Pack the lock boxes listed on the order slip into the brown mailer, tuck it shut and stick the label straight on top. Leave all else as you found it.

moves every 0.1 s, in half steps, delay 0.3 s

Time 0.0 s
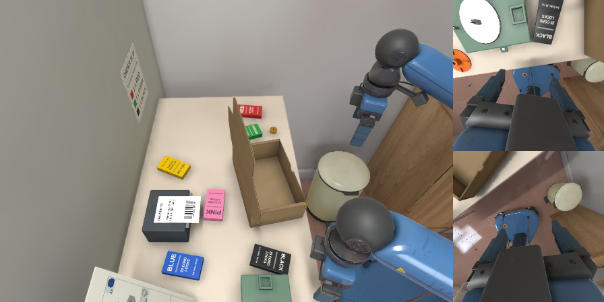C550 R583639379500600500535500594094e655605355 L546657295500600500534500594094e616605256

hold
B503499502
B509495507
B518490514
B525486520
B530484524
B532483525
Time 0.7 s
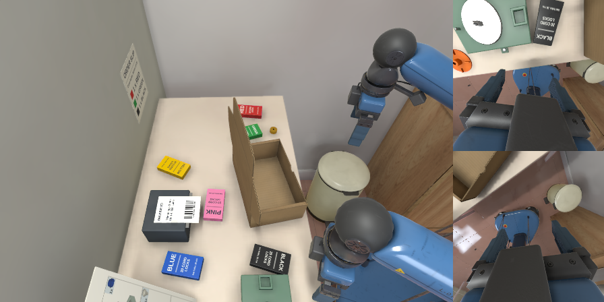C550 R580639380500600500533500594094e653605356 L545657295500600500533500594094e615605257

B531484524
B527486521
B519490517
B511494510
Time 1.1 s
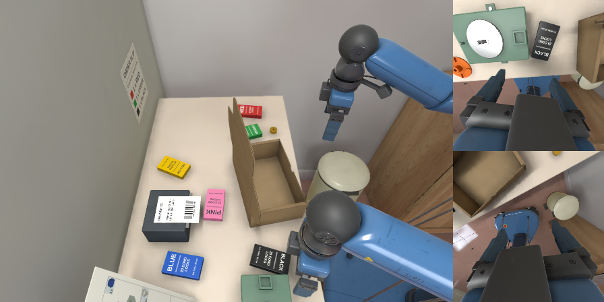C550 R563640386500600500526500596094e640605366 L534657299500600500526500597094e608605264

hold
hold
hold
hold
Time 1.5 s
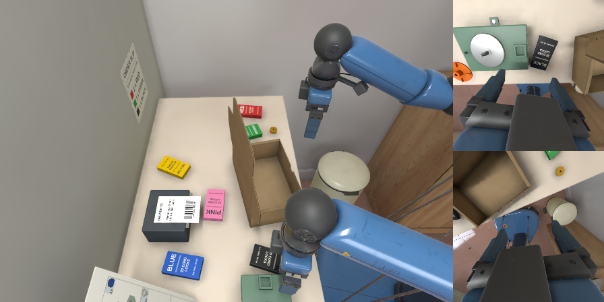C550 R553640388500600500522500598094e629605372 L528658299500600500522500598094e603605269

hold
hold
R482514516498496502471 L490510511501502506468
R466528529495490505500 L485520520504504515500
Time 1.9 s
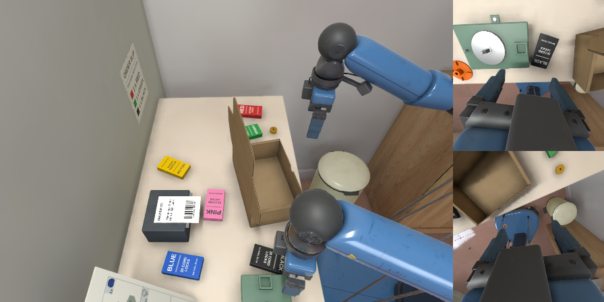C550 R555639387500600500522500597094e629605372 L529657299500600500522500598094e603605269

R447540543492484511500 L480530529507506523500
R436550554492480513500 L473536537508506529500
R429554563496476516500 L470536538508506529500
R426556566499474520500 L473534537506508527500
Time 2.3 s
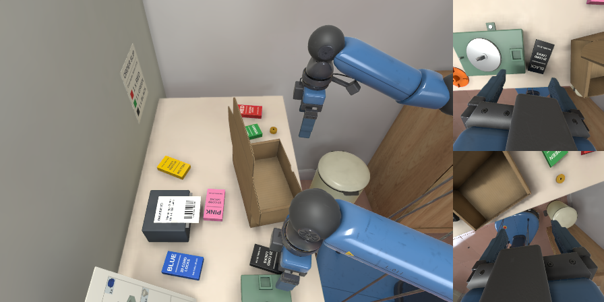C550 R549644392497600497517503598093e626605373 L526660302493600502524500597084e604605269

R426556566501474522500 L478526529505506523500
R428556567503472525500 L485518520506504517500
R432554565505472525500 L492508511
R437550562507474525500
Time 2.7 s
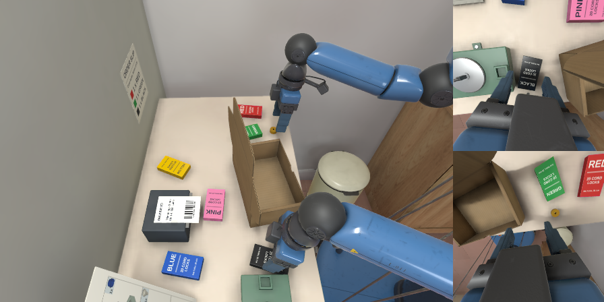C550 R534656405486599492498508600065e617603378 L521668310473596508529500596062e607605268

R449538549505480521500
R465526533504486513500
R483512518503494506500
hold
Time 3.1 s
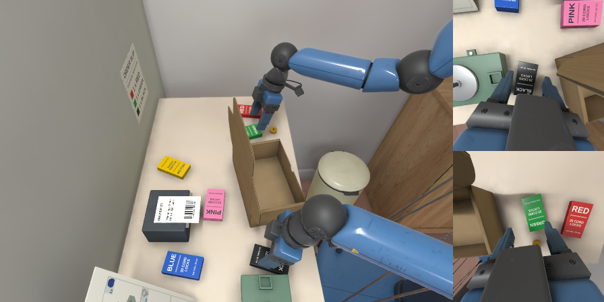C550 R520668419471595491477503597065e607599386 L519670312468594510530500595062e608605268

hold
hold
hold
hold
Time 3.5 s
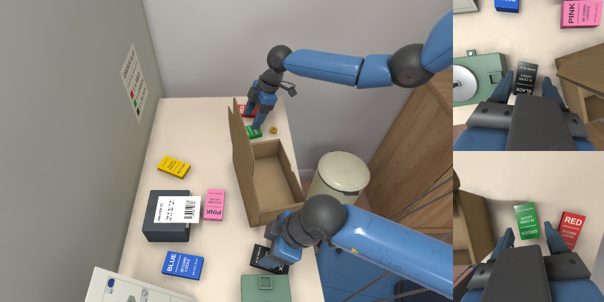C550 R516670422468594490473501596065e603597389 L519670312468594510530500595062e608605268

L500500500
R500500498
hold
hold
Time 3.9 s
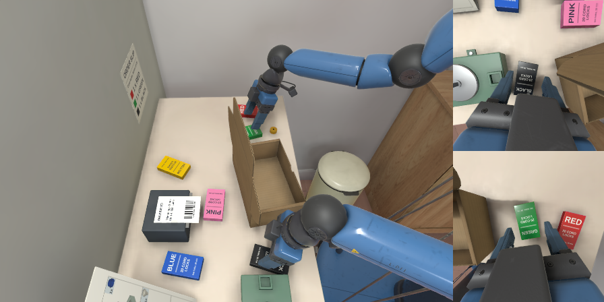C550 R516670422468594491473500596065e603598389 L519670312468594510530500595062e608605268

hold
R497520495500498500500
R495540493500496502500
R491544493
R489540494
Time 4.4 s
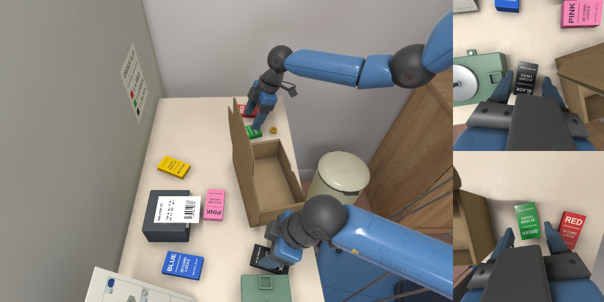C550 R516670422468594491473500596065e603598389 L519670312468594510530500595062e608605268

R488538496
R490530497
R494516497
R498504500
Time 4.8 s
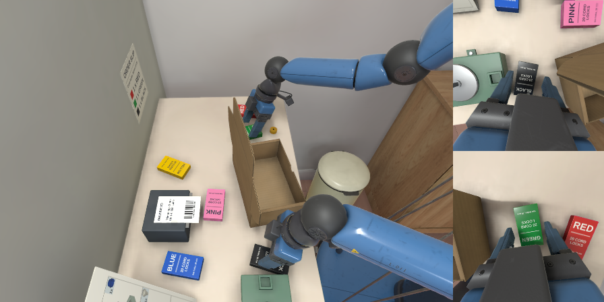C550 R515679420467594490471500596065e600596391 L519670312468594510530500595062e608605268

hold
hold
hold
R500500500500498500497
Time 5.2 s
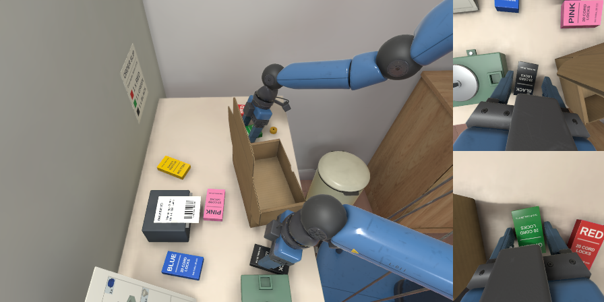C550 R513684420467594490472500596065e596594392 L519670312468594510530500595062e608605268

R500500500500498500496
hold
hold
R502498500500502500497
hold
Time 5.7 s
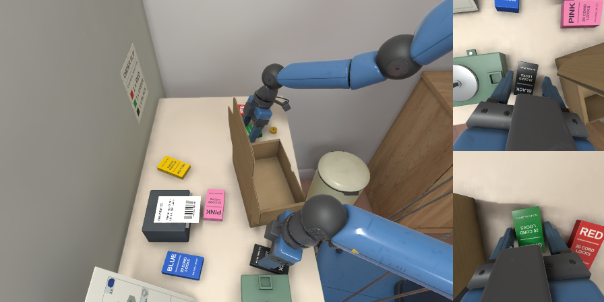C550 R513684420467594490471500596062e596593392 L519670312468594510530500595062e608605268

R500500500500500500497
hold
R500500500500500500497
hold
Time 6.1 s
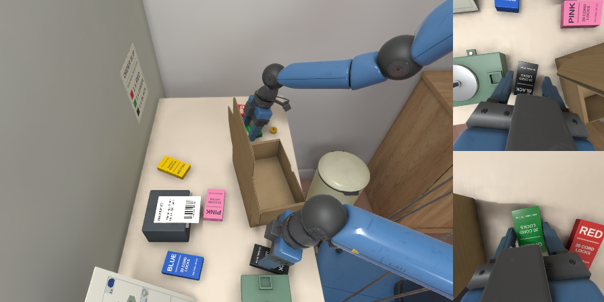C550 R513683420467594490472500596055e596594392 L519670312468594510530500595062e608605268

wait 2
R500496500500500500497
R500478500500500500496
R504454501
R513432494500498502500
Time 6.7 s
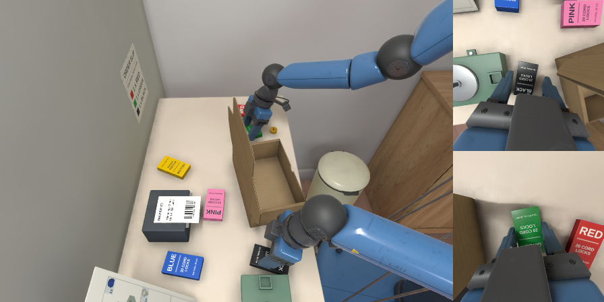C550 R513684420467594490471500596052e596594392 L519670312468594510530500595062e608605268

R520418485499498504500
R519420462499498504500
R515430437499498504500
R512448417
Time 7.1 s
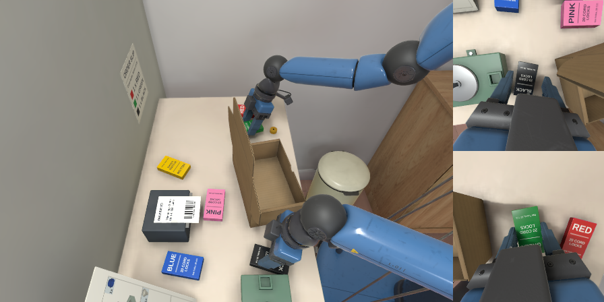C550 R514675420466594490471500596050e602597389 L519670312468594510530500595062e608605268

R509464406500502500500
R508480400500506500500
R510492398498508498500
R512500401499510496500
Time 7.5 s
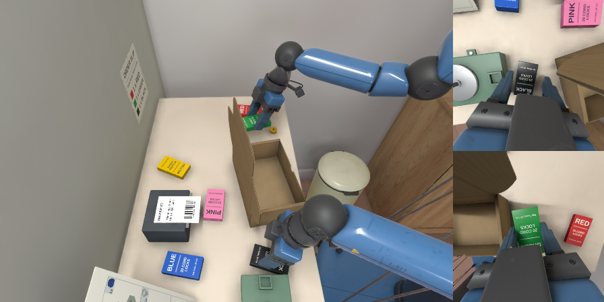C550 R518659408464593490470499595050e612602381 L519670312468594510530500595062e608605268

R512502403499510496500
R511502405498508498500
R508500412500506498500
R507500432500504498500
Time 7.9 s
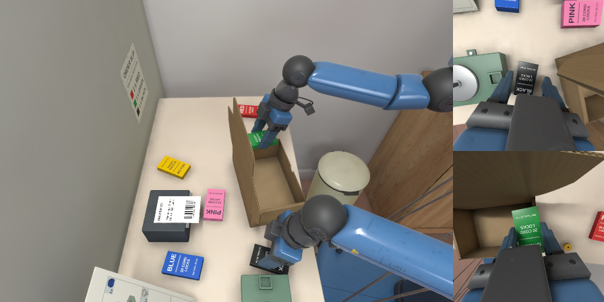C550 R520657386465593492476499597050e618604374 L519670312468594510530500595062e608605268

R506500454
R503500478
hold
hold
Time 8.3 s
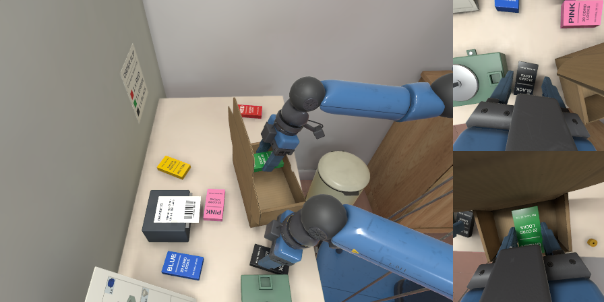C550 R522657367467594494481499598050e621604371 L519670312468594510530500595062e608605268

R500498500
hold
hold
R500498498
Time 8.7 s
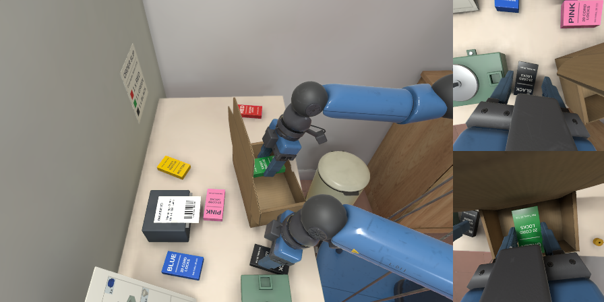C550 R522657365467594494481500598050e621604370 L519670312468594510530500595062e608605268

hold
hold
hold
R502518502
R502538502500502502500
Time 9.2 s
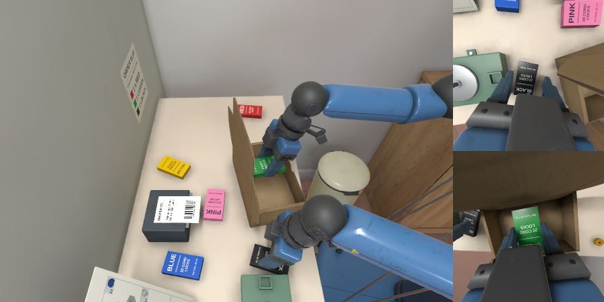C550 R522657364467594494481500598050e621604370 L519670312468594510530500595062e608605268

R500558500
R500570500
R500568500
R500558500
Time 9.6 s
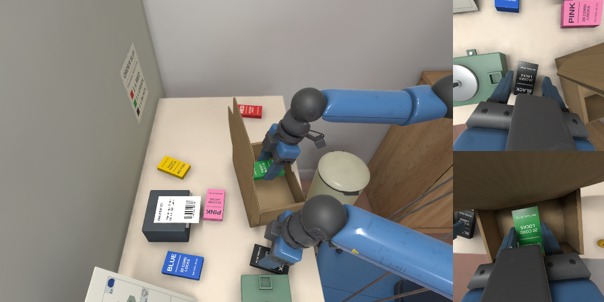C550 R522663364466594494482500598050e622604370 L519670312468594510530500595062e608605268

R500542500
R502530500
R500524500
R500520500
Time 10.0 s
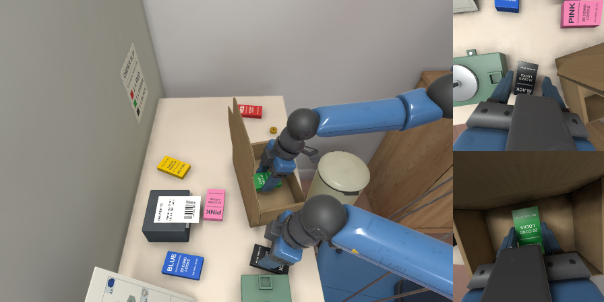C550 R522677364466594494482500598050e620604370 L519670312468594510530500595062e608605268

R500512500
hold
hold
hold
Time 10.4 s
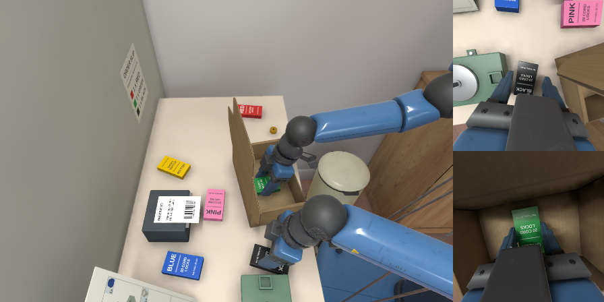C550 R522682364466594494482500598050e618604370 L519670312468594510530500595062e608605268

R502498498500500500515
hold
hold
hold
hold
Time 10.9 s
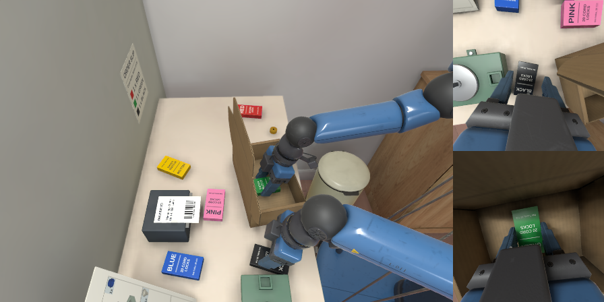C550 R522682364466594494482500598050e618604370 L519670312468594510530500595062e608605268

hold
R500488502
R500464502499502504500
R498436502499504506500
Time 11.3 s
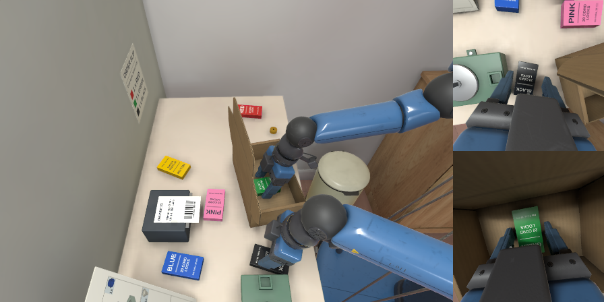C550 R522682364466594494482500598065e618604370 L519670312468594510530500595062e608605268

R498414502501506508500
R501412522502508512500
R504428555500508514500
R506454584500508512500
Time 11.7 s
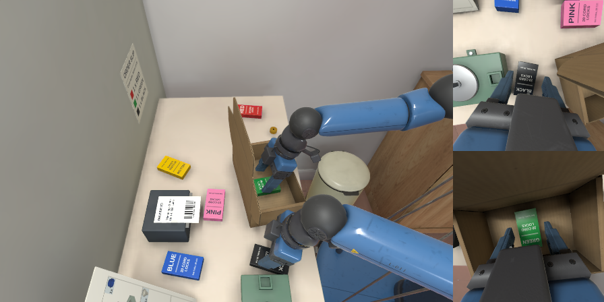C550 R522672365463593494484500599065e622604370 L519670312468594510530500595062e608605268

R506482602501508508500
R505498608501508504500
R503504609502508500500
R501504607503508496500
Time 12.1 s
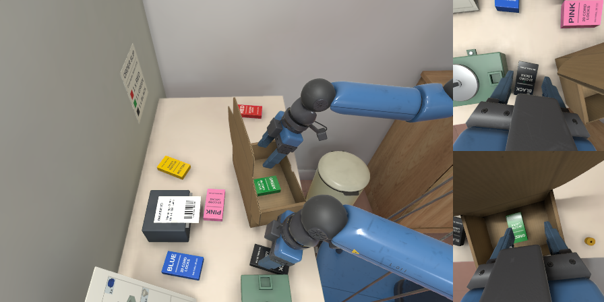C550 R523659378454589497490498599065e629605371 L519670312468594511530500595062e608605268

R499506607503508494500
R497510607503508496500
R497514607500510498500
R499520607500512500500
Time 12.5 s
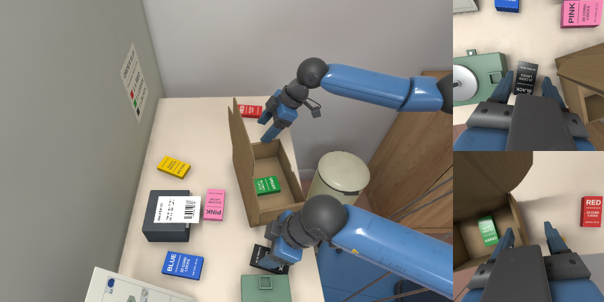C550 R523660402454589501496497600065e626605374 L519670312468594510530500595062e608605268

R497524605500512502500
R498528601498514502500
R497528594497514504500
R499526581497512504500
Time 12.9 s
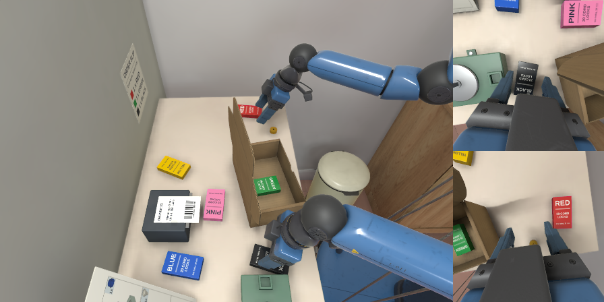C550 R523664426455589504503497600065e618603381 L519670312468594510530500595062e608605268

R500518559498510502500
R499510534500506502500
hold
hold
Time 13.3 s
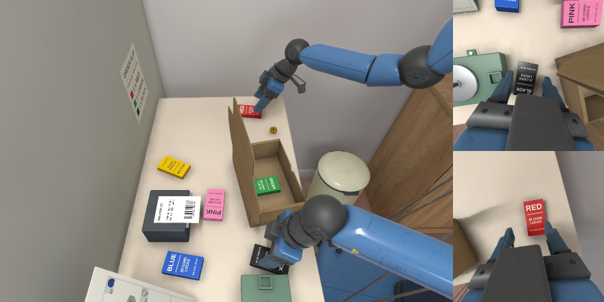C550 R523670445454588506513500599065e611600391 L519670312468594510530500595062e608605268

hold
R500498500
R494510501
R485528504
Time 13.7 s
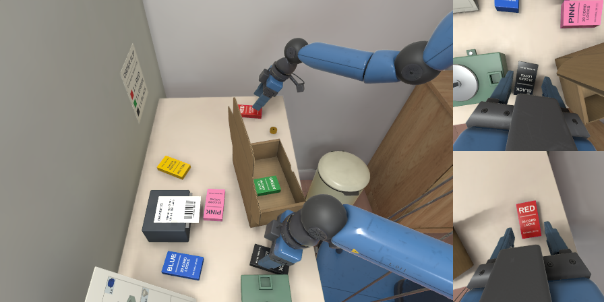C550 R523670448453588506514500599065e609598394 L519670312468594510530500595062e608605268

R477538503
R475542503
R480538501
R484532502
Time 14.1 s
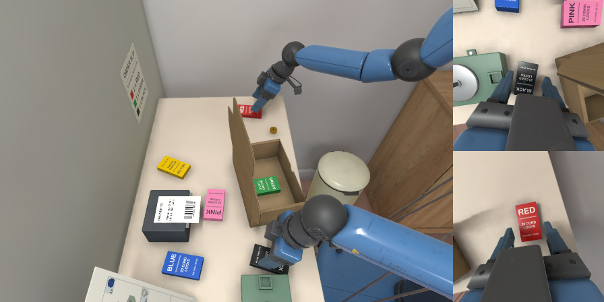C550 R521674448453588507514500599065e607597395 L519670312468594510530500595062e608605268

R488522502
hold
hold
R502500498
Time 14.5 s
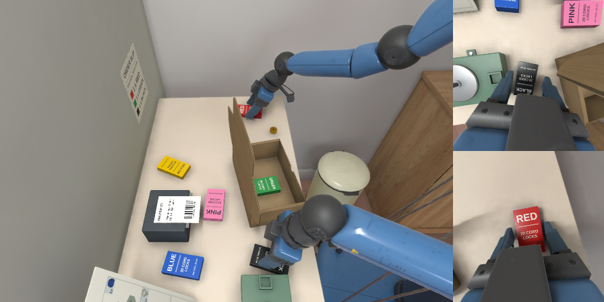C550 R516683449453588507514500599065e599592400 L519670312468594510530500595062e608605268

hold
hold
R500500500500500500497
R500500500500500500496
hold
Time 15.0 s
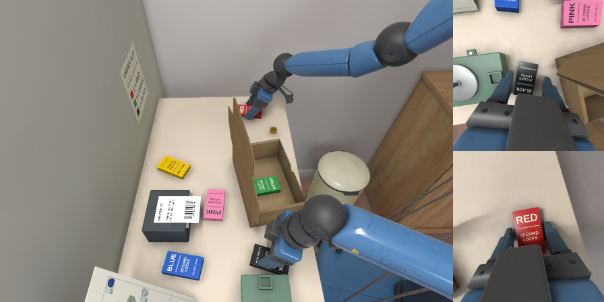C550 R516683449453588507514500599065e597591402 L519670312468594510530500595062e608605268

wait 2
R500498500500500500497
hold
R500500500500500500497
hold
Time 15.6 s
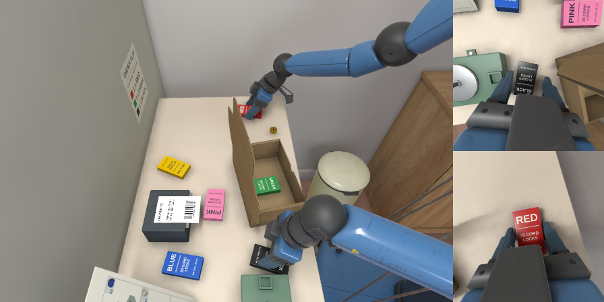C550 R516683449453588507514500599061e597591402 L519670312468594510530500595062e608605268

R500500500500500500497
hold
hold
R502496500
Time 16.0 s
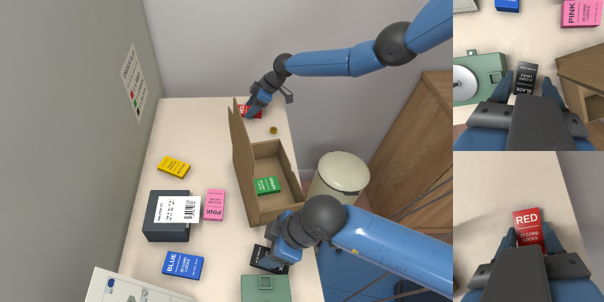C550 R516683449453588507514500599055e597591402 L519670312468594510530500595062e608605268

R502478500500498500500
R505454497498498502500
R516434484491494505500
R527424465483490506500
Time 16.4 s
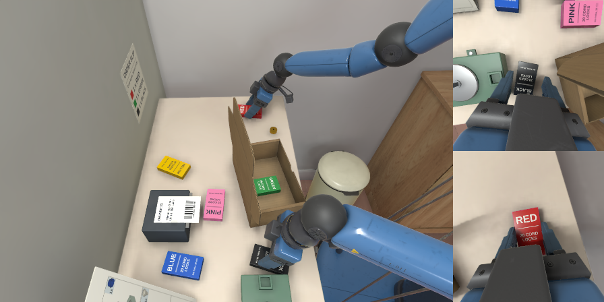C550 R516683449453588506514500599052e597591402 L519670312468594510530500595062e608605268

R521430438481488507500
R508444414481488507500
R500456401483488508500
R498464399487488506500
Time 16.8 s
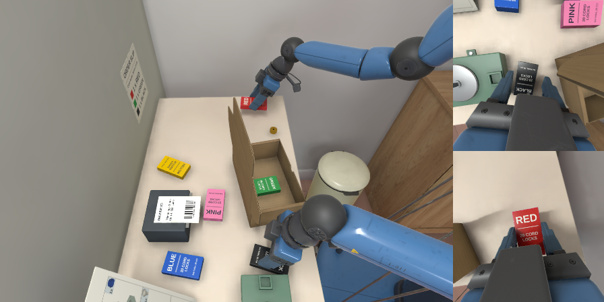C550 R520668443450587497509509599052e606597396 L519670312468594510530500595062e608605268

R500474397494488503500
R500480397500488500500
R502488397508490499500
R504494400512492498500
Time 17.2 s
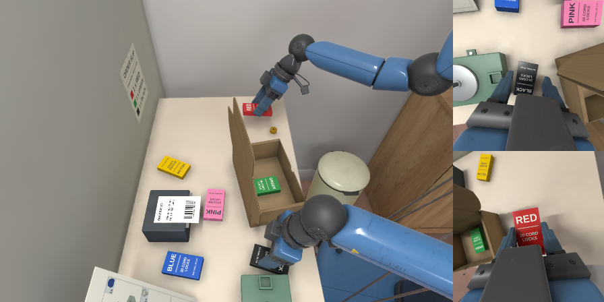C550 R520659422447583484499519598052e615602387 L519670312468594510530500595062e608605268

R506498400515492496500
R504498400517492496500
R504498402517492496500
R504498402512490498500
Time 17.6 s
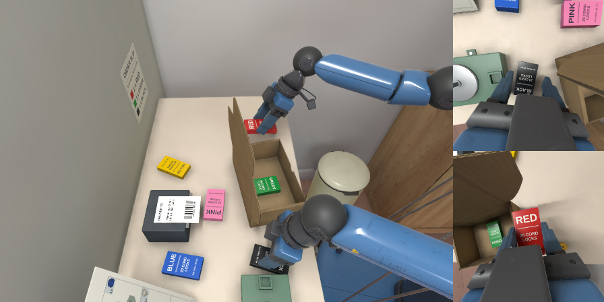C550 R520657400450585486493512599052e622604377 L519670312468594510530500595062e608605268

R503500404508490499500
R502500411504492499500
R502500432500492498500
R500500454498494500500
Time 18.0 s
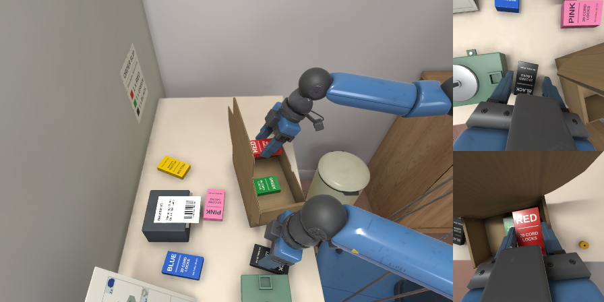C550 R521657378453588493486501599052e628605372 L519670312468594510530500595062e608605268

R501500478
R501500494
hold
hold
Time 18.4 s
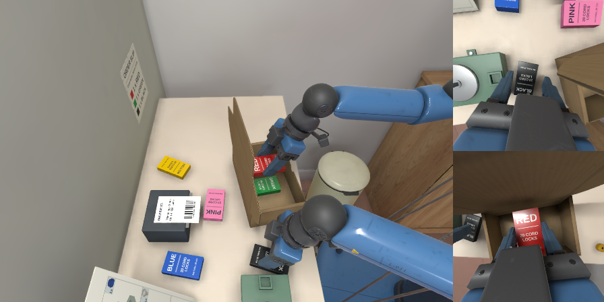C550 R521657364454588492482500598052e628605371 L519670312468594510530500595062e608605268

R500498500
R500502500
R502520500
R504542501
R504560501
R502570500
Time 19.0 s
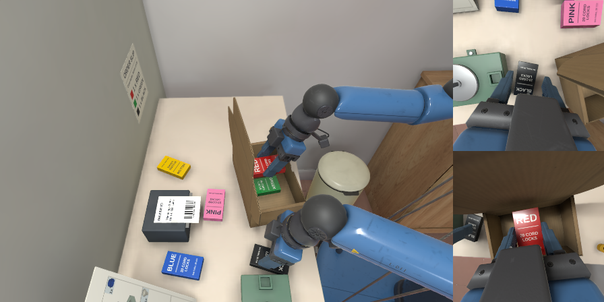C550 R521657364454588491482500598052e628605371 L519670312468594510530500595062e608605268

R500560500
R500542500
R500530500
R502524500
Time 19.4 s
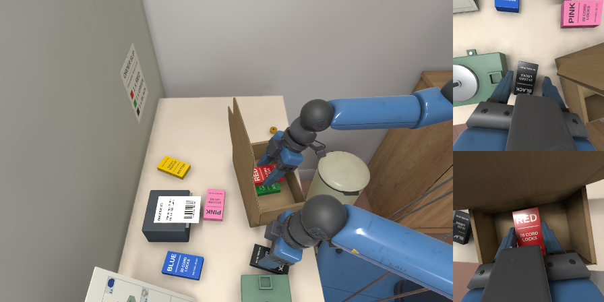C550 R522669364454588491482500598052e628605371 L519670312468594510530500595062e608605268

R502514500
hold
hold
R500498500500498500513
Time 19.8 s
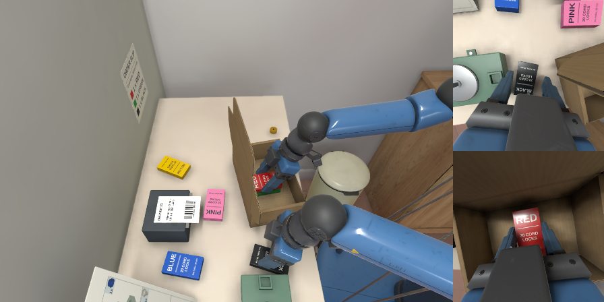C550 R522677364454588491482500598052e626605371 L519670312468594510530500595062e608605268

hold
hold
hold
R500496500 L500502500
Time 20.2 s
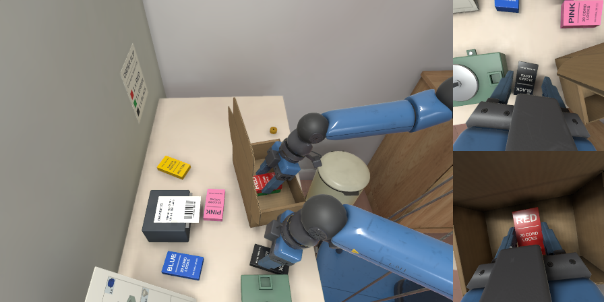C550 R522678364454588491481500598053e626605371 L519670312468594510530500595062e608605268

R500478500 L496514501
R500456500 L492528501500500502500
R502436500 L490532503
R502426500 L490532503
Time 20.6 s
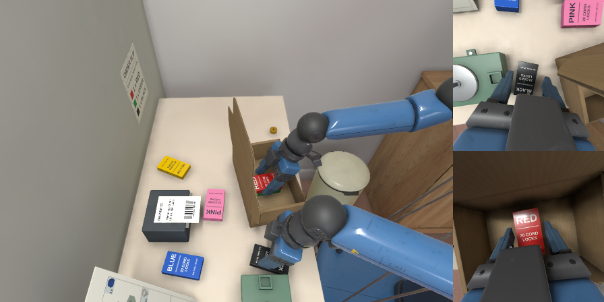C550 R522677364454588491481500598065e626605371 L519671312468594510530500595062e608605268

R500434500 L490532503
R498456500 L490530503
R498478498 L490526503
L494524503
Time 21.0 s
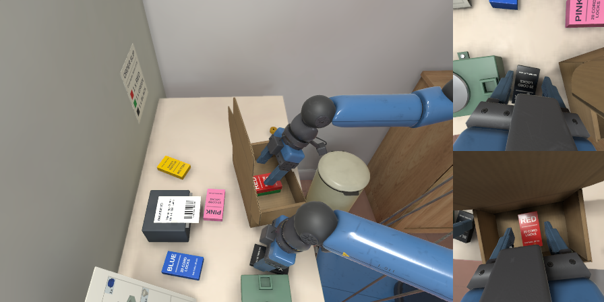C550 R522663365454588491481500598065e629605371 L517678313467594510530500595062e605605269

R500500500 L496514501
hold
hold
hold
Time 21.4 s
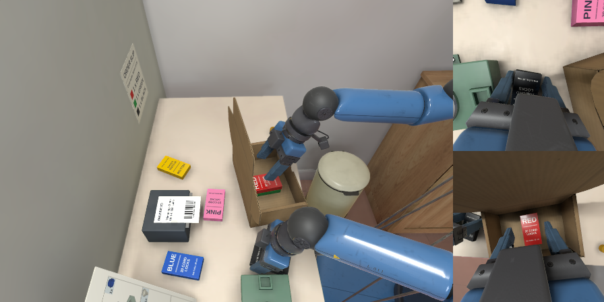C550 R522659364454588491481500598065e629605371 L515684313467594510530500595062e602605271

hold
hold
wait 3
R500500500500500500497 L500500500500500500497
L500500500500500500496
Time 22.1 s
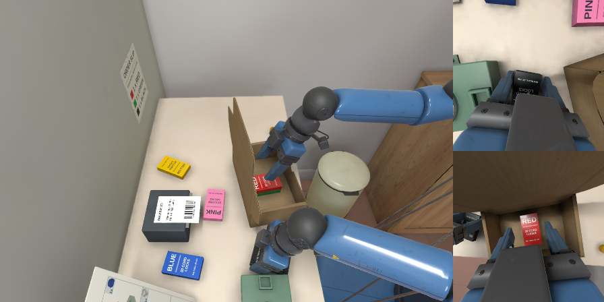C550 R522659364454588491481500598065e629605371 L515684313467594510530500595062e601605271

hold
R500500500500500500497
L502498500500500500497
R500500500500500500497
L500500500500502500497
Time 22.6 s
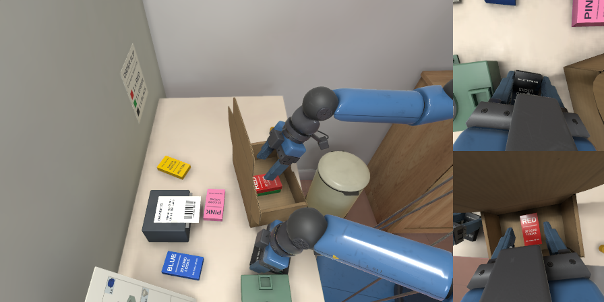C550 R522659364454588491481500598059e629605371 L515684313467594510530500595058e601605271

R502498500500500500497
hold
R500500500500500500497
L500500500500498500497
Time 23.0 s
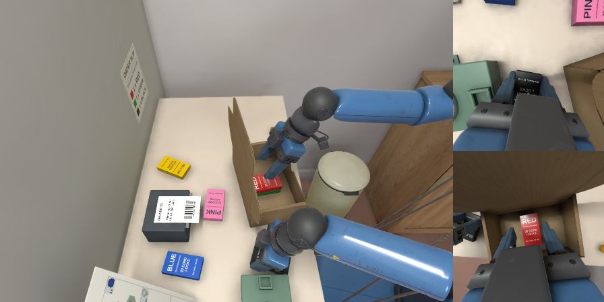C550 R522659364454588491481500598053e629605371 L515684313467594511531500595053e602605271

R500500500500500500497 L500500500500498500496
hold
R500500500500500500497
R501494506502496500500 L504488499
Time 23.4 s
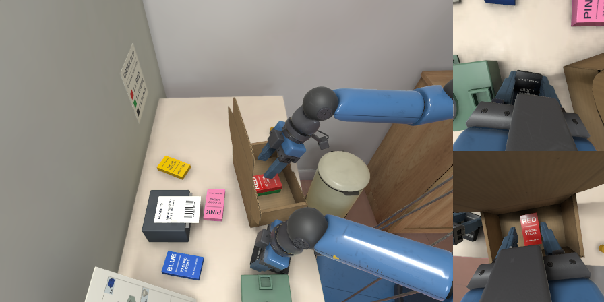C550 R522659364454588491481500598047e629605371 L515684313467594510530500595051e602605271

R506484517502488498500 L510470497
R510474530500478498500 L519446497496498499500
R512464542501470496500 L529426498490492497500
R511460550503464496500 L530420514487486494500
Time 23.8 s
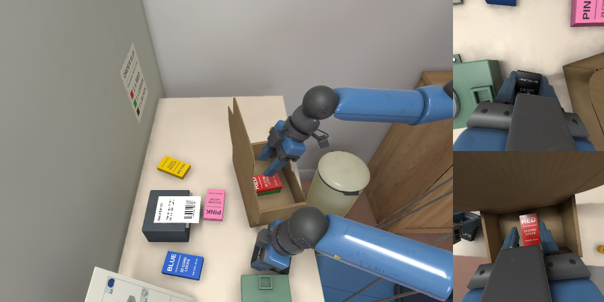C550 R522658365454588490479500598044e629605371 L515682313467594510530500595050e602605271

R504462555504462499500 L528426542485482494500
R496468556504462501500 L525436566484480496500
R490472555504462501500 L521444578486480496500
R486472557506462501500 L512454587490480497500
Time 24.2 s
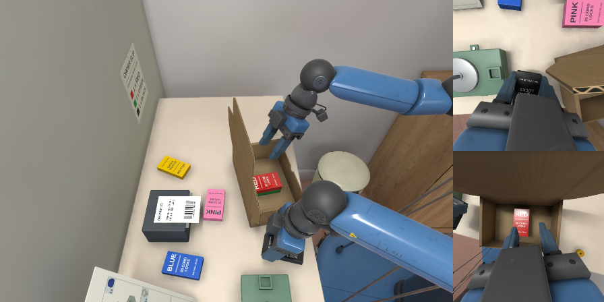C550 R524650375459589481456499590044e627605372 L521666315469595501523506597050e606605269

R484472556506462501500 L501466593496478497500
R482474558506462499500 L488482597502478502500
R476476559506464497500 L474498595509478505500
R469480560507464495500 L467508594515478508500
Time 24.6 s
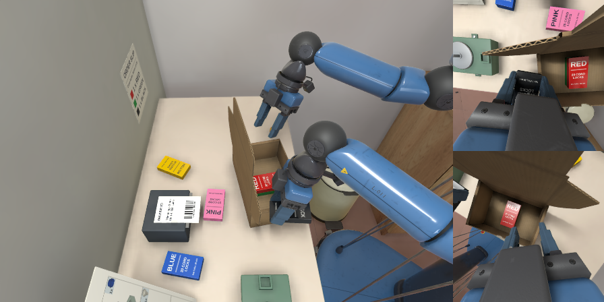C550 R522644387466590473432496573044e619604376 L525655332472595488508515599050e598603279

R463482559509464493500 L463514588517478510500
R459484559509464491500 L468514572515482508500
R458486555509464491500 L477510551511488506500
R460486541507464493500 L487506533508492503500
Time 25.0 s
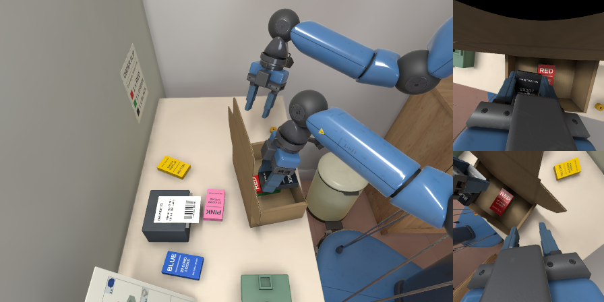C550 R517639401476592469414495551044e604599385 L520655353469595490491508599050e588597295

R462484523507462495500
R465482501505462497500 L500498500
R470482482502462498500
R476484466502464500500
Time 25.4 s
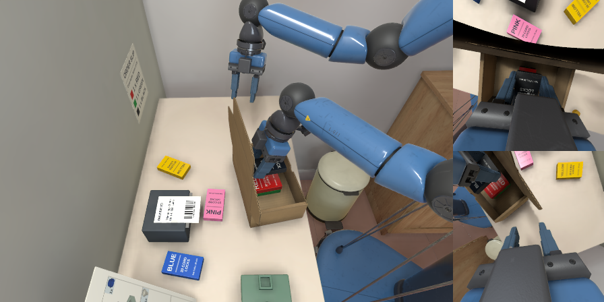C550 R508636411491595469403499525044e587588394 L515657363467594493481501598050e583592304

R480486457502466500500
R483488461500470502500 L500500500
R486490470498478502500
R493494481498486500500
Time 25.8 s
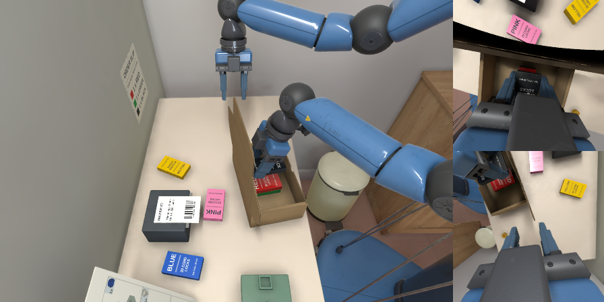C550 R501633407501595470400500496044e576579395 L515657363467594494482500598050e583592304

R499496494500494500500
R500498500
hold
hold
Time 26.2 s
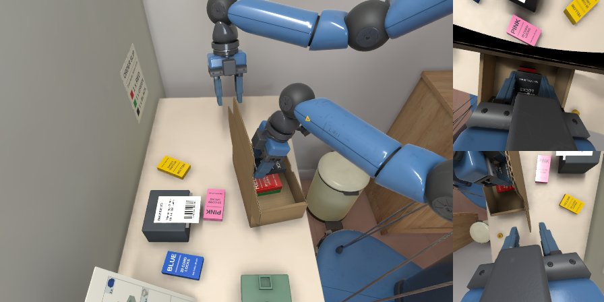C550 R499631401505595470402499481044e572575393 L515657363467594494482500598050e583592304

hold
hold
L502498498
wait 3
L500518500
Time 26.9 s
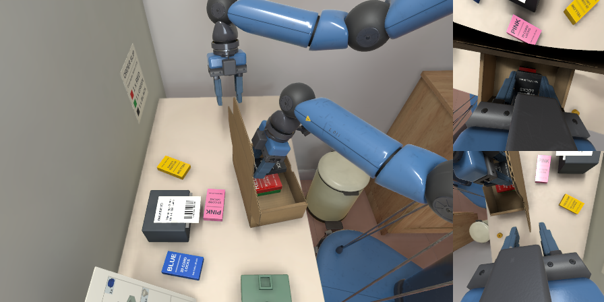C550 R499631401505595470402499481044e572575393 L515657363467594494482500598050e583592304

L498536500
L498548498500500502500
L498554500
L500546500
L500534500
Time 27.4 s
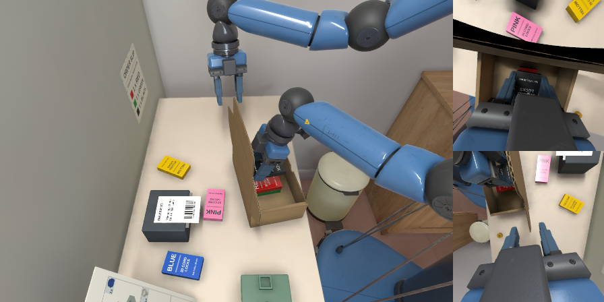C550 R499631401505595470402499482044e572575393 L515661363467594494482500598050e582591304

L500526500
L500520498
L502512498
hold
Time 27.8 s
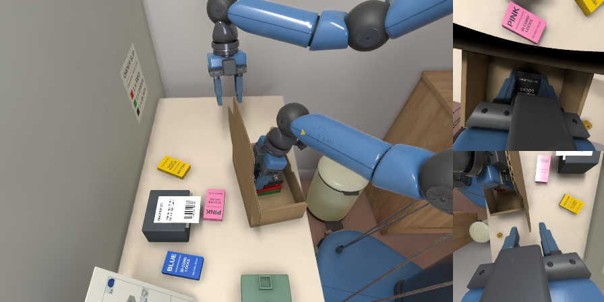C550 R499631401505595470402499482044e572575393 L515671363466594493482500598050e581589307

hold
hold
L500500500500500500516
hold
hold
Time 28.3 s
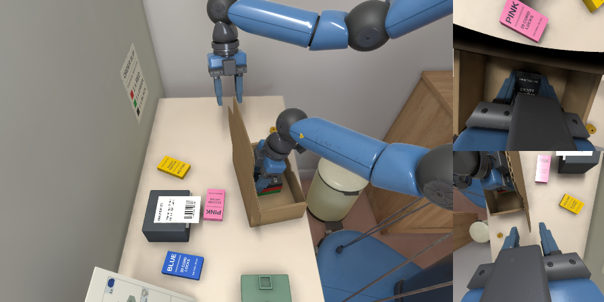C550 R499631401505595470402499482044e572575393 L515674363466594494482500598050e580588308

hold
L500498500
hold
L500486500
L500462500
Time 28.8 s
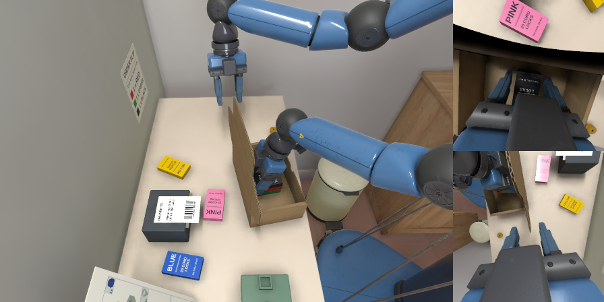C550 R499631401505595470402499482044e572575393 L515674363466594494482500598066e580588308

L503438492500504500500
L509418479500510500500
L515412464498520500500
L522422446498530500500
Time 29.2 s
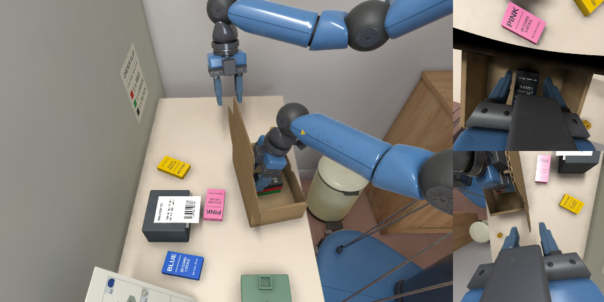C550 R499631401505595470402499482044e572575393 L515669363466594494482500598066e581590306

L525434435498536500500
L526438431498538498500
L526440433498538498500
L525444435498538500500
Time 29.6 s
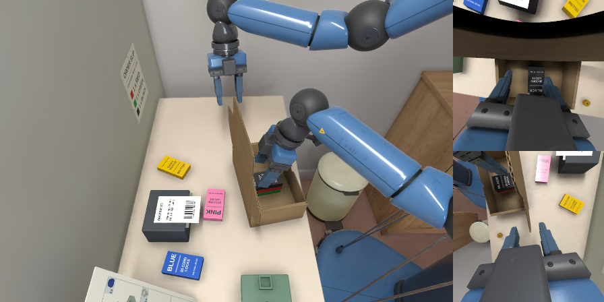C550 R499631401505595470402499481044e572575393 L519651354465594500500500600066e588598294

L521450440496538499500
L515458448496538499500
L508466455498540500500
L501474462498538500500
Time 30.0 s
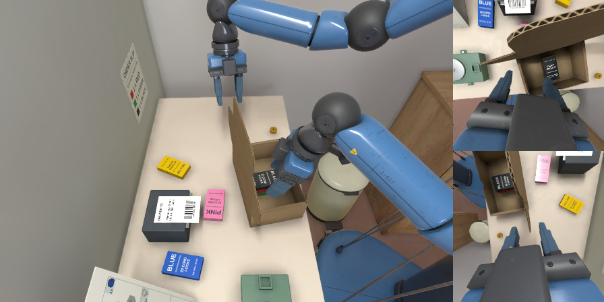C550 R499631401505595470402499482044e572575393 L524638339467594509528501596066e597603281

L494480469498538500500
L491486475498538498500
L487492480498538498500
L484496484500538500500
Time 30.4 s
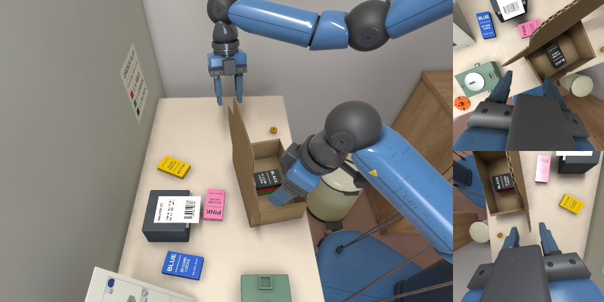C550 R499631401505595470402499482044e572575393 L525631330471594517555502583066e601604275

L482500487500538500500
L479502489498538498500
L479504489498538498500
L479504489500536500500
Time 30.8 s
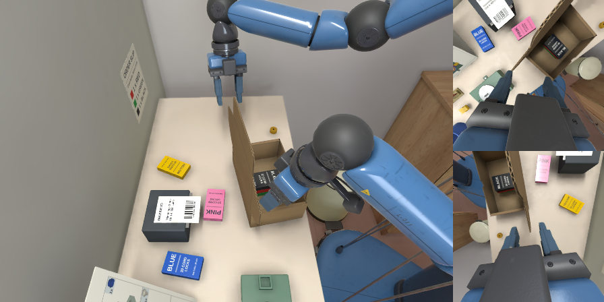C550 R499631401505595470402499482044e572575393 L522630326478595524577502564066e599604274

L479504489500536500500
L481502491500536500500
L483502492498530500500
L487502492498522500500
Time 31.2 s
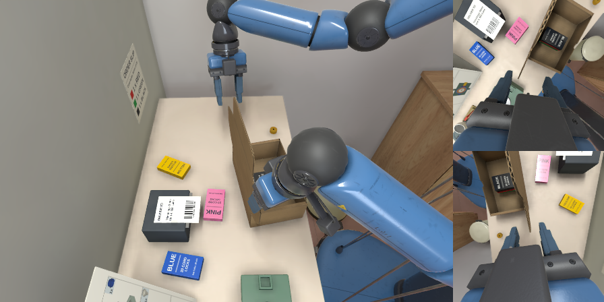C550 R499631401505595470402499482044e572575393 L517631323487595528592501539066e594603275

L494500497500514500500
L498498500
hold
hold
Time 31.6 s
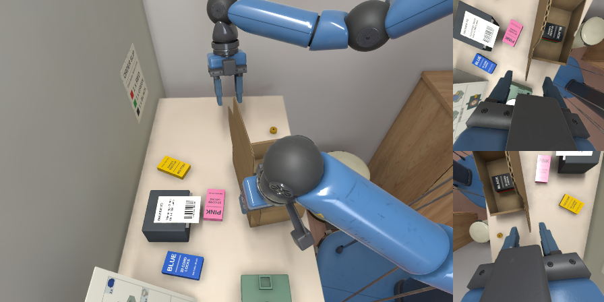C550 R499631401505595470402499482044e572575393 L514631322493595530598501519066e588602276

R501512496500500498480 L497514504500500498460
R501526492 L495528509500500498460
R501534490500502498500 L494534511500500498460
R501534490 L496534512
R503530490 L499528510500500500474
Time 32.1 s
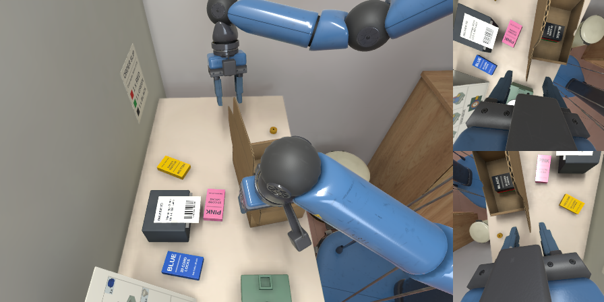C550 R499632401505595470402500482044e571575393 L514632322494595530598500518066e587602276

R503522492 L501522508
R503512496 L501514504
hold
R500500500
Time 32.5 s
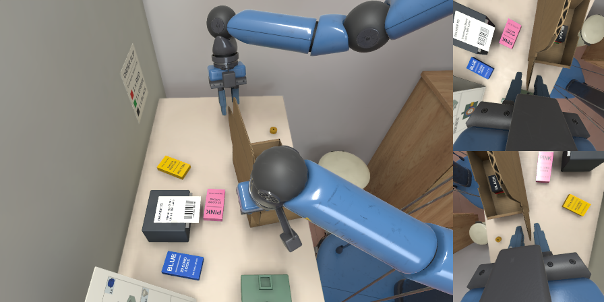C550 R499639399506595470402501482024e571575392 L512639325495595530598499518026e587601276

hold
hold
hold
R502498500500500500476 L502498500500500500476
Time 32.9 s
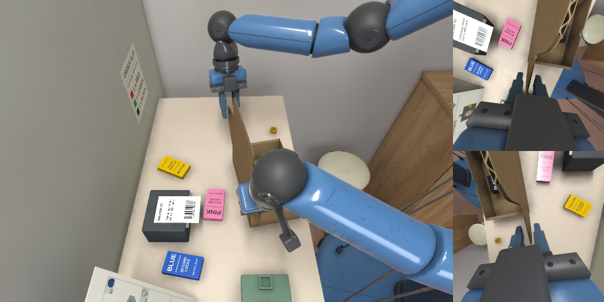C550 R499641398506595470402500482024e571575392 L513641325495595530598500518024e588602276

hold
hold
R500500500
hold
hold
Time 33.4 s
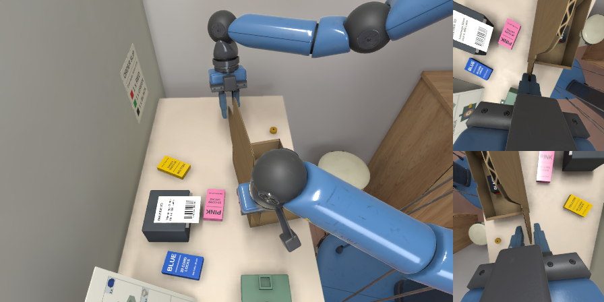C550 R499641398506595470402500482023e571576392 L513641325495595530598500518002e588602276

R504500501500508500500 L500500502500494500500
R512500504500522500500 L502500502500484500500
R518500504500532500500 L505500505500478500500
R520500505500534500500 L507500507500476500500
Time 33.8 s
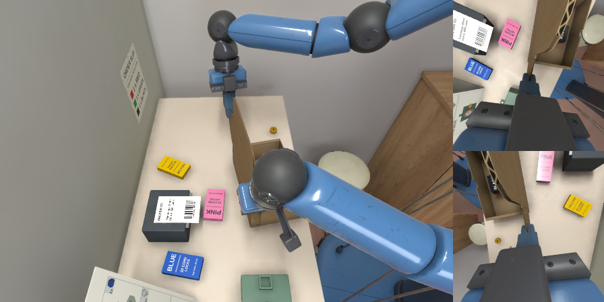C550 R499641398506595470402500482002e571575392 L513641325495595530598500518002e588602276

R520500505500536500500 L505500507500474500500
R520500503500536500500 L505500507500474500500
R518500503500536500500 L503500506500474500500
R516500500500536500500 L503500508500474500500
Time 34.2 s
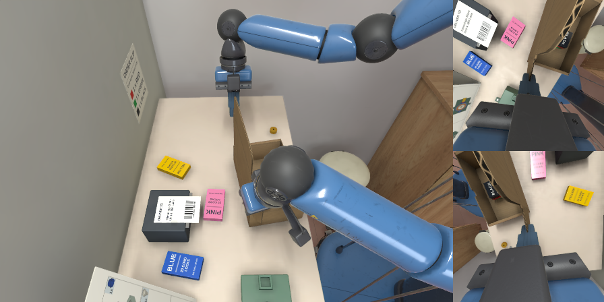C550 R502641399499595469400500503002e578582391 L513641326490595529595500532002e590602276

R516500500500536500500 L505500509500472500500
R518500499500536500500 L505500509500472500500
R518500499500536500500 L503500510500474500500
R516500498500536500500 L503500510500474500500
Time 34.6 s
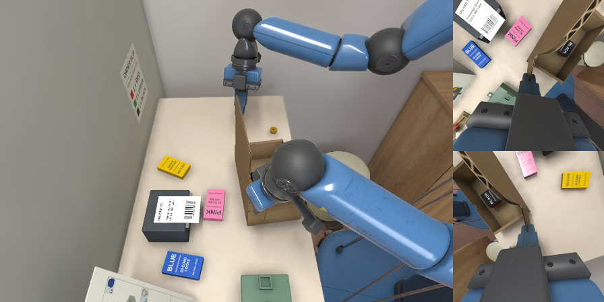C550 R506641400491595471405500530002e586589389 L514641328485595527587500550002e592603276

R515500496500536500500 L503500510500474500500
R515500496500536500500 L503500510500474500500
R517500494500536500500 L503500510500474500500
R517500494500536500500 L503500510500474500500
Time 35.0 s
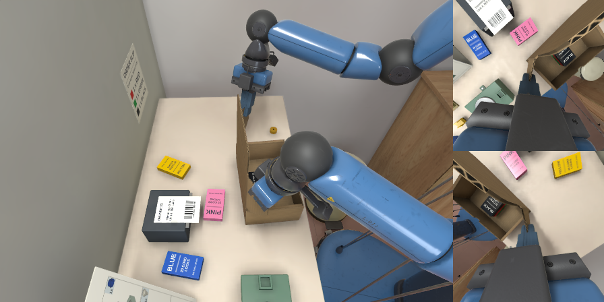C550 R510641399483595474416500555002e594594387 L515641330479595523575500567002e594603276

R515500494500536502500 L505500511500476502500
R515500494500536502500 L505500511500476502500
R515500492500536502500 L505500511500474502500
R515502492499536504500 L502500512500474502500
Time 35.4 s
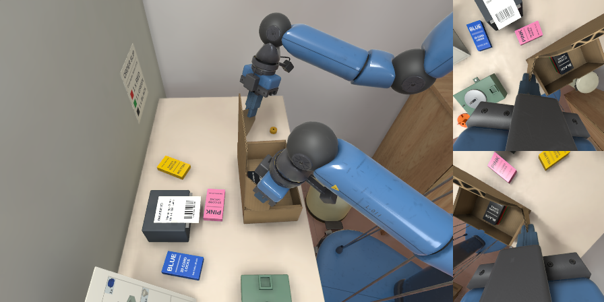C550 R513641398476595480435500576002e602598383 L515641332475595518560500580002e595603277

R513502492499534504500 L502502512501474504500
R513502492499534504500 L505502511501474504500
R513502492499536504500 L502502512501476504500
R513502492499536506500 L502502512501476504500
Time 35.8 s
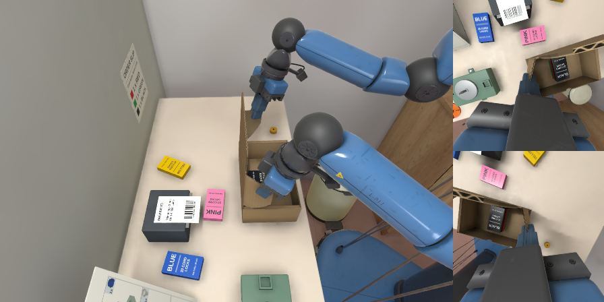C550 R517641397470594487458499591002e609601380 L516641335470594513544501590002e595603279

R513502492499536506500 L502502512501476506500
R513504492499534508500 L503504510503476506500
R516506490498534512500 L507504511505478511500
R518508490498532516500 L513508510504478517500
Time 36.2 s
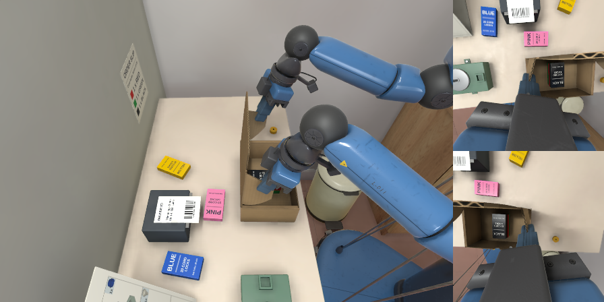C550 R519642395464593495484499599002e616603376 L517642338464593508526501597002e596603280

R521512493499524524500 L517512506505480523500
R525518493500514530500 L522518501506486529500
R527522496501506533500 L527520498503494533500
R525522497503502535500 L527522496503498535500
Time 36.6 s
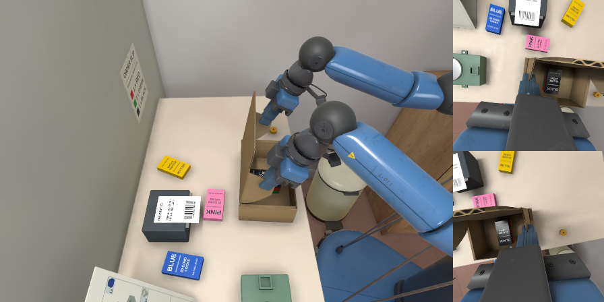C550 R522643393455589504509500600002e626605373 L518643340455589504509500600002e598603280

R522524501505498535500 L523524495501502535500
R520526503505496535500 L521526495501504535500
R516522502504498527500 L515522496500504528500
R508510503502500512500 L508512499
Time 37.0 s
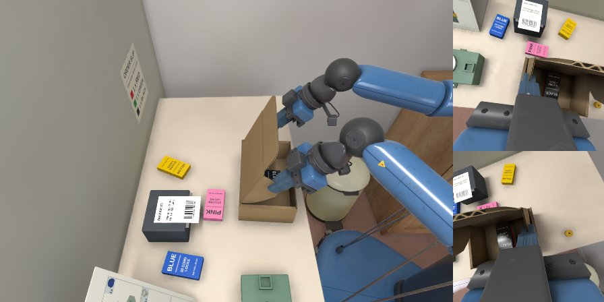C550 R528647391435576508515503599002e644605369 L523647341435576503503498600002e607605273

R502502502
hold
hold
R500500502502502500522
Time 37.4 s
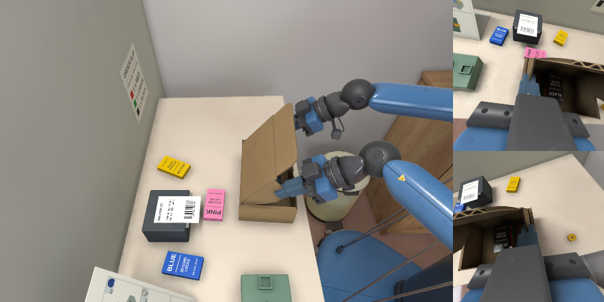C550 R531651391422562508511502599002e654603366 L527651340422562506506499600002e611605267

hold
hold
R500500500500500500500
hold
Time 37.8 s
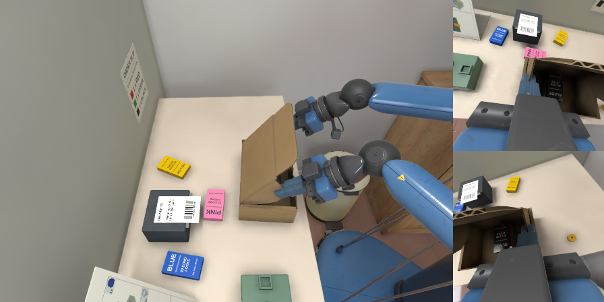C550 R531651391422562508512502599002e654603366 L527651340422562505506499600002e611605267

R500500500
R506496499502498498500
R516488498508492497500
R523478491515484496500
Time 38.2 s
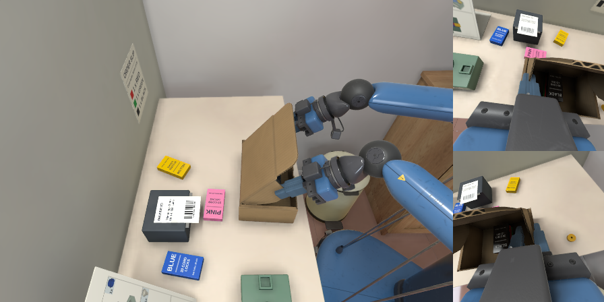C550 R531651392422562508512502599024e653603366 L527651340422562505506499600002e611605267

R529470480519476495500
R530464472521474495500
R527464465523472493500
R524462461525472493500
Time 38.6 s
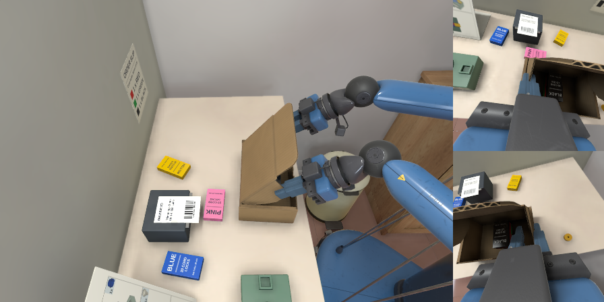C550 R534649391422563507505496600024e656603365 L527651340422562505506499600002e611605267

R524462461523472493500
R522466461523472493500
R515468464525472493500
R511468467523472493500
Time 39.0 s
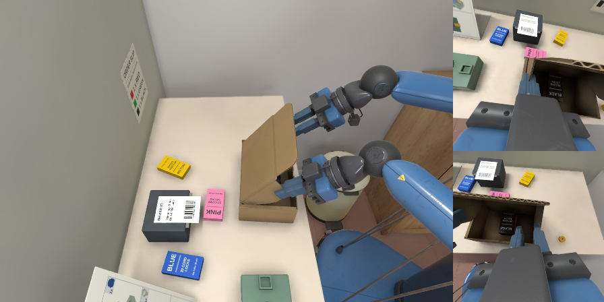C550 R540640383425566502484478596024e663601365 L527651340422562505506499600002e611605267

R508470471523472493500
R504474472525474493500
R499476476525474493500
R497476479523472493500
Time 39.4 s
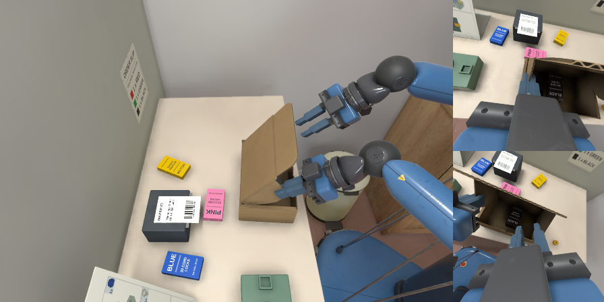C550 R544633375428570499463463585024e665600368 L527651340422562505506499600002e611605267

R495478481523472491500
R491480481525474491500
R488482484525474493500
R488482486525474493500
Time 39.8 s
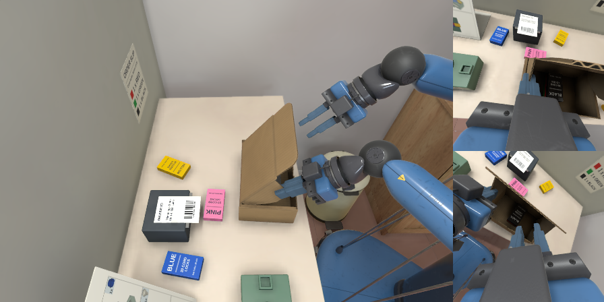C550 R545628370432574498445451567024e662601371 L527651340422562505506499600002e611605267

R488482486525474493500
R486484486525474493500
R484486486525474491500
R482490487525474491500
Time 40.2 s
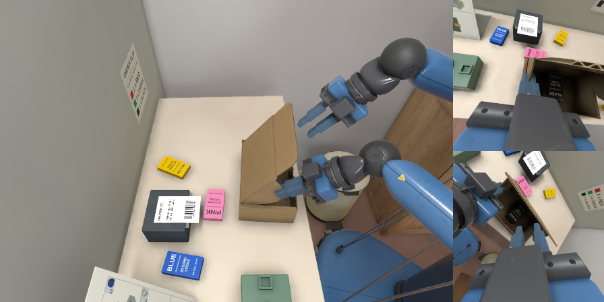C550 R542623366437578500430444544024e655603372 L527651340422562505506499600002e611605267

R477498489523476493500
R477510493517482494500
R476524497
R480524501502498500500
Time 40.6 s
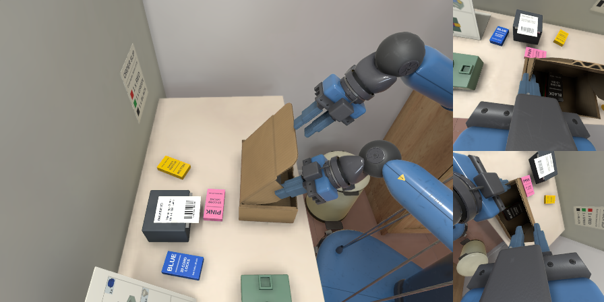C550 R539620363442581503420442518024e645605372 L527651340422562505506499600002e611605267

R492512501
hold
R502500500
hold
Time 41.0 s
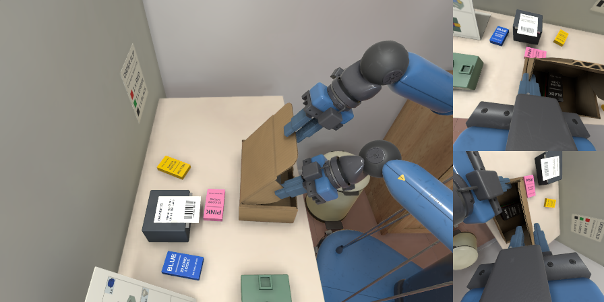C550 R534624362443582505418443506024e640605372 L527651340422562505506499600002e611605267

R500500500500500500476 L500500500502500500540
L500500500502500500540
L500500500500500500540
R500498502 L500498500500500500540
L510490497500502500540
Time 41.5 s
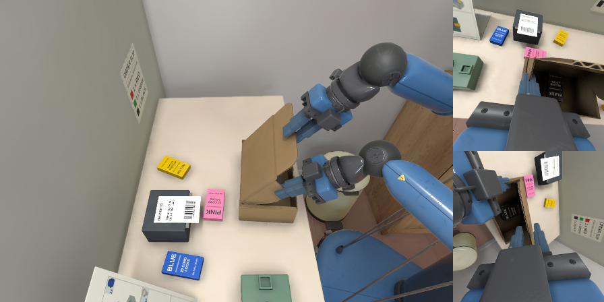C550 R534625363443582505418443506024e641605372 L527651340422562505506499600002e611605267

R500500500 L525476493500502498540
L523466477495508493540
L503460452487518490540
L481462433481524493540
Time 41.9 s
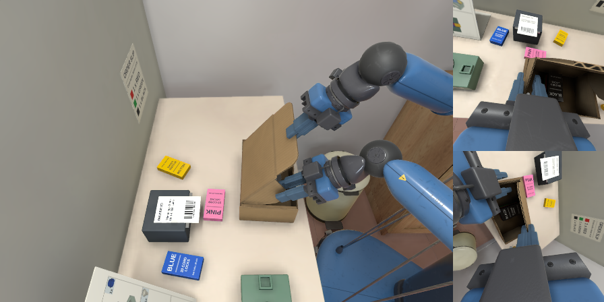C550 R534624363443582505418443506002e641605372 L528650340422562506506499600029e611605266

L468464425482530501540
L459470434483532506540
L452478453483534504540
L447488476482534499540
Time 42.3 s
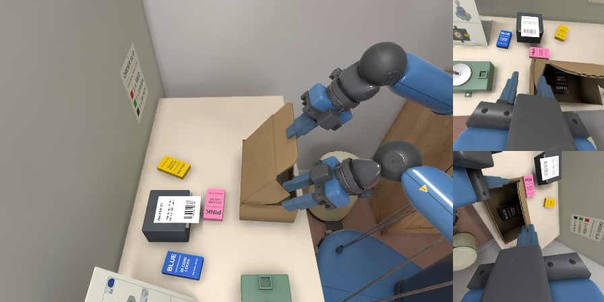C550 R534624363443582505418443506002e641605372 L529643330426567509518506598042e616605259

L444498496482534497535
L442504510485534494500
L443508518485534492500
L448512527483534494500
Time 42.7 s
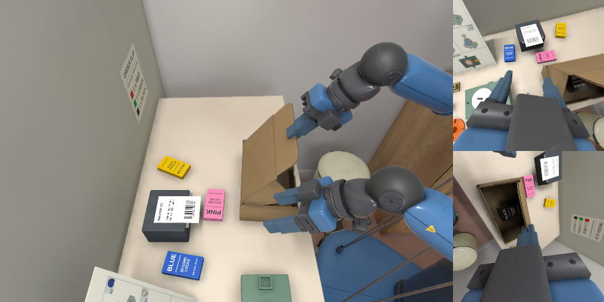C550 R534624362443582505418443506002e641605372 L518638320429567520542518589073e622604257

L450516537480534495500
L453520548480534495500
L456522556482534497500
L461524563482532499500
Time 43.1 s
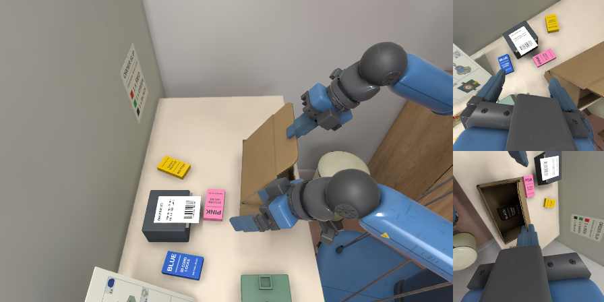C550 R534624363443582505418443506002e641605372 L506639324438573529564526572094e611605266

L464528568480532501500
L466532568479532503500
L468536568481532505500
R502504500499500508500 L473540565481532507500
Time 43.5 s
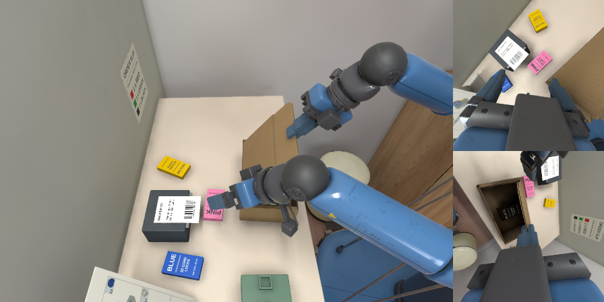C550 R534624363443582505418443506002e641605372 L496645336448579532580533549094e595603276

R506508501501500522500 L477544563481532509500
R510512499501500533500 L479548560482530512500
R512512500501498535500 L484550556482528512500
R512512500501498536500 L492544543484524510500
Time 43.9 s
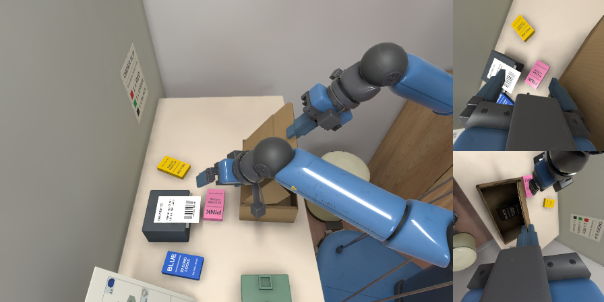C550 R534625363441581505419441506002e642605372 L489653351453582532588542522094e583598286

R508510499503500539500 L504534527491516507500
R508510497503500539500 L510522512495508503500
R508510497503500537500
R506512499503500535500
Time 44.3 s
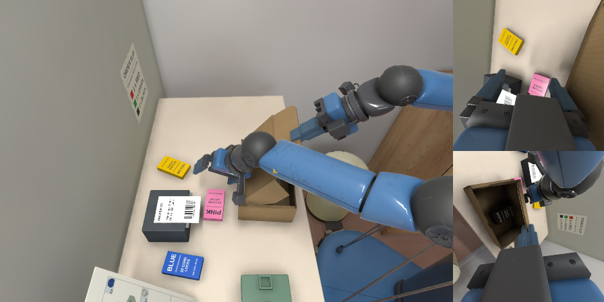C550 R536627363424564506436423505002e658602376 L486663363453583531586550497094e573591297

R504512501501500533500
R502512500502500529500
R500512500502500527500
R500512500503500523500
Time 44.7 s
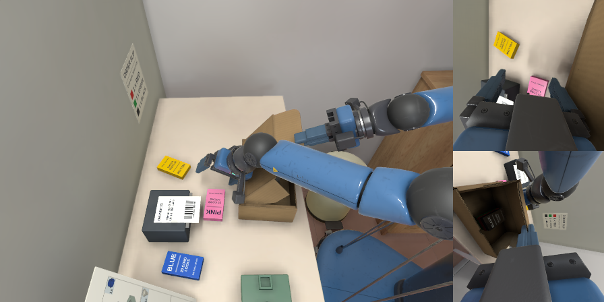C550 R538630363409541508459409503002e668599380 L487666364453582531585552493094e573590298

R500512498501500520500
R500512500501500522500
R498514502503500523500
R496512499501500522500
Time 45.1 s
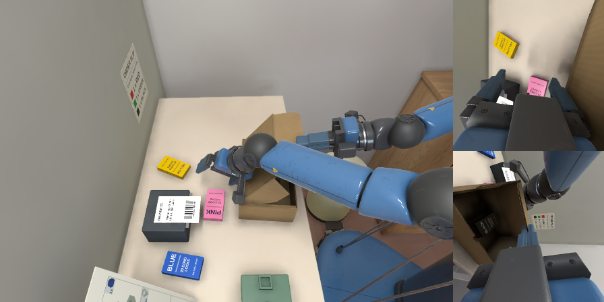C550 R539632363403521508479402502002e669598382 L487666364453582531585552493094e573590298

R496506499500500514500
hold
hold
hold
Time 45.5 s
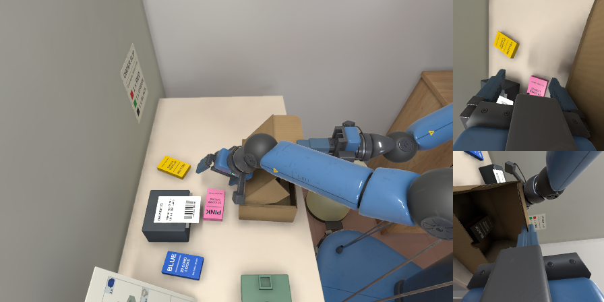C550 R539635362400504508496400500002e666599382 L487666364453582531585552493094e573590298

R496510499500500500538
R496524499500500498500
R500538500499500490500 L502502500
R500548502499500480500 L504506501
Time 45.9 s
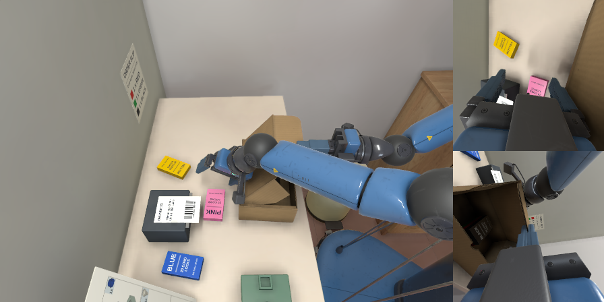C550 R539635362400502508499400500002e666600381 L487666364453582531585552493093e573590298

R499542504498500473500 L504504501500500500500
R503540505499502467500 L504502501499500504500
R503538505499502465500 L504500501501498508500
R502538502497500465500 L504496499500498514500
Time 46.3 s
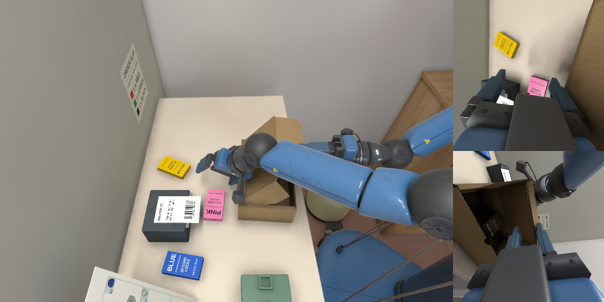C550 R540643362401509507491400501040e665600381 L487666364453582531585552493093e573590298

R502536502497500467500 L502494498499500518500
R500536502499500467500 L502492498501500520500
R500538502499502467500 L502490498503500525500
R500538500499502465500 L504486499502500529500
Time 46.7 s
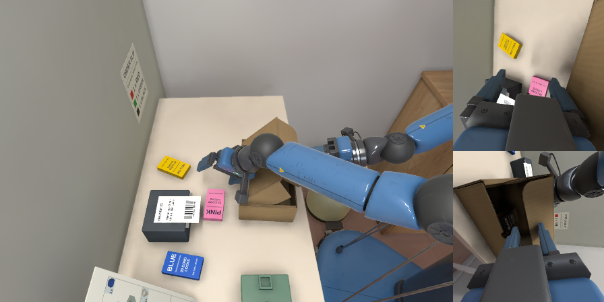C550 R541651362406533507467406503040e666600381 L487664364446578531581558494093e575592297

R502534500499500465500 L504486499502500531500
R502528500498500471500 L506488499500500526500
R502522498497500479500 L506494499501500518500
L504498501501500510500
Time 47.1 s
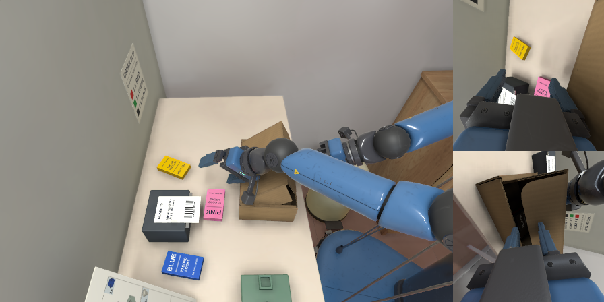C550 R542658362416554507446416504040e664600379 L488661364433566532569572495093e581596294

R496504499501500494500
hold
hold
R497494508494506501504 L503482496506496499460
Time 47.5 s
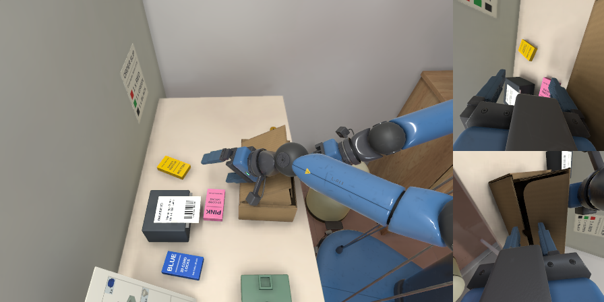C550 R543662362423564505437423505040e662601378 L488659364425558533560580495093e585597292

R496484516486512502500 L501454492512488498460
R495474523480518501500 L498426488519482497460
R494468529475522503500 L496406485523478497500
R496470528471524502500 L502398484523476495466
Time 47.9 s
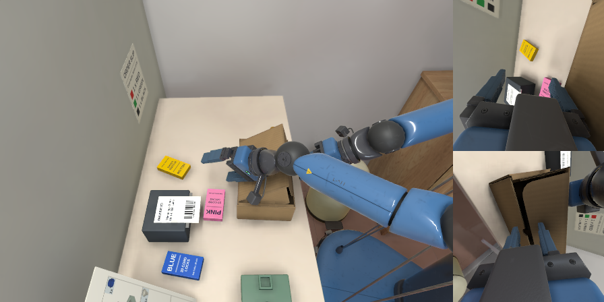C550 R543661363423564506437423509040e662601377 L489656364425558533561579499094e586598291

R497472524471524502500 L510400485525474495500
R495478520471524504500 L524406487525472495500
R496482516469524504500 L540416487523472495500
R498486512469524502500 L560424490521472495500
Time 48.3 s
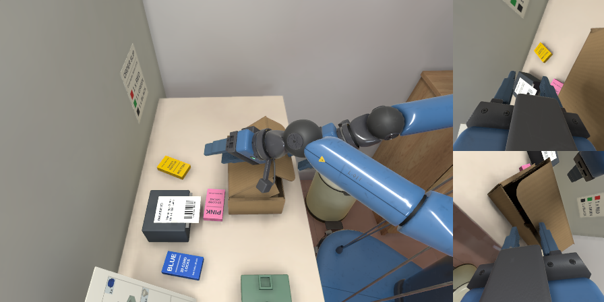C550 R542654369423563506442426534044e664601375 L489636361422555529562575523054e591600287

R498488512471524502500 L576434490521472495500
R498488514471524502500 L584442492519472493500
R497486518469524502500 L588450490519474493500
R497486520469524502500 L589462486519474495500
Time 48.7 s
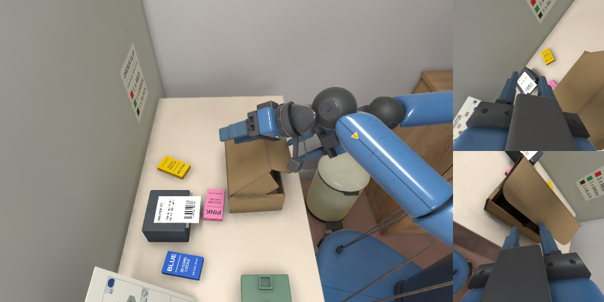C550 R541650372422563505452436560044e665600372 L500618358419554522557567548044e596602285

R497486522469524502500 L586478480521472493500
R497486522471522504500 L581498471523472493500
R497486524471522504500 L572518462525474495500
R496488526471524502500 L565538455527476496500
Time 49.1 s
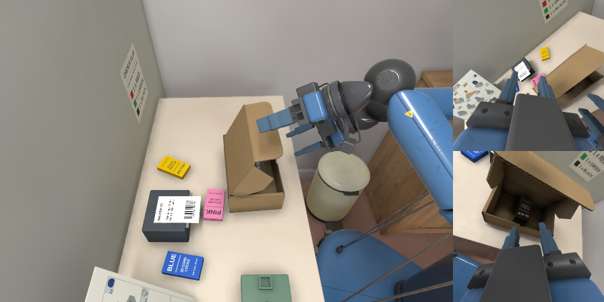C550 R540648376422563505466452581044e665600370 L519608355418556514549555568044e602604282

R496488528469524502500 L557554452527476496500
R498492530471524502500 L547564452527476496500
R496496532471524502500 L536570457529478496500
R496500532471524502500 L521574469529478494500
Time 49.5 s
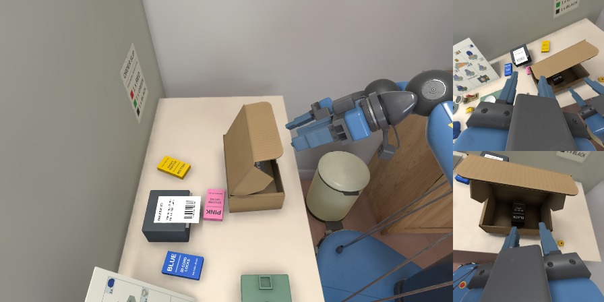C550 R540645381422562505483471594044e665601367 L534613346418557509536537585044e609605272

R498504532475522503500 L504576482527476494500
R498504526482518501500 L486578498525476493500
R497504518486512500500 L473576508523480493500
R499502510 L472560510517484492500
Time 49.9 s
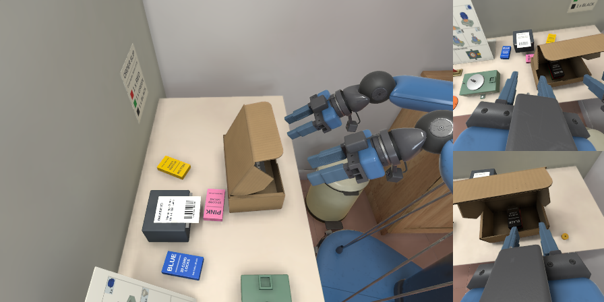C550 R539644388421561506501492600044e662601364 L541629338419558508521517596044e614605259

L481540507513490494500
L491520505506496497500
hold
L500498500
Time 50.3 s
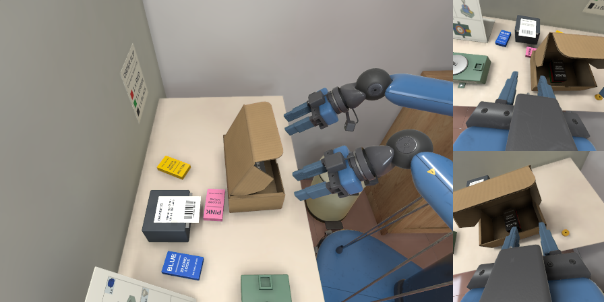C550 R539645392422562506508501600044e660602363 L536643339421561505507501600044e613605262

hold
R498500502 L500498502
R484502512500496500500 L492500513500496500500
R466500524500490500500 L482500526500490500500
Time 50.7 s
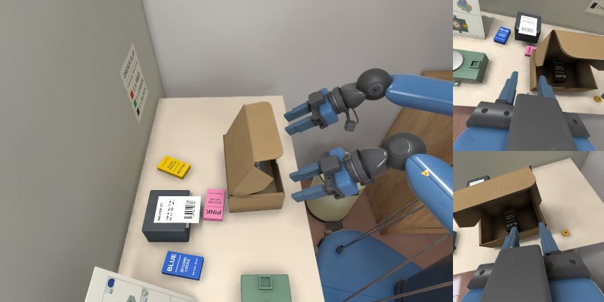C550 R539645391421562506508501600044e660602363 L535645339422562505506499600044e613605263

R451500535500484500500 L475500535498486500500
R442502542500482500500 L472498539498486500500
R450500537500486500500 L477498535498488500500
R466498526500490500500 L484498524498492500500
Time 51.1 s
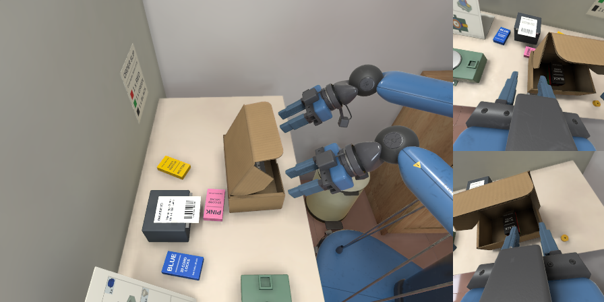C550 R534645395421561502503501600044e656603363 L533645343421562501501499600044e611605267

R486498512500494500500 L494498511500496500500
hold
hold
hold
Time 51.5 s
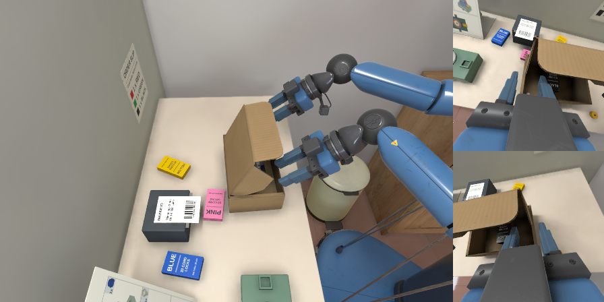C550 R524645402421561494493501600044e642605368 L528645350422562494493501600044e606604279

R486508500503498496480 L488508496498504498480
R474516500505496495500 L475516494497506495500
R470520500 L468520496
R472520498502498498500 L470522498498504498500
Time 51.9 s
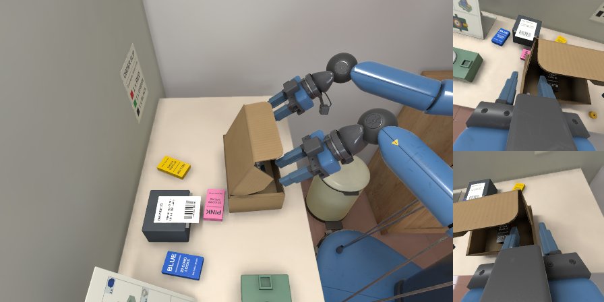C550 R524645402421562494493500600044e641605368 L528645349422562495494501600044e606604279

R476518497 L476520497
R482514497 L482514497
R492508499 L490506499
hold
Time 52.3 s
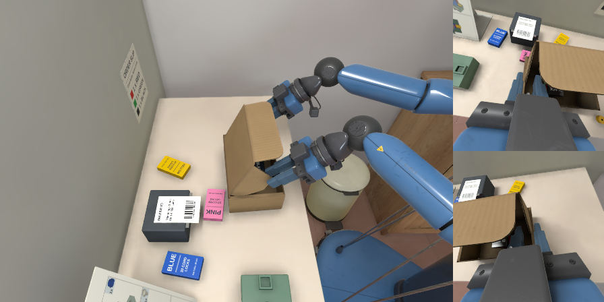C550 R518649402423564494490498600024e636605371 L522649349423564496497503600024e604604280

L500500500
hold
R500500500500500500476 L500500500500500500476
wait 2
R500498500
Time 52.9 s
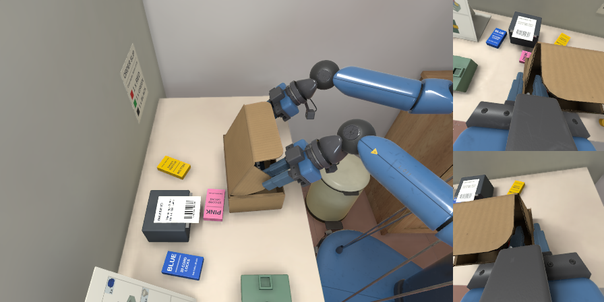C550 R516651402423564494490498600024e633605372 L520651348423564496497503600024e603604281

hold
hold
R502500498500502500500 L502500498
R514500488498512500500 L507500493504496501500
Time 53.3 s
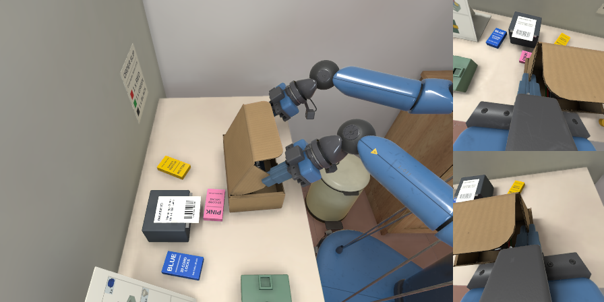C550 R516651402423564494490498600003e633605372 L520651348423564496497503600003e603604281

R530500476494520499500 L514498486508494501500
R545498468494524499500 L523498477510498501500
R554498463496524499500 L527498469508506501500
R553502467500516502500 L527500465504512503500
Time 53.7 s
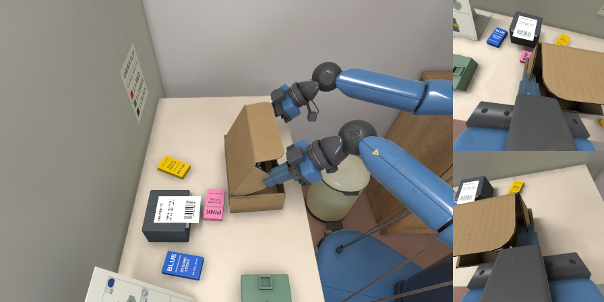C550 R518651400423564496496500600002e635605371 L520651348423563496496501600002e604604280

R544504476501508504500 L522502471499514506500
R524502489501504504500 L512502484
hold
hold
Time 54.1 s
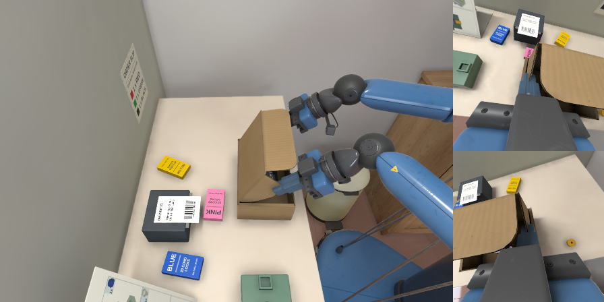C550 R529651392422563506509502600002e649604367 L526651341422563503502498600002e609605271

hold
R500500502500502500522 L500498500502500500500
hold
hold
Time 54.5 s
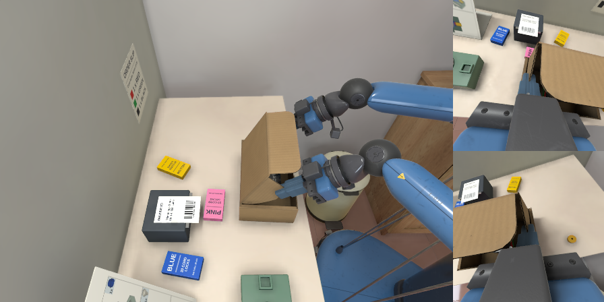C550 R531651392422562507510502600002e653604366 L527651340421562504504499600002e611605268

R500500500
hold
L500500500
R502498500500498500500
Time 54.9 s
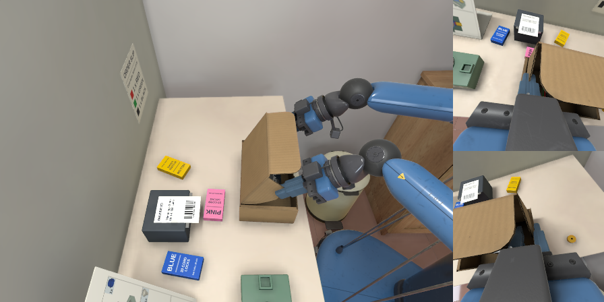C550 R531651392422562507510502599024e653604366 L527651340422562504504499600002e611605268

R512490498506494499500
R525482493513488496500
R531470484517482492500
R534462472521478493500
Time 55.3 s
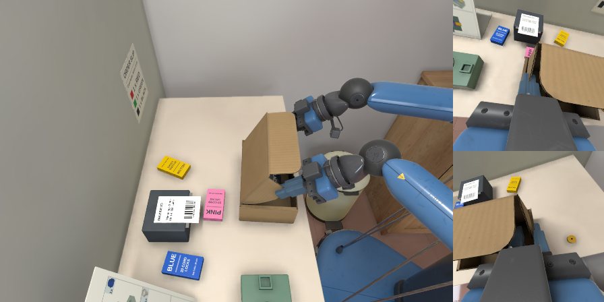C550 R531651392422562507509501600024e653604366 L527651340422562504504498600002e611605267

R531458464523476491500
R530456460525474491500
R526458459525474491500
R522460459525474491500
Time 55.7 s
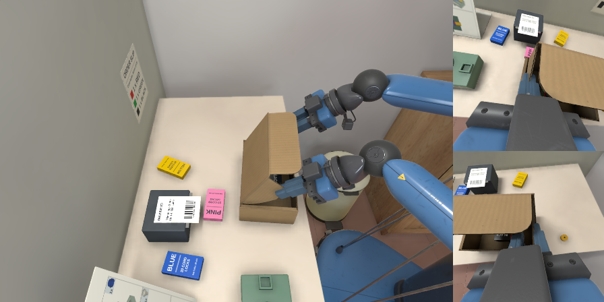C550 R538644387424565505495487599024e659602365 L527651340422562505504498600002e611605267

R515464464525472491500
R510468469523472491500
R504472472523472493500
R502474474523472493500
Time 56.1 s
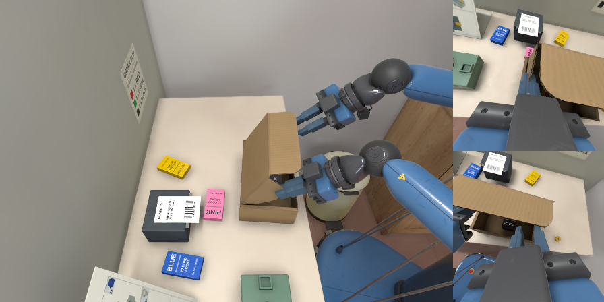C550 R543635378428569503474469591024e664601367 L527651340421562504504498600002e611605267

R499476476523474493500
R497478477523474493500
R495482481525472493500
R492482483523472493500
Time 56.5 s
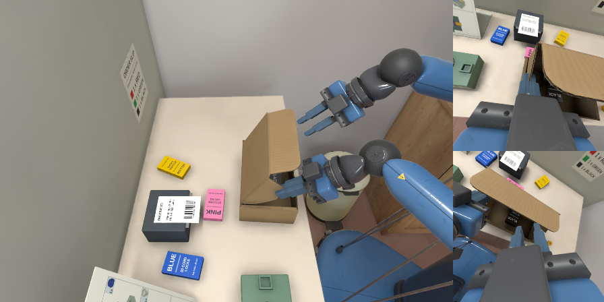C550 R544629372432573502454455577024e663601370 L527651340421562504504498600002e611605267

R490484484523472491500
R488484484523472491500
R488484486523472493500
R490484486523472493500
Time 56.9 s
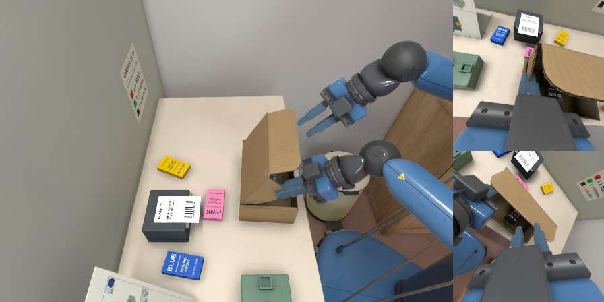C550 R543625368436577501437446556024e658603372 L527651340421562504504498600002e611605267

R488486486523472493500
R486488486523472493500
R484496488523474493500
R479506491519478495500
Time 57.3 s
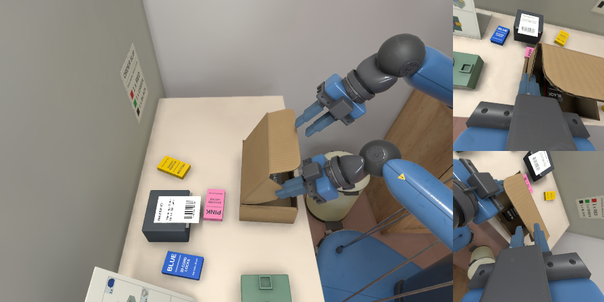C550 R540621365440580502424442531024e650604372 L527651340421562504504498600002e611605267

R477518495510486497500
R478526499
R486518500
R496506499500500500500
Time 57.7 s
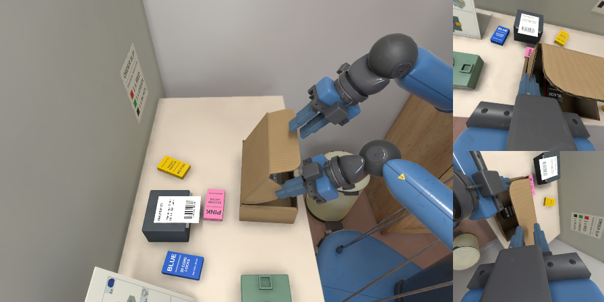C550 R536622363443582504418443507024e642605372 L527651340421562504504498600002e611605267

hold
hold
R494498501500496500476 L502498502502502500540
R489498505500492500500 L502498502502502500540
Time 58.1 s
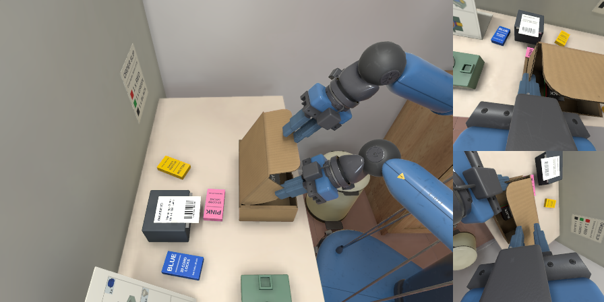C550 R534625363444582504418443506024e641605372 L527651340421562504504499600002e611605268

R491498505 L502498500502500500540
L504496499500500500540
L516484498500502500540
L527468496498504500540
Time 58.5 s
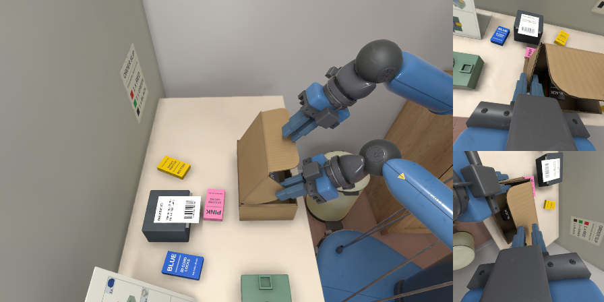C550 R533625364444583502417444503009e640605371 L527651340421562504504498600019e611605268

L518458474490512499539
L497456449480520497500
L476470426474522496500
L463486416474524496500
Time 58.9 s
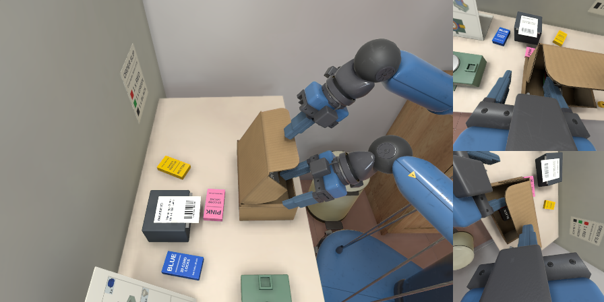C550 R532625364443582502418443503000e639605371 L531646339422562505507500600077e612605265

R498500500 L450496422477528495500
L440500437479530493500
L433504456483532494500
L431508474485534494500
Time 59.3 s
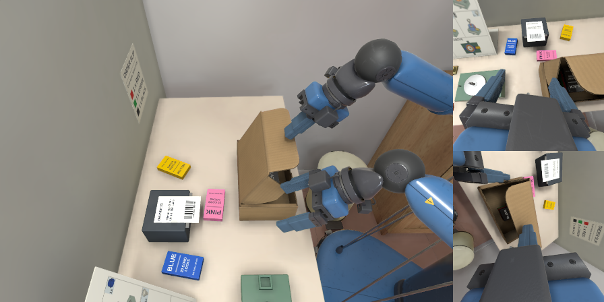C550 R532624364443582502418443503000e639605371 L525641323425566508525517595094e618605257

L432510496484534496500
L435512517482534496500
L442516538482534496500
L448520553482532497500
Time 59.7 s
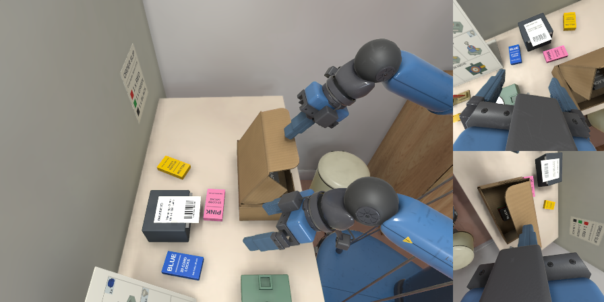C550 R532624364443582502418443503000e639605371 L510642315432571517548527583094e619605261

L452522566482532497500
L457522573482532497500
L461524575480532499500
L467526574482534501500
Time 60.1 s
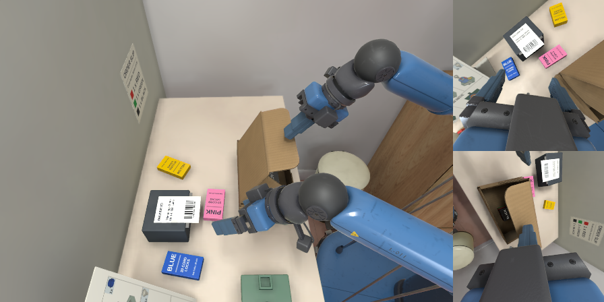C550 R532625364443582502418443503000e639605371 L497647324439575524568535564094e605605269

L472528571482534501500
R502500500499500504500 L478532570481532503500
R506504499500500516500 L480534568481532505500
R510508499500500528500 L484536568483532506500
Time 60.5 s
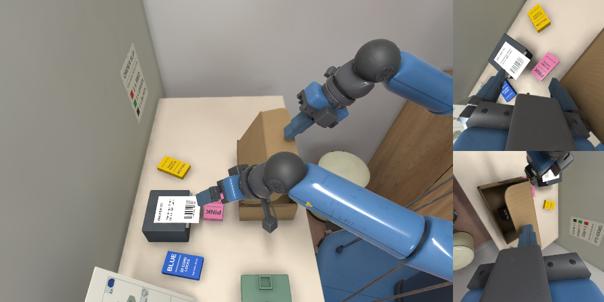C550 R532625364443582502418443503000e639605371 L489652340445579527581543539094e590602280

R514510500501500535500 L489534565483530504500
R514512502501500536500 L494532558483528504500
R512512500501500536500 L504528541489520505500
R510512499501500536500 L511522524494512501500
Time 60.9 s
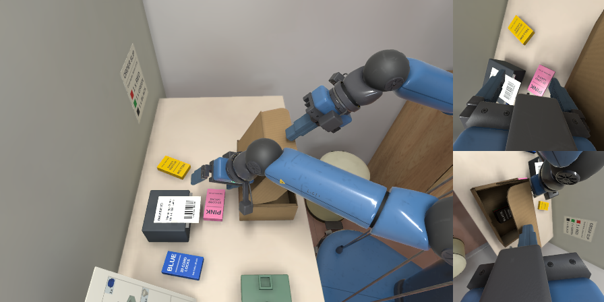C550 R533626364432573503427432503000e647605372 L485660356449581529586549512094e578595290

R508512499501500536500 L509512509
R506512499501500536500 L504504503
R506512499501500533500
R504510501502500529500
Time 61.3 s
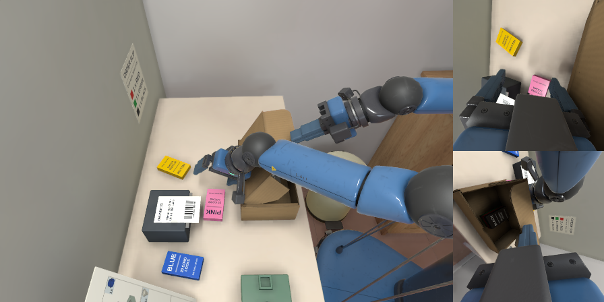C550 R536629364415552504448415502000e663601376 L486666364452582529586551497094e572590298

R504510501501500524500
R502508500499500520500
R502506498500500516500
R502506500500500514500
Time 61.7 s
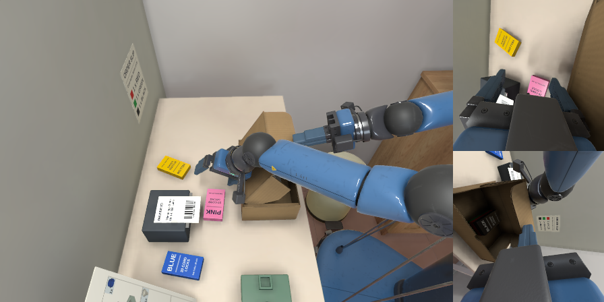C550 R537631364405531504469405501000e669599378 L486666364452583529586551497094e572589299

R502508500500500514500
R500508502502502516500
R500508500501500518500
R500508500499500518500
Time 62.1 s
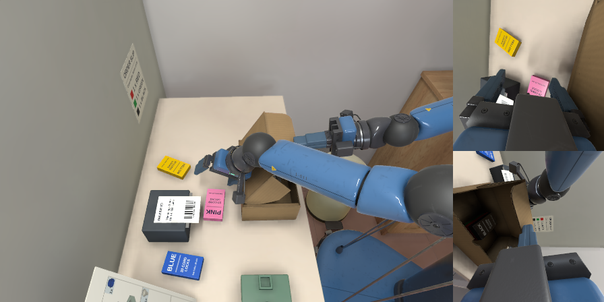C550 R538633364402519504481402501000e670598379 L486666364452583529586551497094e572589299

R500508498499500518500
R500504498500498514500
R500500498
hold
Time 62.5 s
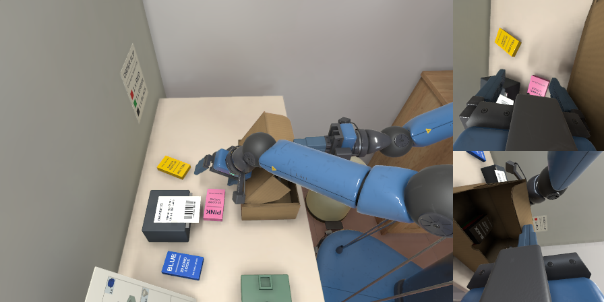C550 R538635364400506505494400500000e668599379 L486666364452583529586551497094e572589299

hold
R498500502499496490500 L503496494500496502500
R497502506501494480500 L505494491499492504500
R499506506501496480500 L507496493499494506500
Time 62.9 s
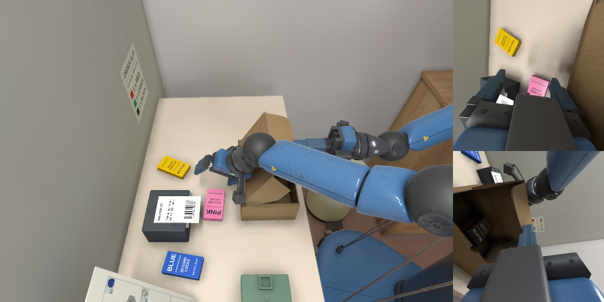C550 R538635363400501504499400500000e667600378 L486666364452583529586551497094e572589299

R500512502500498484500 L505498497499498506500
R498514500500500484500 L502500498499500504500
R498516502500500486500 L502500500501502506500
R500518500500500486500 L502498502501502508500
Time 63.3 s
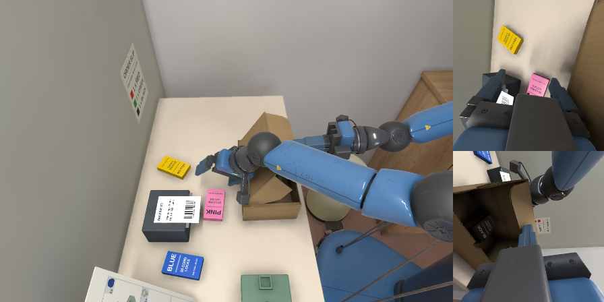C550 R538636364401514500486401500000e669599377 L487665362448581527584554500094e574591298

R500518500500500486500 L502498500499500508500
R500520500500500486500 L502498500499500508500
R498522500500500484500 L502496500501500510500
R498526500501500482500 L500494500500500512500
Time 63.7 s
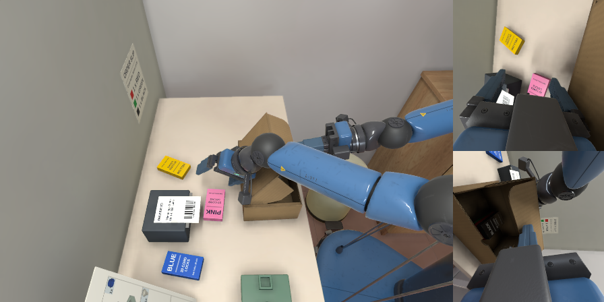C550 R538640364403524500476403500000e669599376 L487665363445579528582557500094e576592297

R498530500501500480500 L500492500500500516500
R498538502502500474500 L502490500499500520500
R498542500500500470500 L504488499499500522500
R500540498500500468500 L504486499501500524500
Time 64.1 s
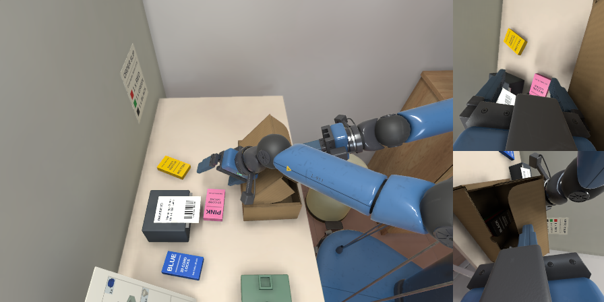C550 R538645364407536500464407500000e668599376 L487663363440575528578563500094e578594296

R504538499500500470500 L504486499501500524500
R504532501502500474500 L504490499499500520500
R502524502501500480500 L504494501500500516500
R500514502
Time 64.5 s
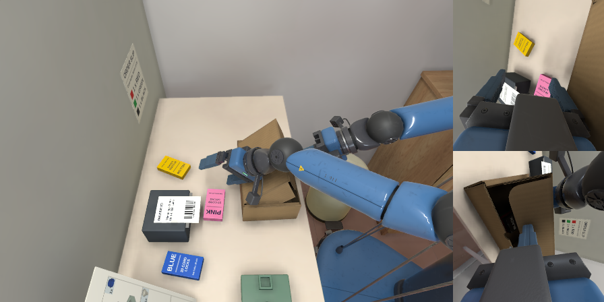C550 R538653364417555500445417500000e664601375 L488660362428564527567575500094e583596294

L502502500
hold
hold
R500514502501502508500 L504496499499500510500
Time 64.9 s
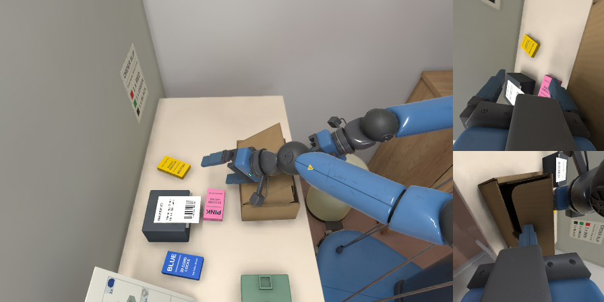C550 R539657364423564499436423500000e661602374 L488659362423557528559581500094e586597293

R502524502500502514500 L506490499499500522500
R506528501500500514500 L510488499500500528500
R510524503500500512500 L512488500500500530500
R522506515501498504500 L512490500498500528500
R533482527501496496500 L512492498498500528500
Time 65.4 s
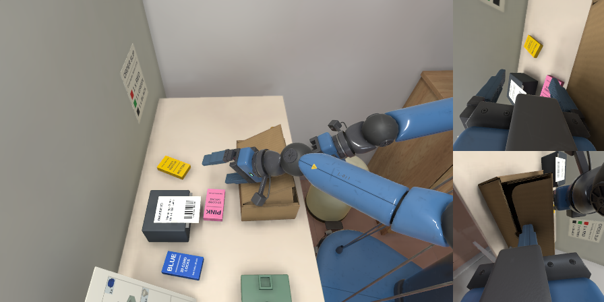C550 R539659364420560500440420500000e662601374 L488657362418551527553585500093e587598292

R529458536501498490500 L512492498500500526500
R517444539500500488500 L510494497499500520500
R493444537500500488500 L506498499500502512500
R467456534501500490500
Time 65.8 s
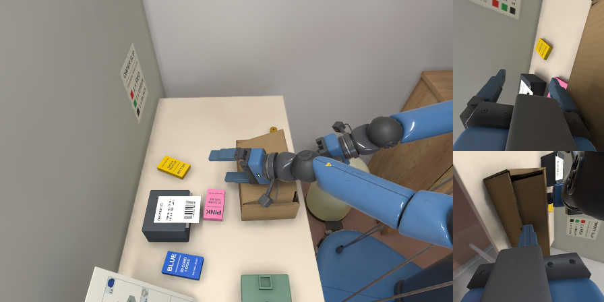C550 R544660367418557499443418499000e667600373 L491654363409532527534594500093e590599292

R444482524501500494500 L500504498500500502500
R437512515
R454546510
R477570503 L498502498
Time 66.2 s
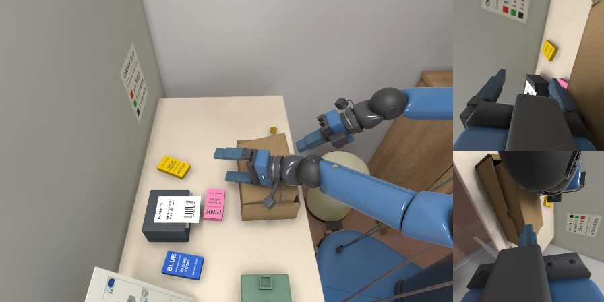C550 R543649375423563499437423499000e667600367 L492653363407524528525597501094e590599293

R494570499 L498494498
R502556500 L496488497
R502532500
L498494500
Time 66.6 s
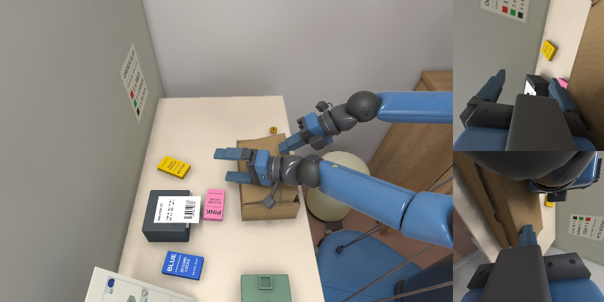C550 R533657377423564499436423499000e656603368 L492653363407524527525597500094e590599293

hold
hold
R504482499498498502540 L497480492
R501458494495498505540 L495460479
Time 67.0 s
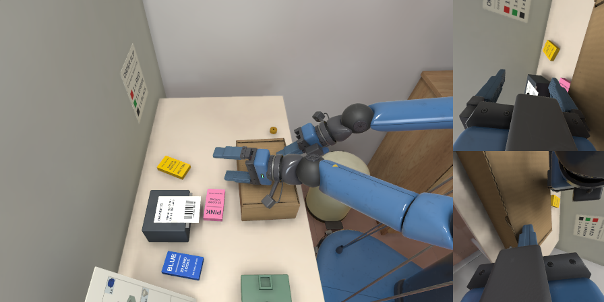C550 R533664377423564499436423499000e654603368 L492651362407523527524597500094e591599292

R483442479490498511540 L491450452
R463442460488498514540 L486450425
R443464446488498512536 L481450408
R428488435492498511500 L479452406
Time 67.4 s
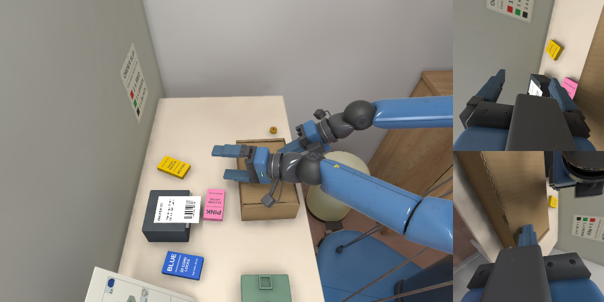C550 R534660377422562497438422500006e656603368 L491647360407524527524597500094e593601288

R420498434 L477454406
R420500436504500503500 L479454406
R424500439508502499500 L479454406
R426500439510504497500 L481454406
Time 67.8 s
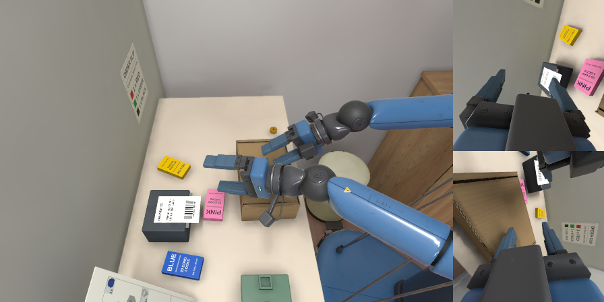C550 R522652366416554491445416505056e649604371 L487636342407524528525597500094e601604275

R423502441510506497500 L482454411
R422504441508506497500 L481458417
R425510447505506495500 L485468435
R432514454 L490480458
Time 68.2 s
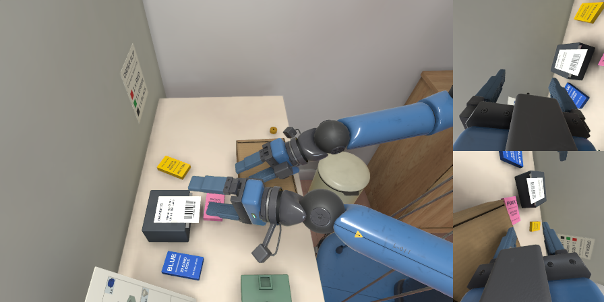C550 R504653353416554495446416501056e631605370 L482626322407523528525597500094e607605268

R448512466500504498500 L495490479
R465508479498504498500
R484504488
hold
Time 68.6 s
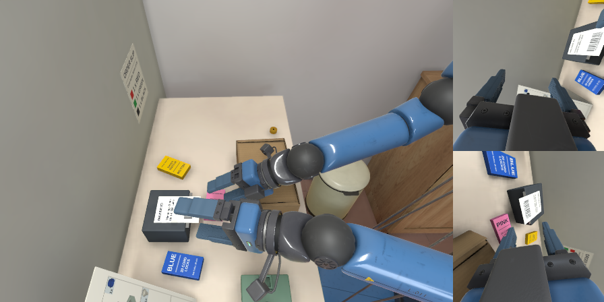C550 R488655341417556501444417500056e610601363 L479619307407523528524597500094e610605266

hold
hold
hold
hold
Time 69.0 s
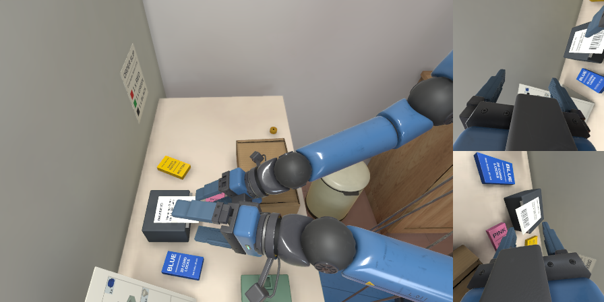C550 R483656338418557502443418502056e604599360 L479618306407523527524597500094e610605266

R486510502
R473520504500498500500
R467522503
R470522500
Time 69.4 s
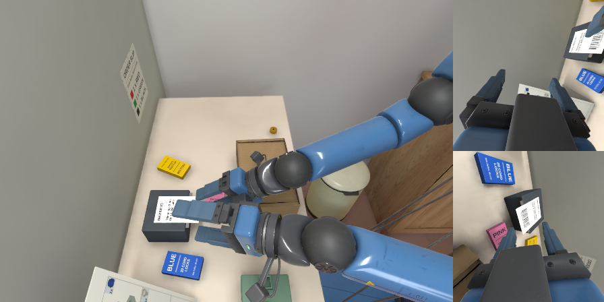C550 R483656338418557502443418502056e604599360 L479618306407523527524597500094e610605266

R474520500
R478516501
R488508500
hold
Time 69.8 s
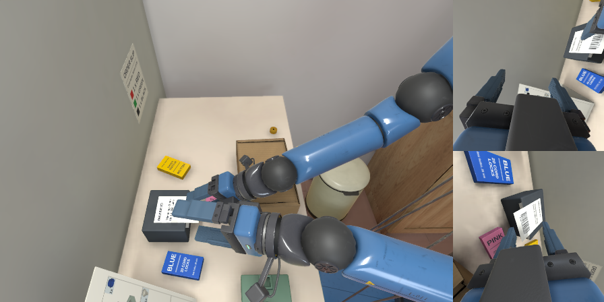C550 R476661338418557501443418501056e595595358 L479619306407523527524597500094e610605266

hold
hold
R500500500500500500460
R500500500500500500460
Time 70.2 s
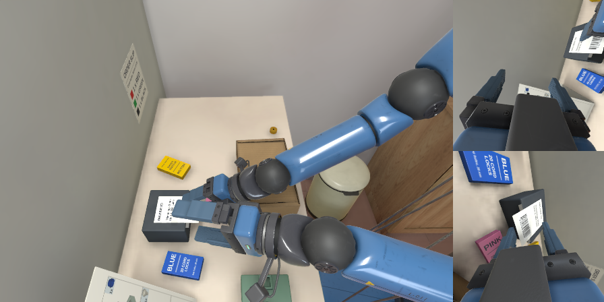C550 R473663338418557502443418501056e589591357 L479619306407523527524597500094e610605266

R500498500500500500460
hold
hold
R500500500500500500460
hold
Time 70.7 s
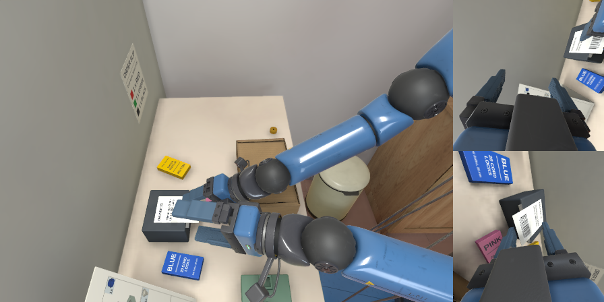C550 R473663338418557502443418501048e589592357 L479619306407523527524597500094e610605266

hold
hold
hold
hold
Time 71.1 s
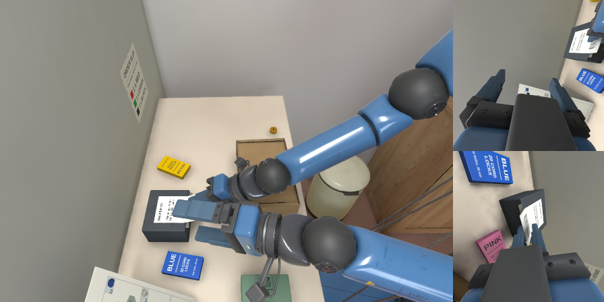C550 R473663338418557502443418501016e589591357 L479618306407523527524597500094e610605266

hold
R500496500
R496478499
R490456501
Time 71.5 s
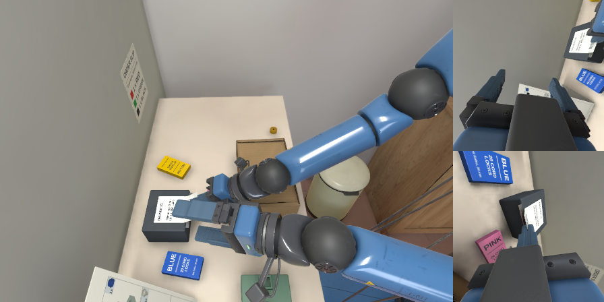C550 R473663338418557502443418501000e589591357 L479618306407523527524597500094e610605266

R476434501
R471424502
R502432514
R544452528502498500500
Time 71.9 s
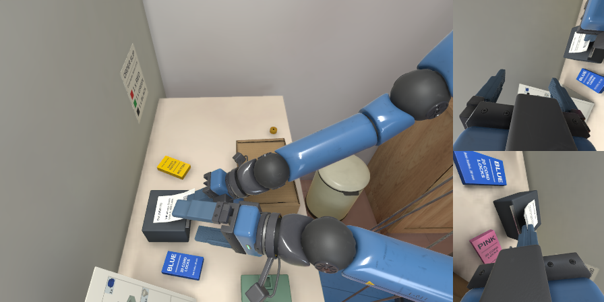C550 R472656339418557502443418501000e591593358 L479618306407523527524597500094e610605266

R575474539
R589486545500498500500
R592494547500498500500
R590498547500498502500
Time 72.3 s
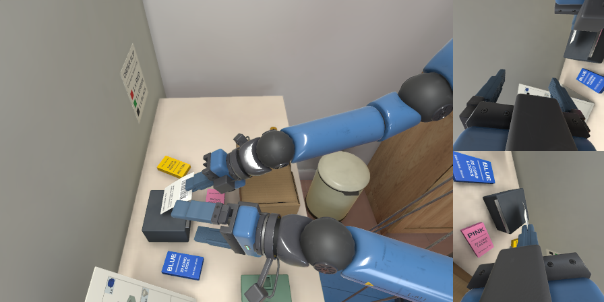C550 R475643342418557501443418500000e598596361 L479619306407523527524597500094e610605266

R590500549
R590498547500498500500
R590496547
R588496547500498500500
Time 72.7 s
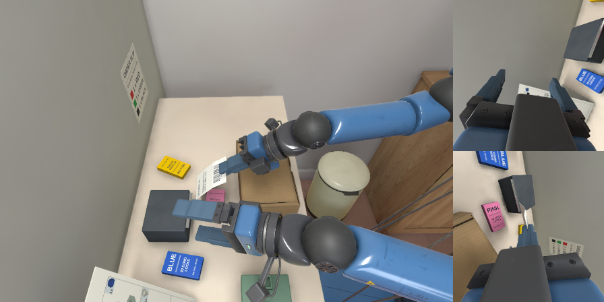C550 R495642352418557499443418499000e619604367 L479618307407523527524597500094e610605266

R585498544
R577498539
R560498531500498500500
R539498522
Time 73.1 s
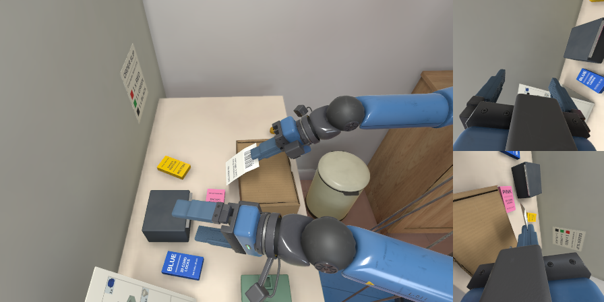C550 R515641362418558498442418499000e640605371 L479618306407523527524597500094e610605266

R517500510
R504500503
hold
hold
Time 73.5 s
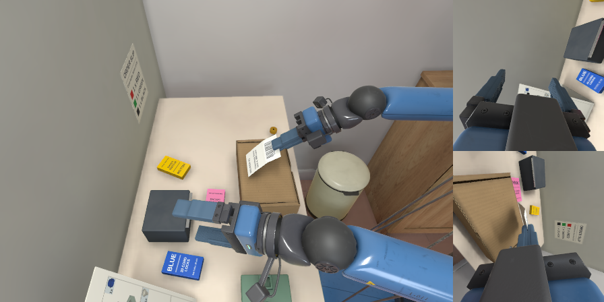C550 R527641368418558497443418498000e654603371 L479618306407523527524597500094e610605266

R496516501
R494530503
R500532502
R508530501
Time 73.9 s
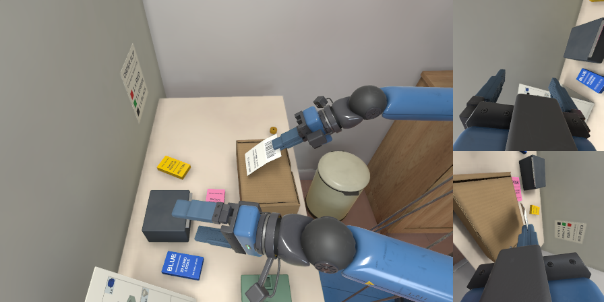C550 R527641368418557497443418498000e655603371 L479619306407523527524597500094e610605266

R516528500
R522528501
R522528501
R518528501
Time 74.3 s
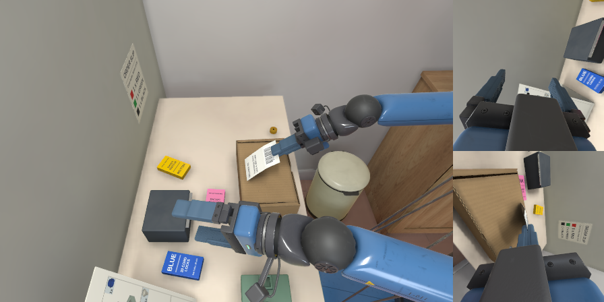C550 R527648369418558497442418498000e654603371 L479619306407523527524597500094e610605266

R512530502
R510532501
R508530501
R506528499
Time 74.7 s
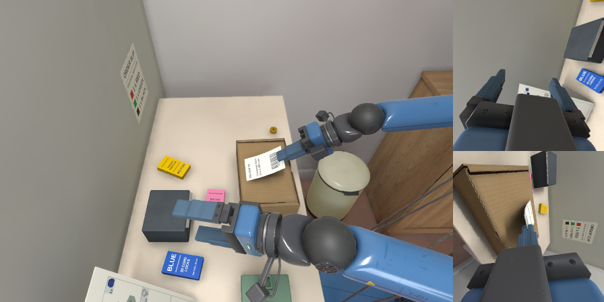C550 R532655369418557497443418498000e657603371 L479618306407523527524597500094e610605266

R504516501
R502504500
hold
hold
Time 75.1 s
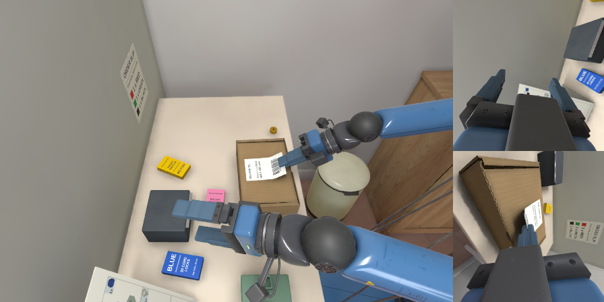C550 R533661369418557497443418498000e657603371 L479619306407523527524597500094e610605266

R500500500500500500514
hold
hold
R500498500
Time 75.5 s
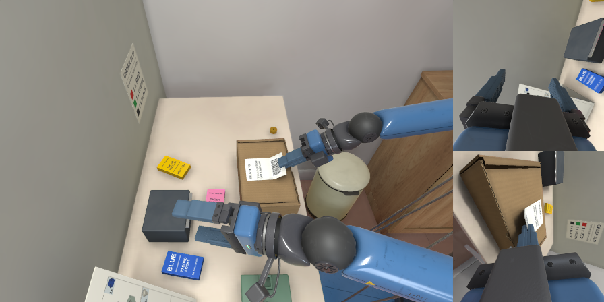C550 R533661369418557497443418498000e657603371 L479618306407523527524597500094e610605266

R520492501
R558484502
R564482501
R534488501
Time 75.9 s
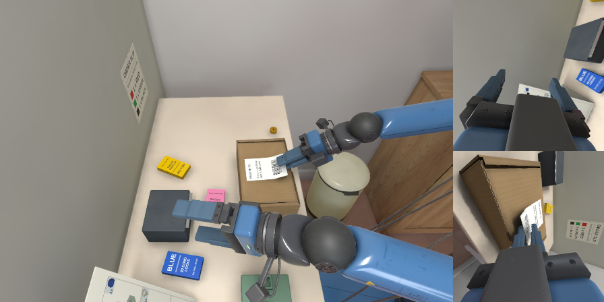C550 R533661369418557497443418498014e657603371 L479618306407523527524597500094e610605266

hold
hold
hold
hold
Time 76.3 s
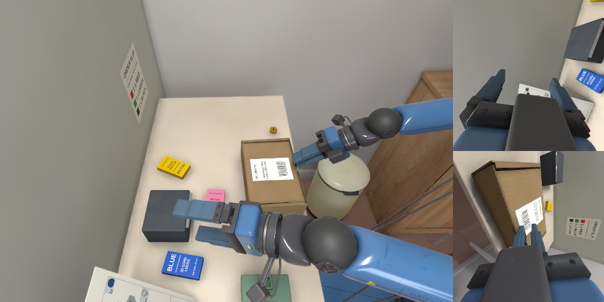C550 R543658369418557497443418498014e667600371 L479618306407523527524597500094e610605266

R470500496502500486500
R444504494502500472500
R454518496501500478500
R480534497
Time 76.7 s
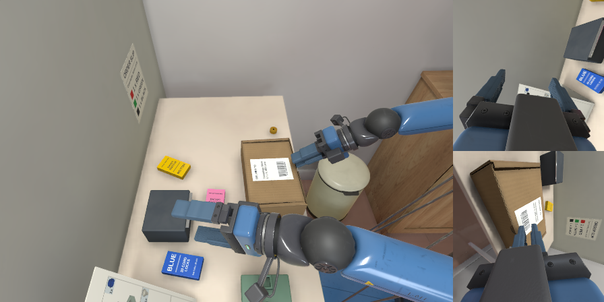C550 R542659369419559497441419498014e667600371 L479619306407523527524597500094e610605266

R494528499
R500506500
R506494501
R498482500
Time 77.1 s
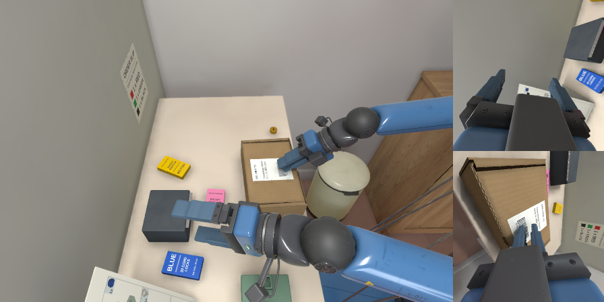C550 R534663368427568498432427497014e655603371 L479619306407523527524597500094e610605266

R462482499
R434492497
R450510497
R484522500
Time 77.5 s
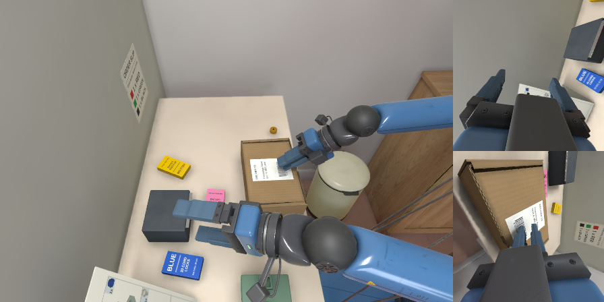C550 R533660368427568498432427497014e655603371 L479618306407523527524597500094e610605266

R502516500
hold
R504494501
R496482499
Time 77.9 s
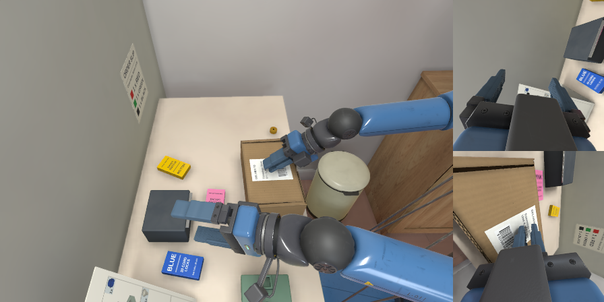C550 R524662368427568498432427497013e645605371 L479619306407523527524597500094e610605266

R466482497
R442492496
R456510498
R486522500
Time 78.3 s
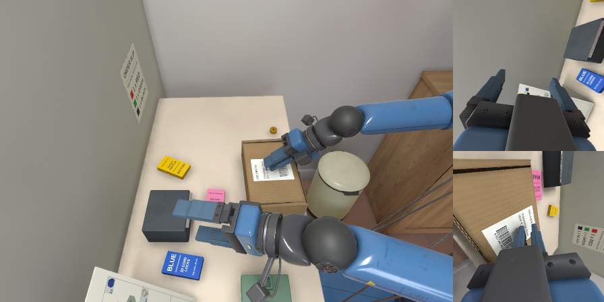C550 R523660368427568498432427497014e645605371 L479618307407523527524597500094e610605266

R502518500
hold
R504508501
hold
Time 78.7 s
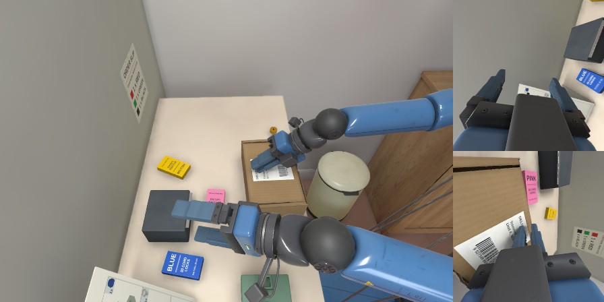C550 R515662368427568498432426497014e637605371 L479619306407523527524597500094e610605266

hold
R510476501500500498540
R522442501500500498540
R536418501500500500540
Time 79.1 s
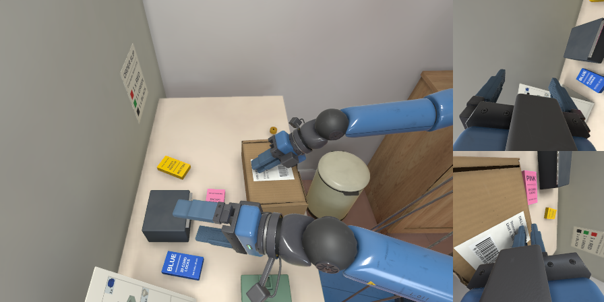C550 R516662368426567498433426497014e637605371 L479618306407523527524597500094e610605266

R550414501500500500540
R554416502500500500540
R550422501500500500532
R538440501
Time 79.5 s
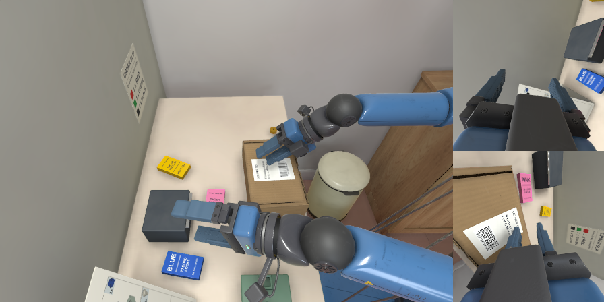C550 R522649368427568498432427497041e643605371 L479619307407523527524597500094e610605266

R524460501
R512480500
hold
hold
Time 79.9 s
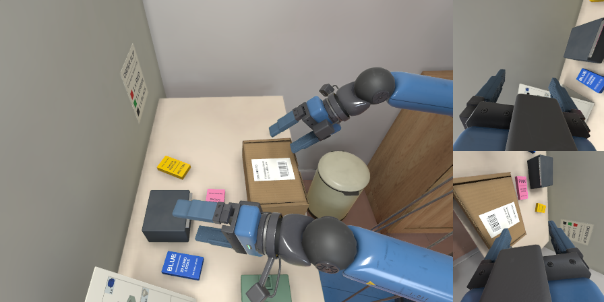C550 R532634368427568498432427497080e653604371 L479618306407523527524597500094e610605266

hold
hold
hold
hold
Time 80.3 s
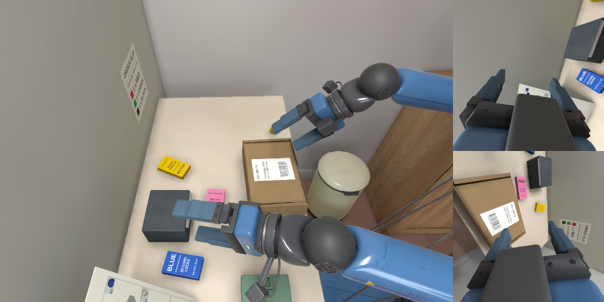C550 R532633368427568498432427497080e655603371 L479618306407523527524597500094e610605266

hold
hold
hold
hold
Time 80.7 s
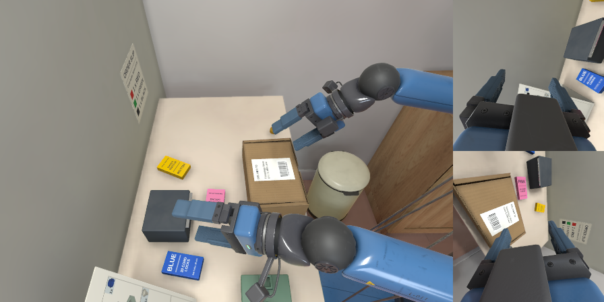C550 R532633368427568498432427497080e655603371 L479618306407523527524597500094e610605266

done
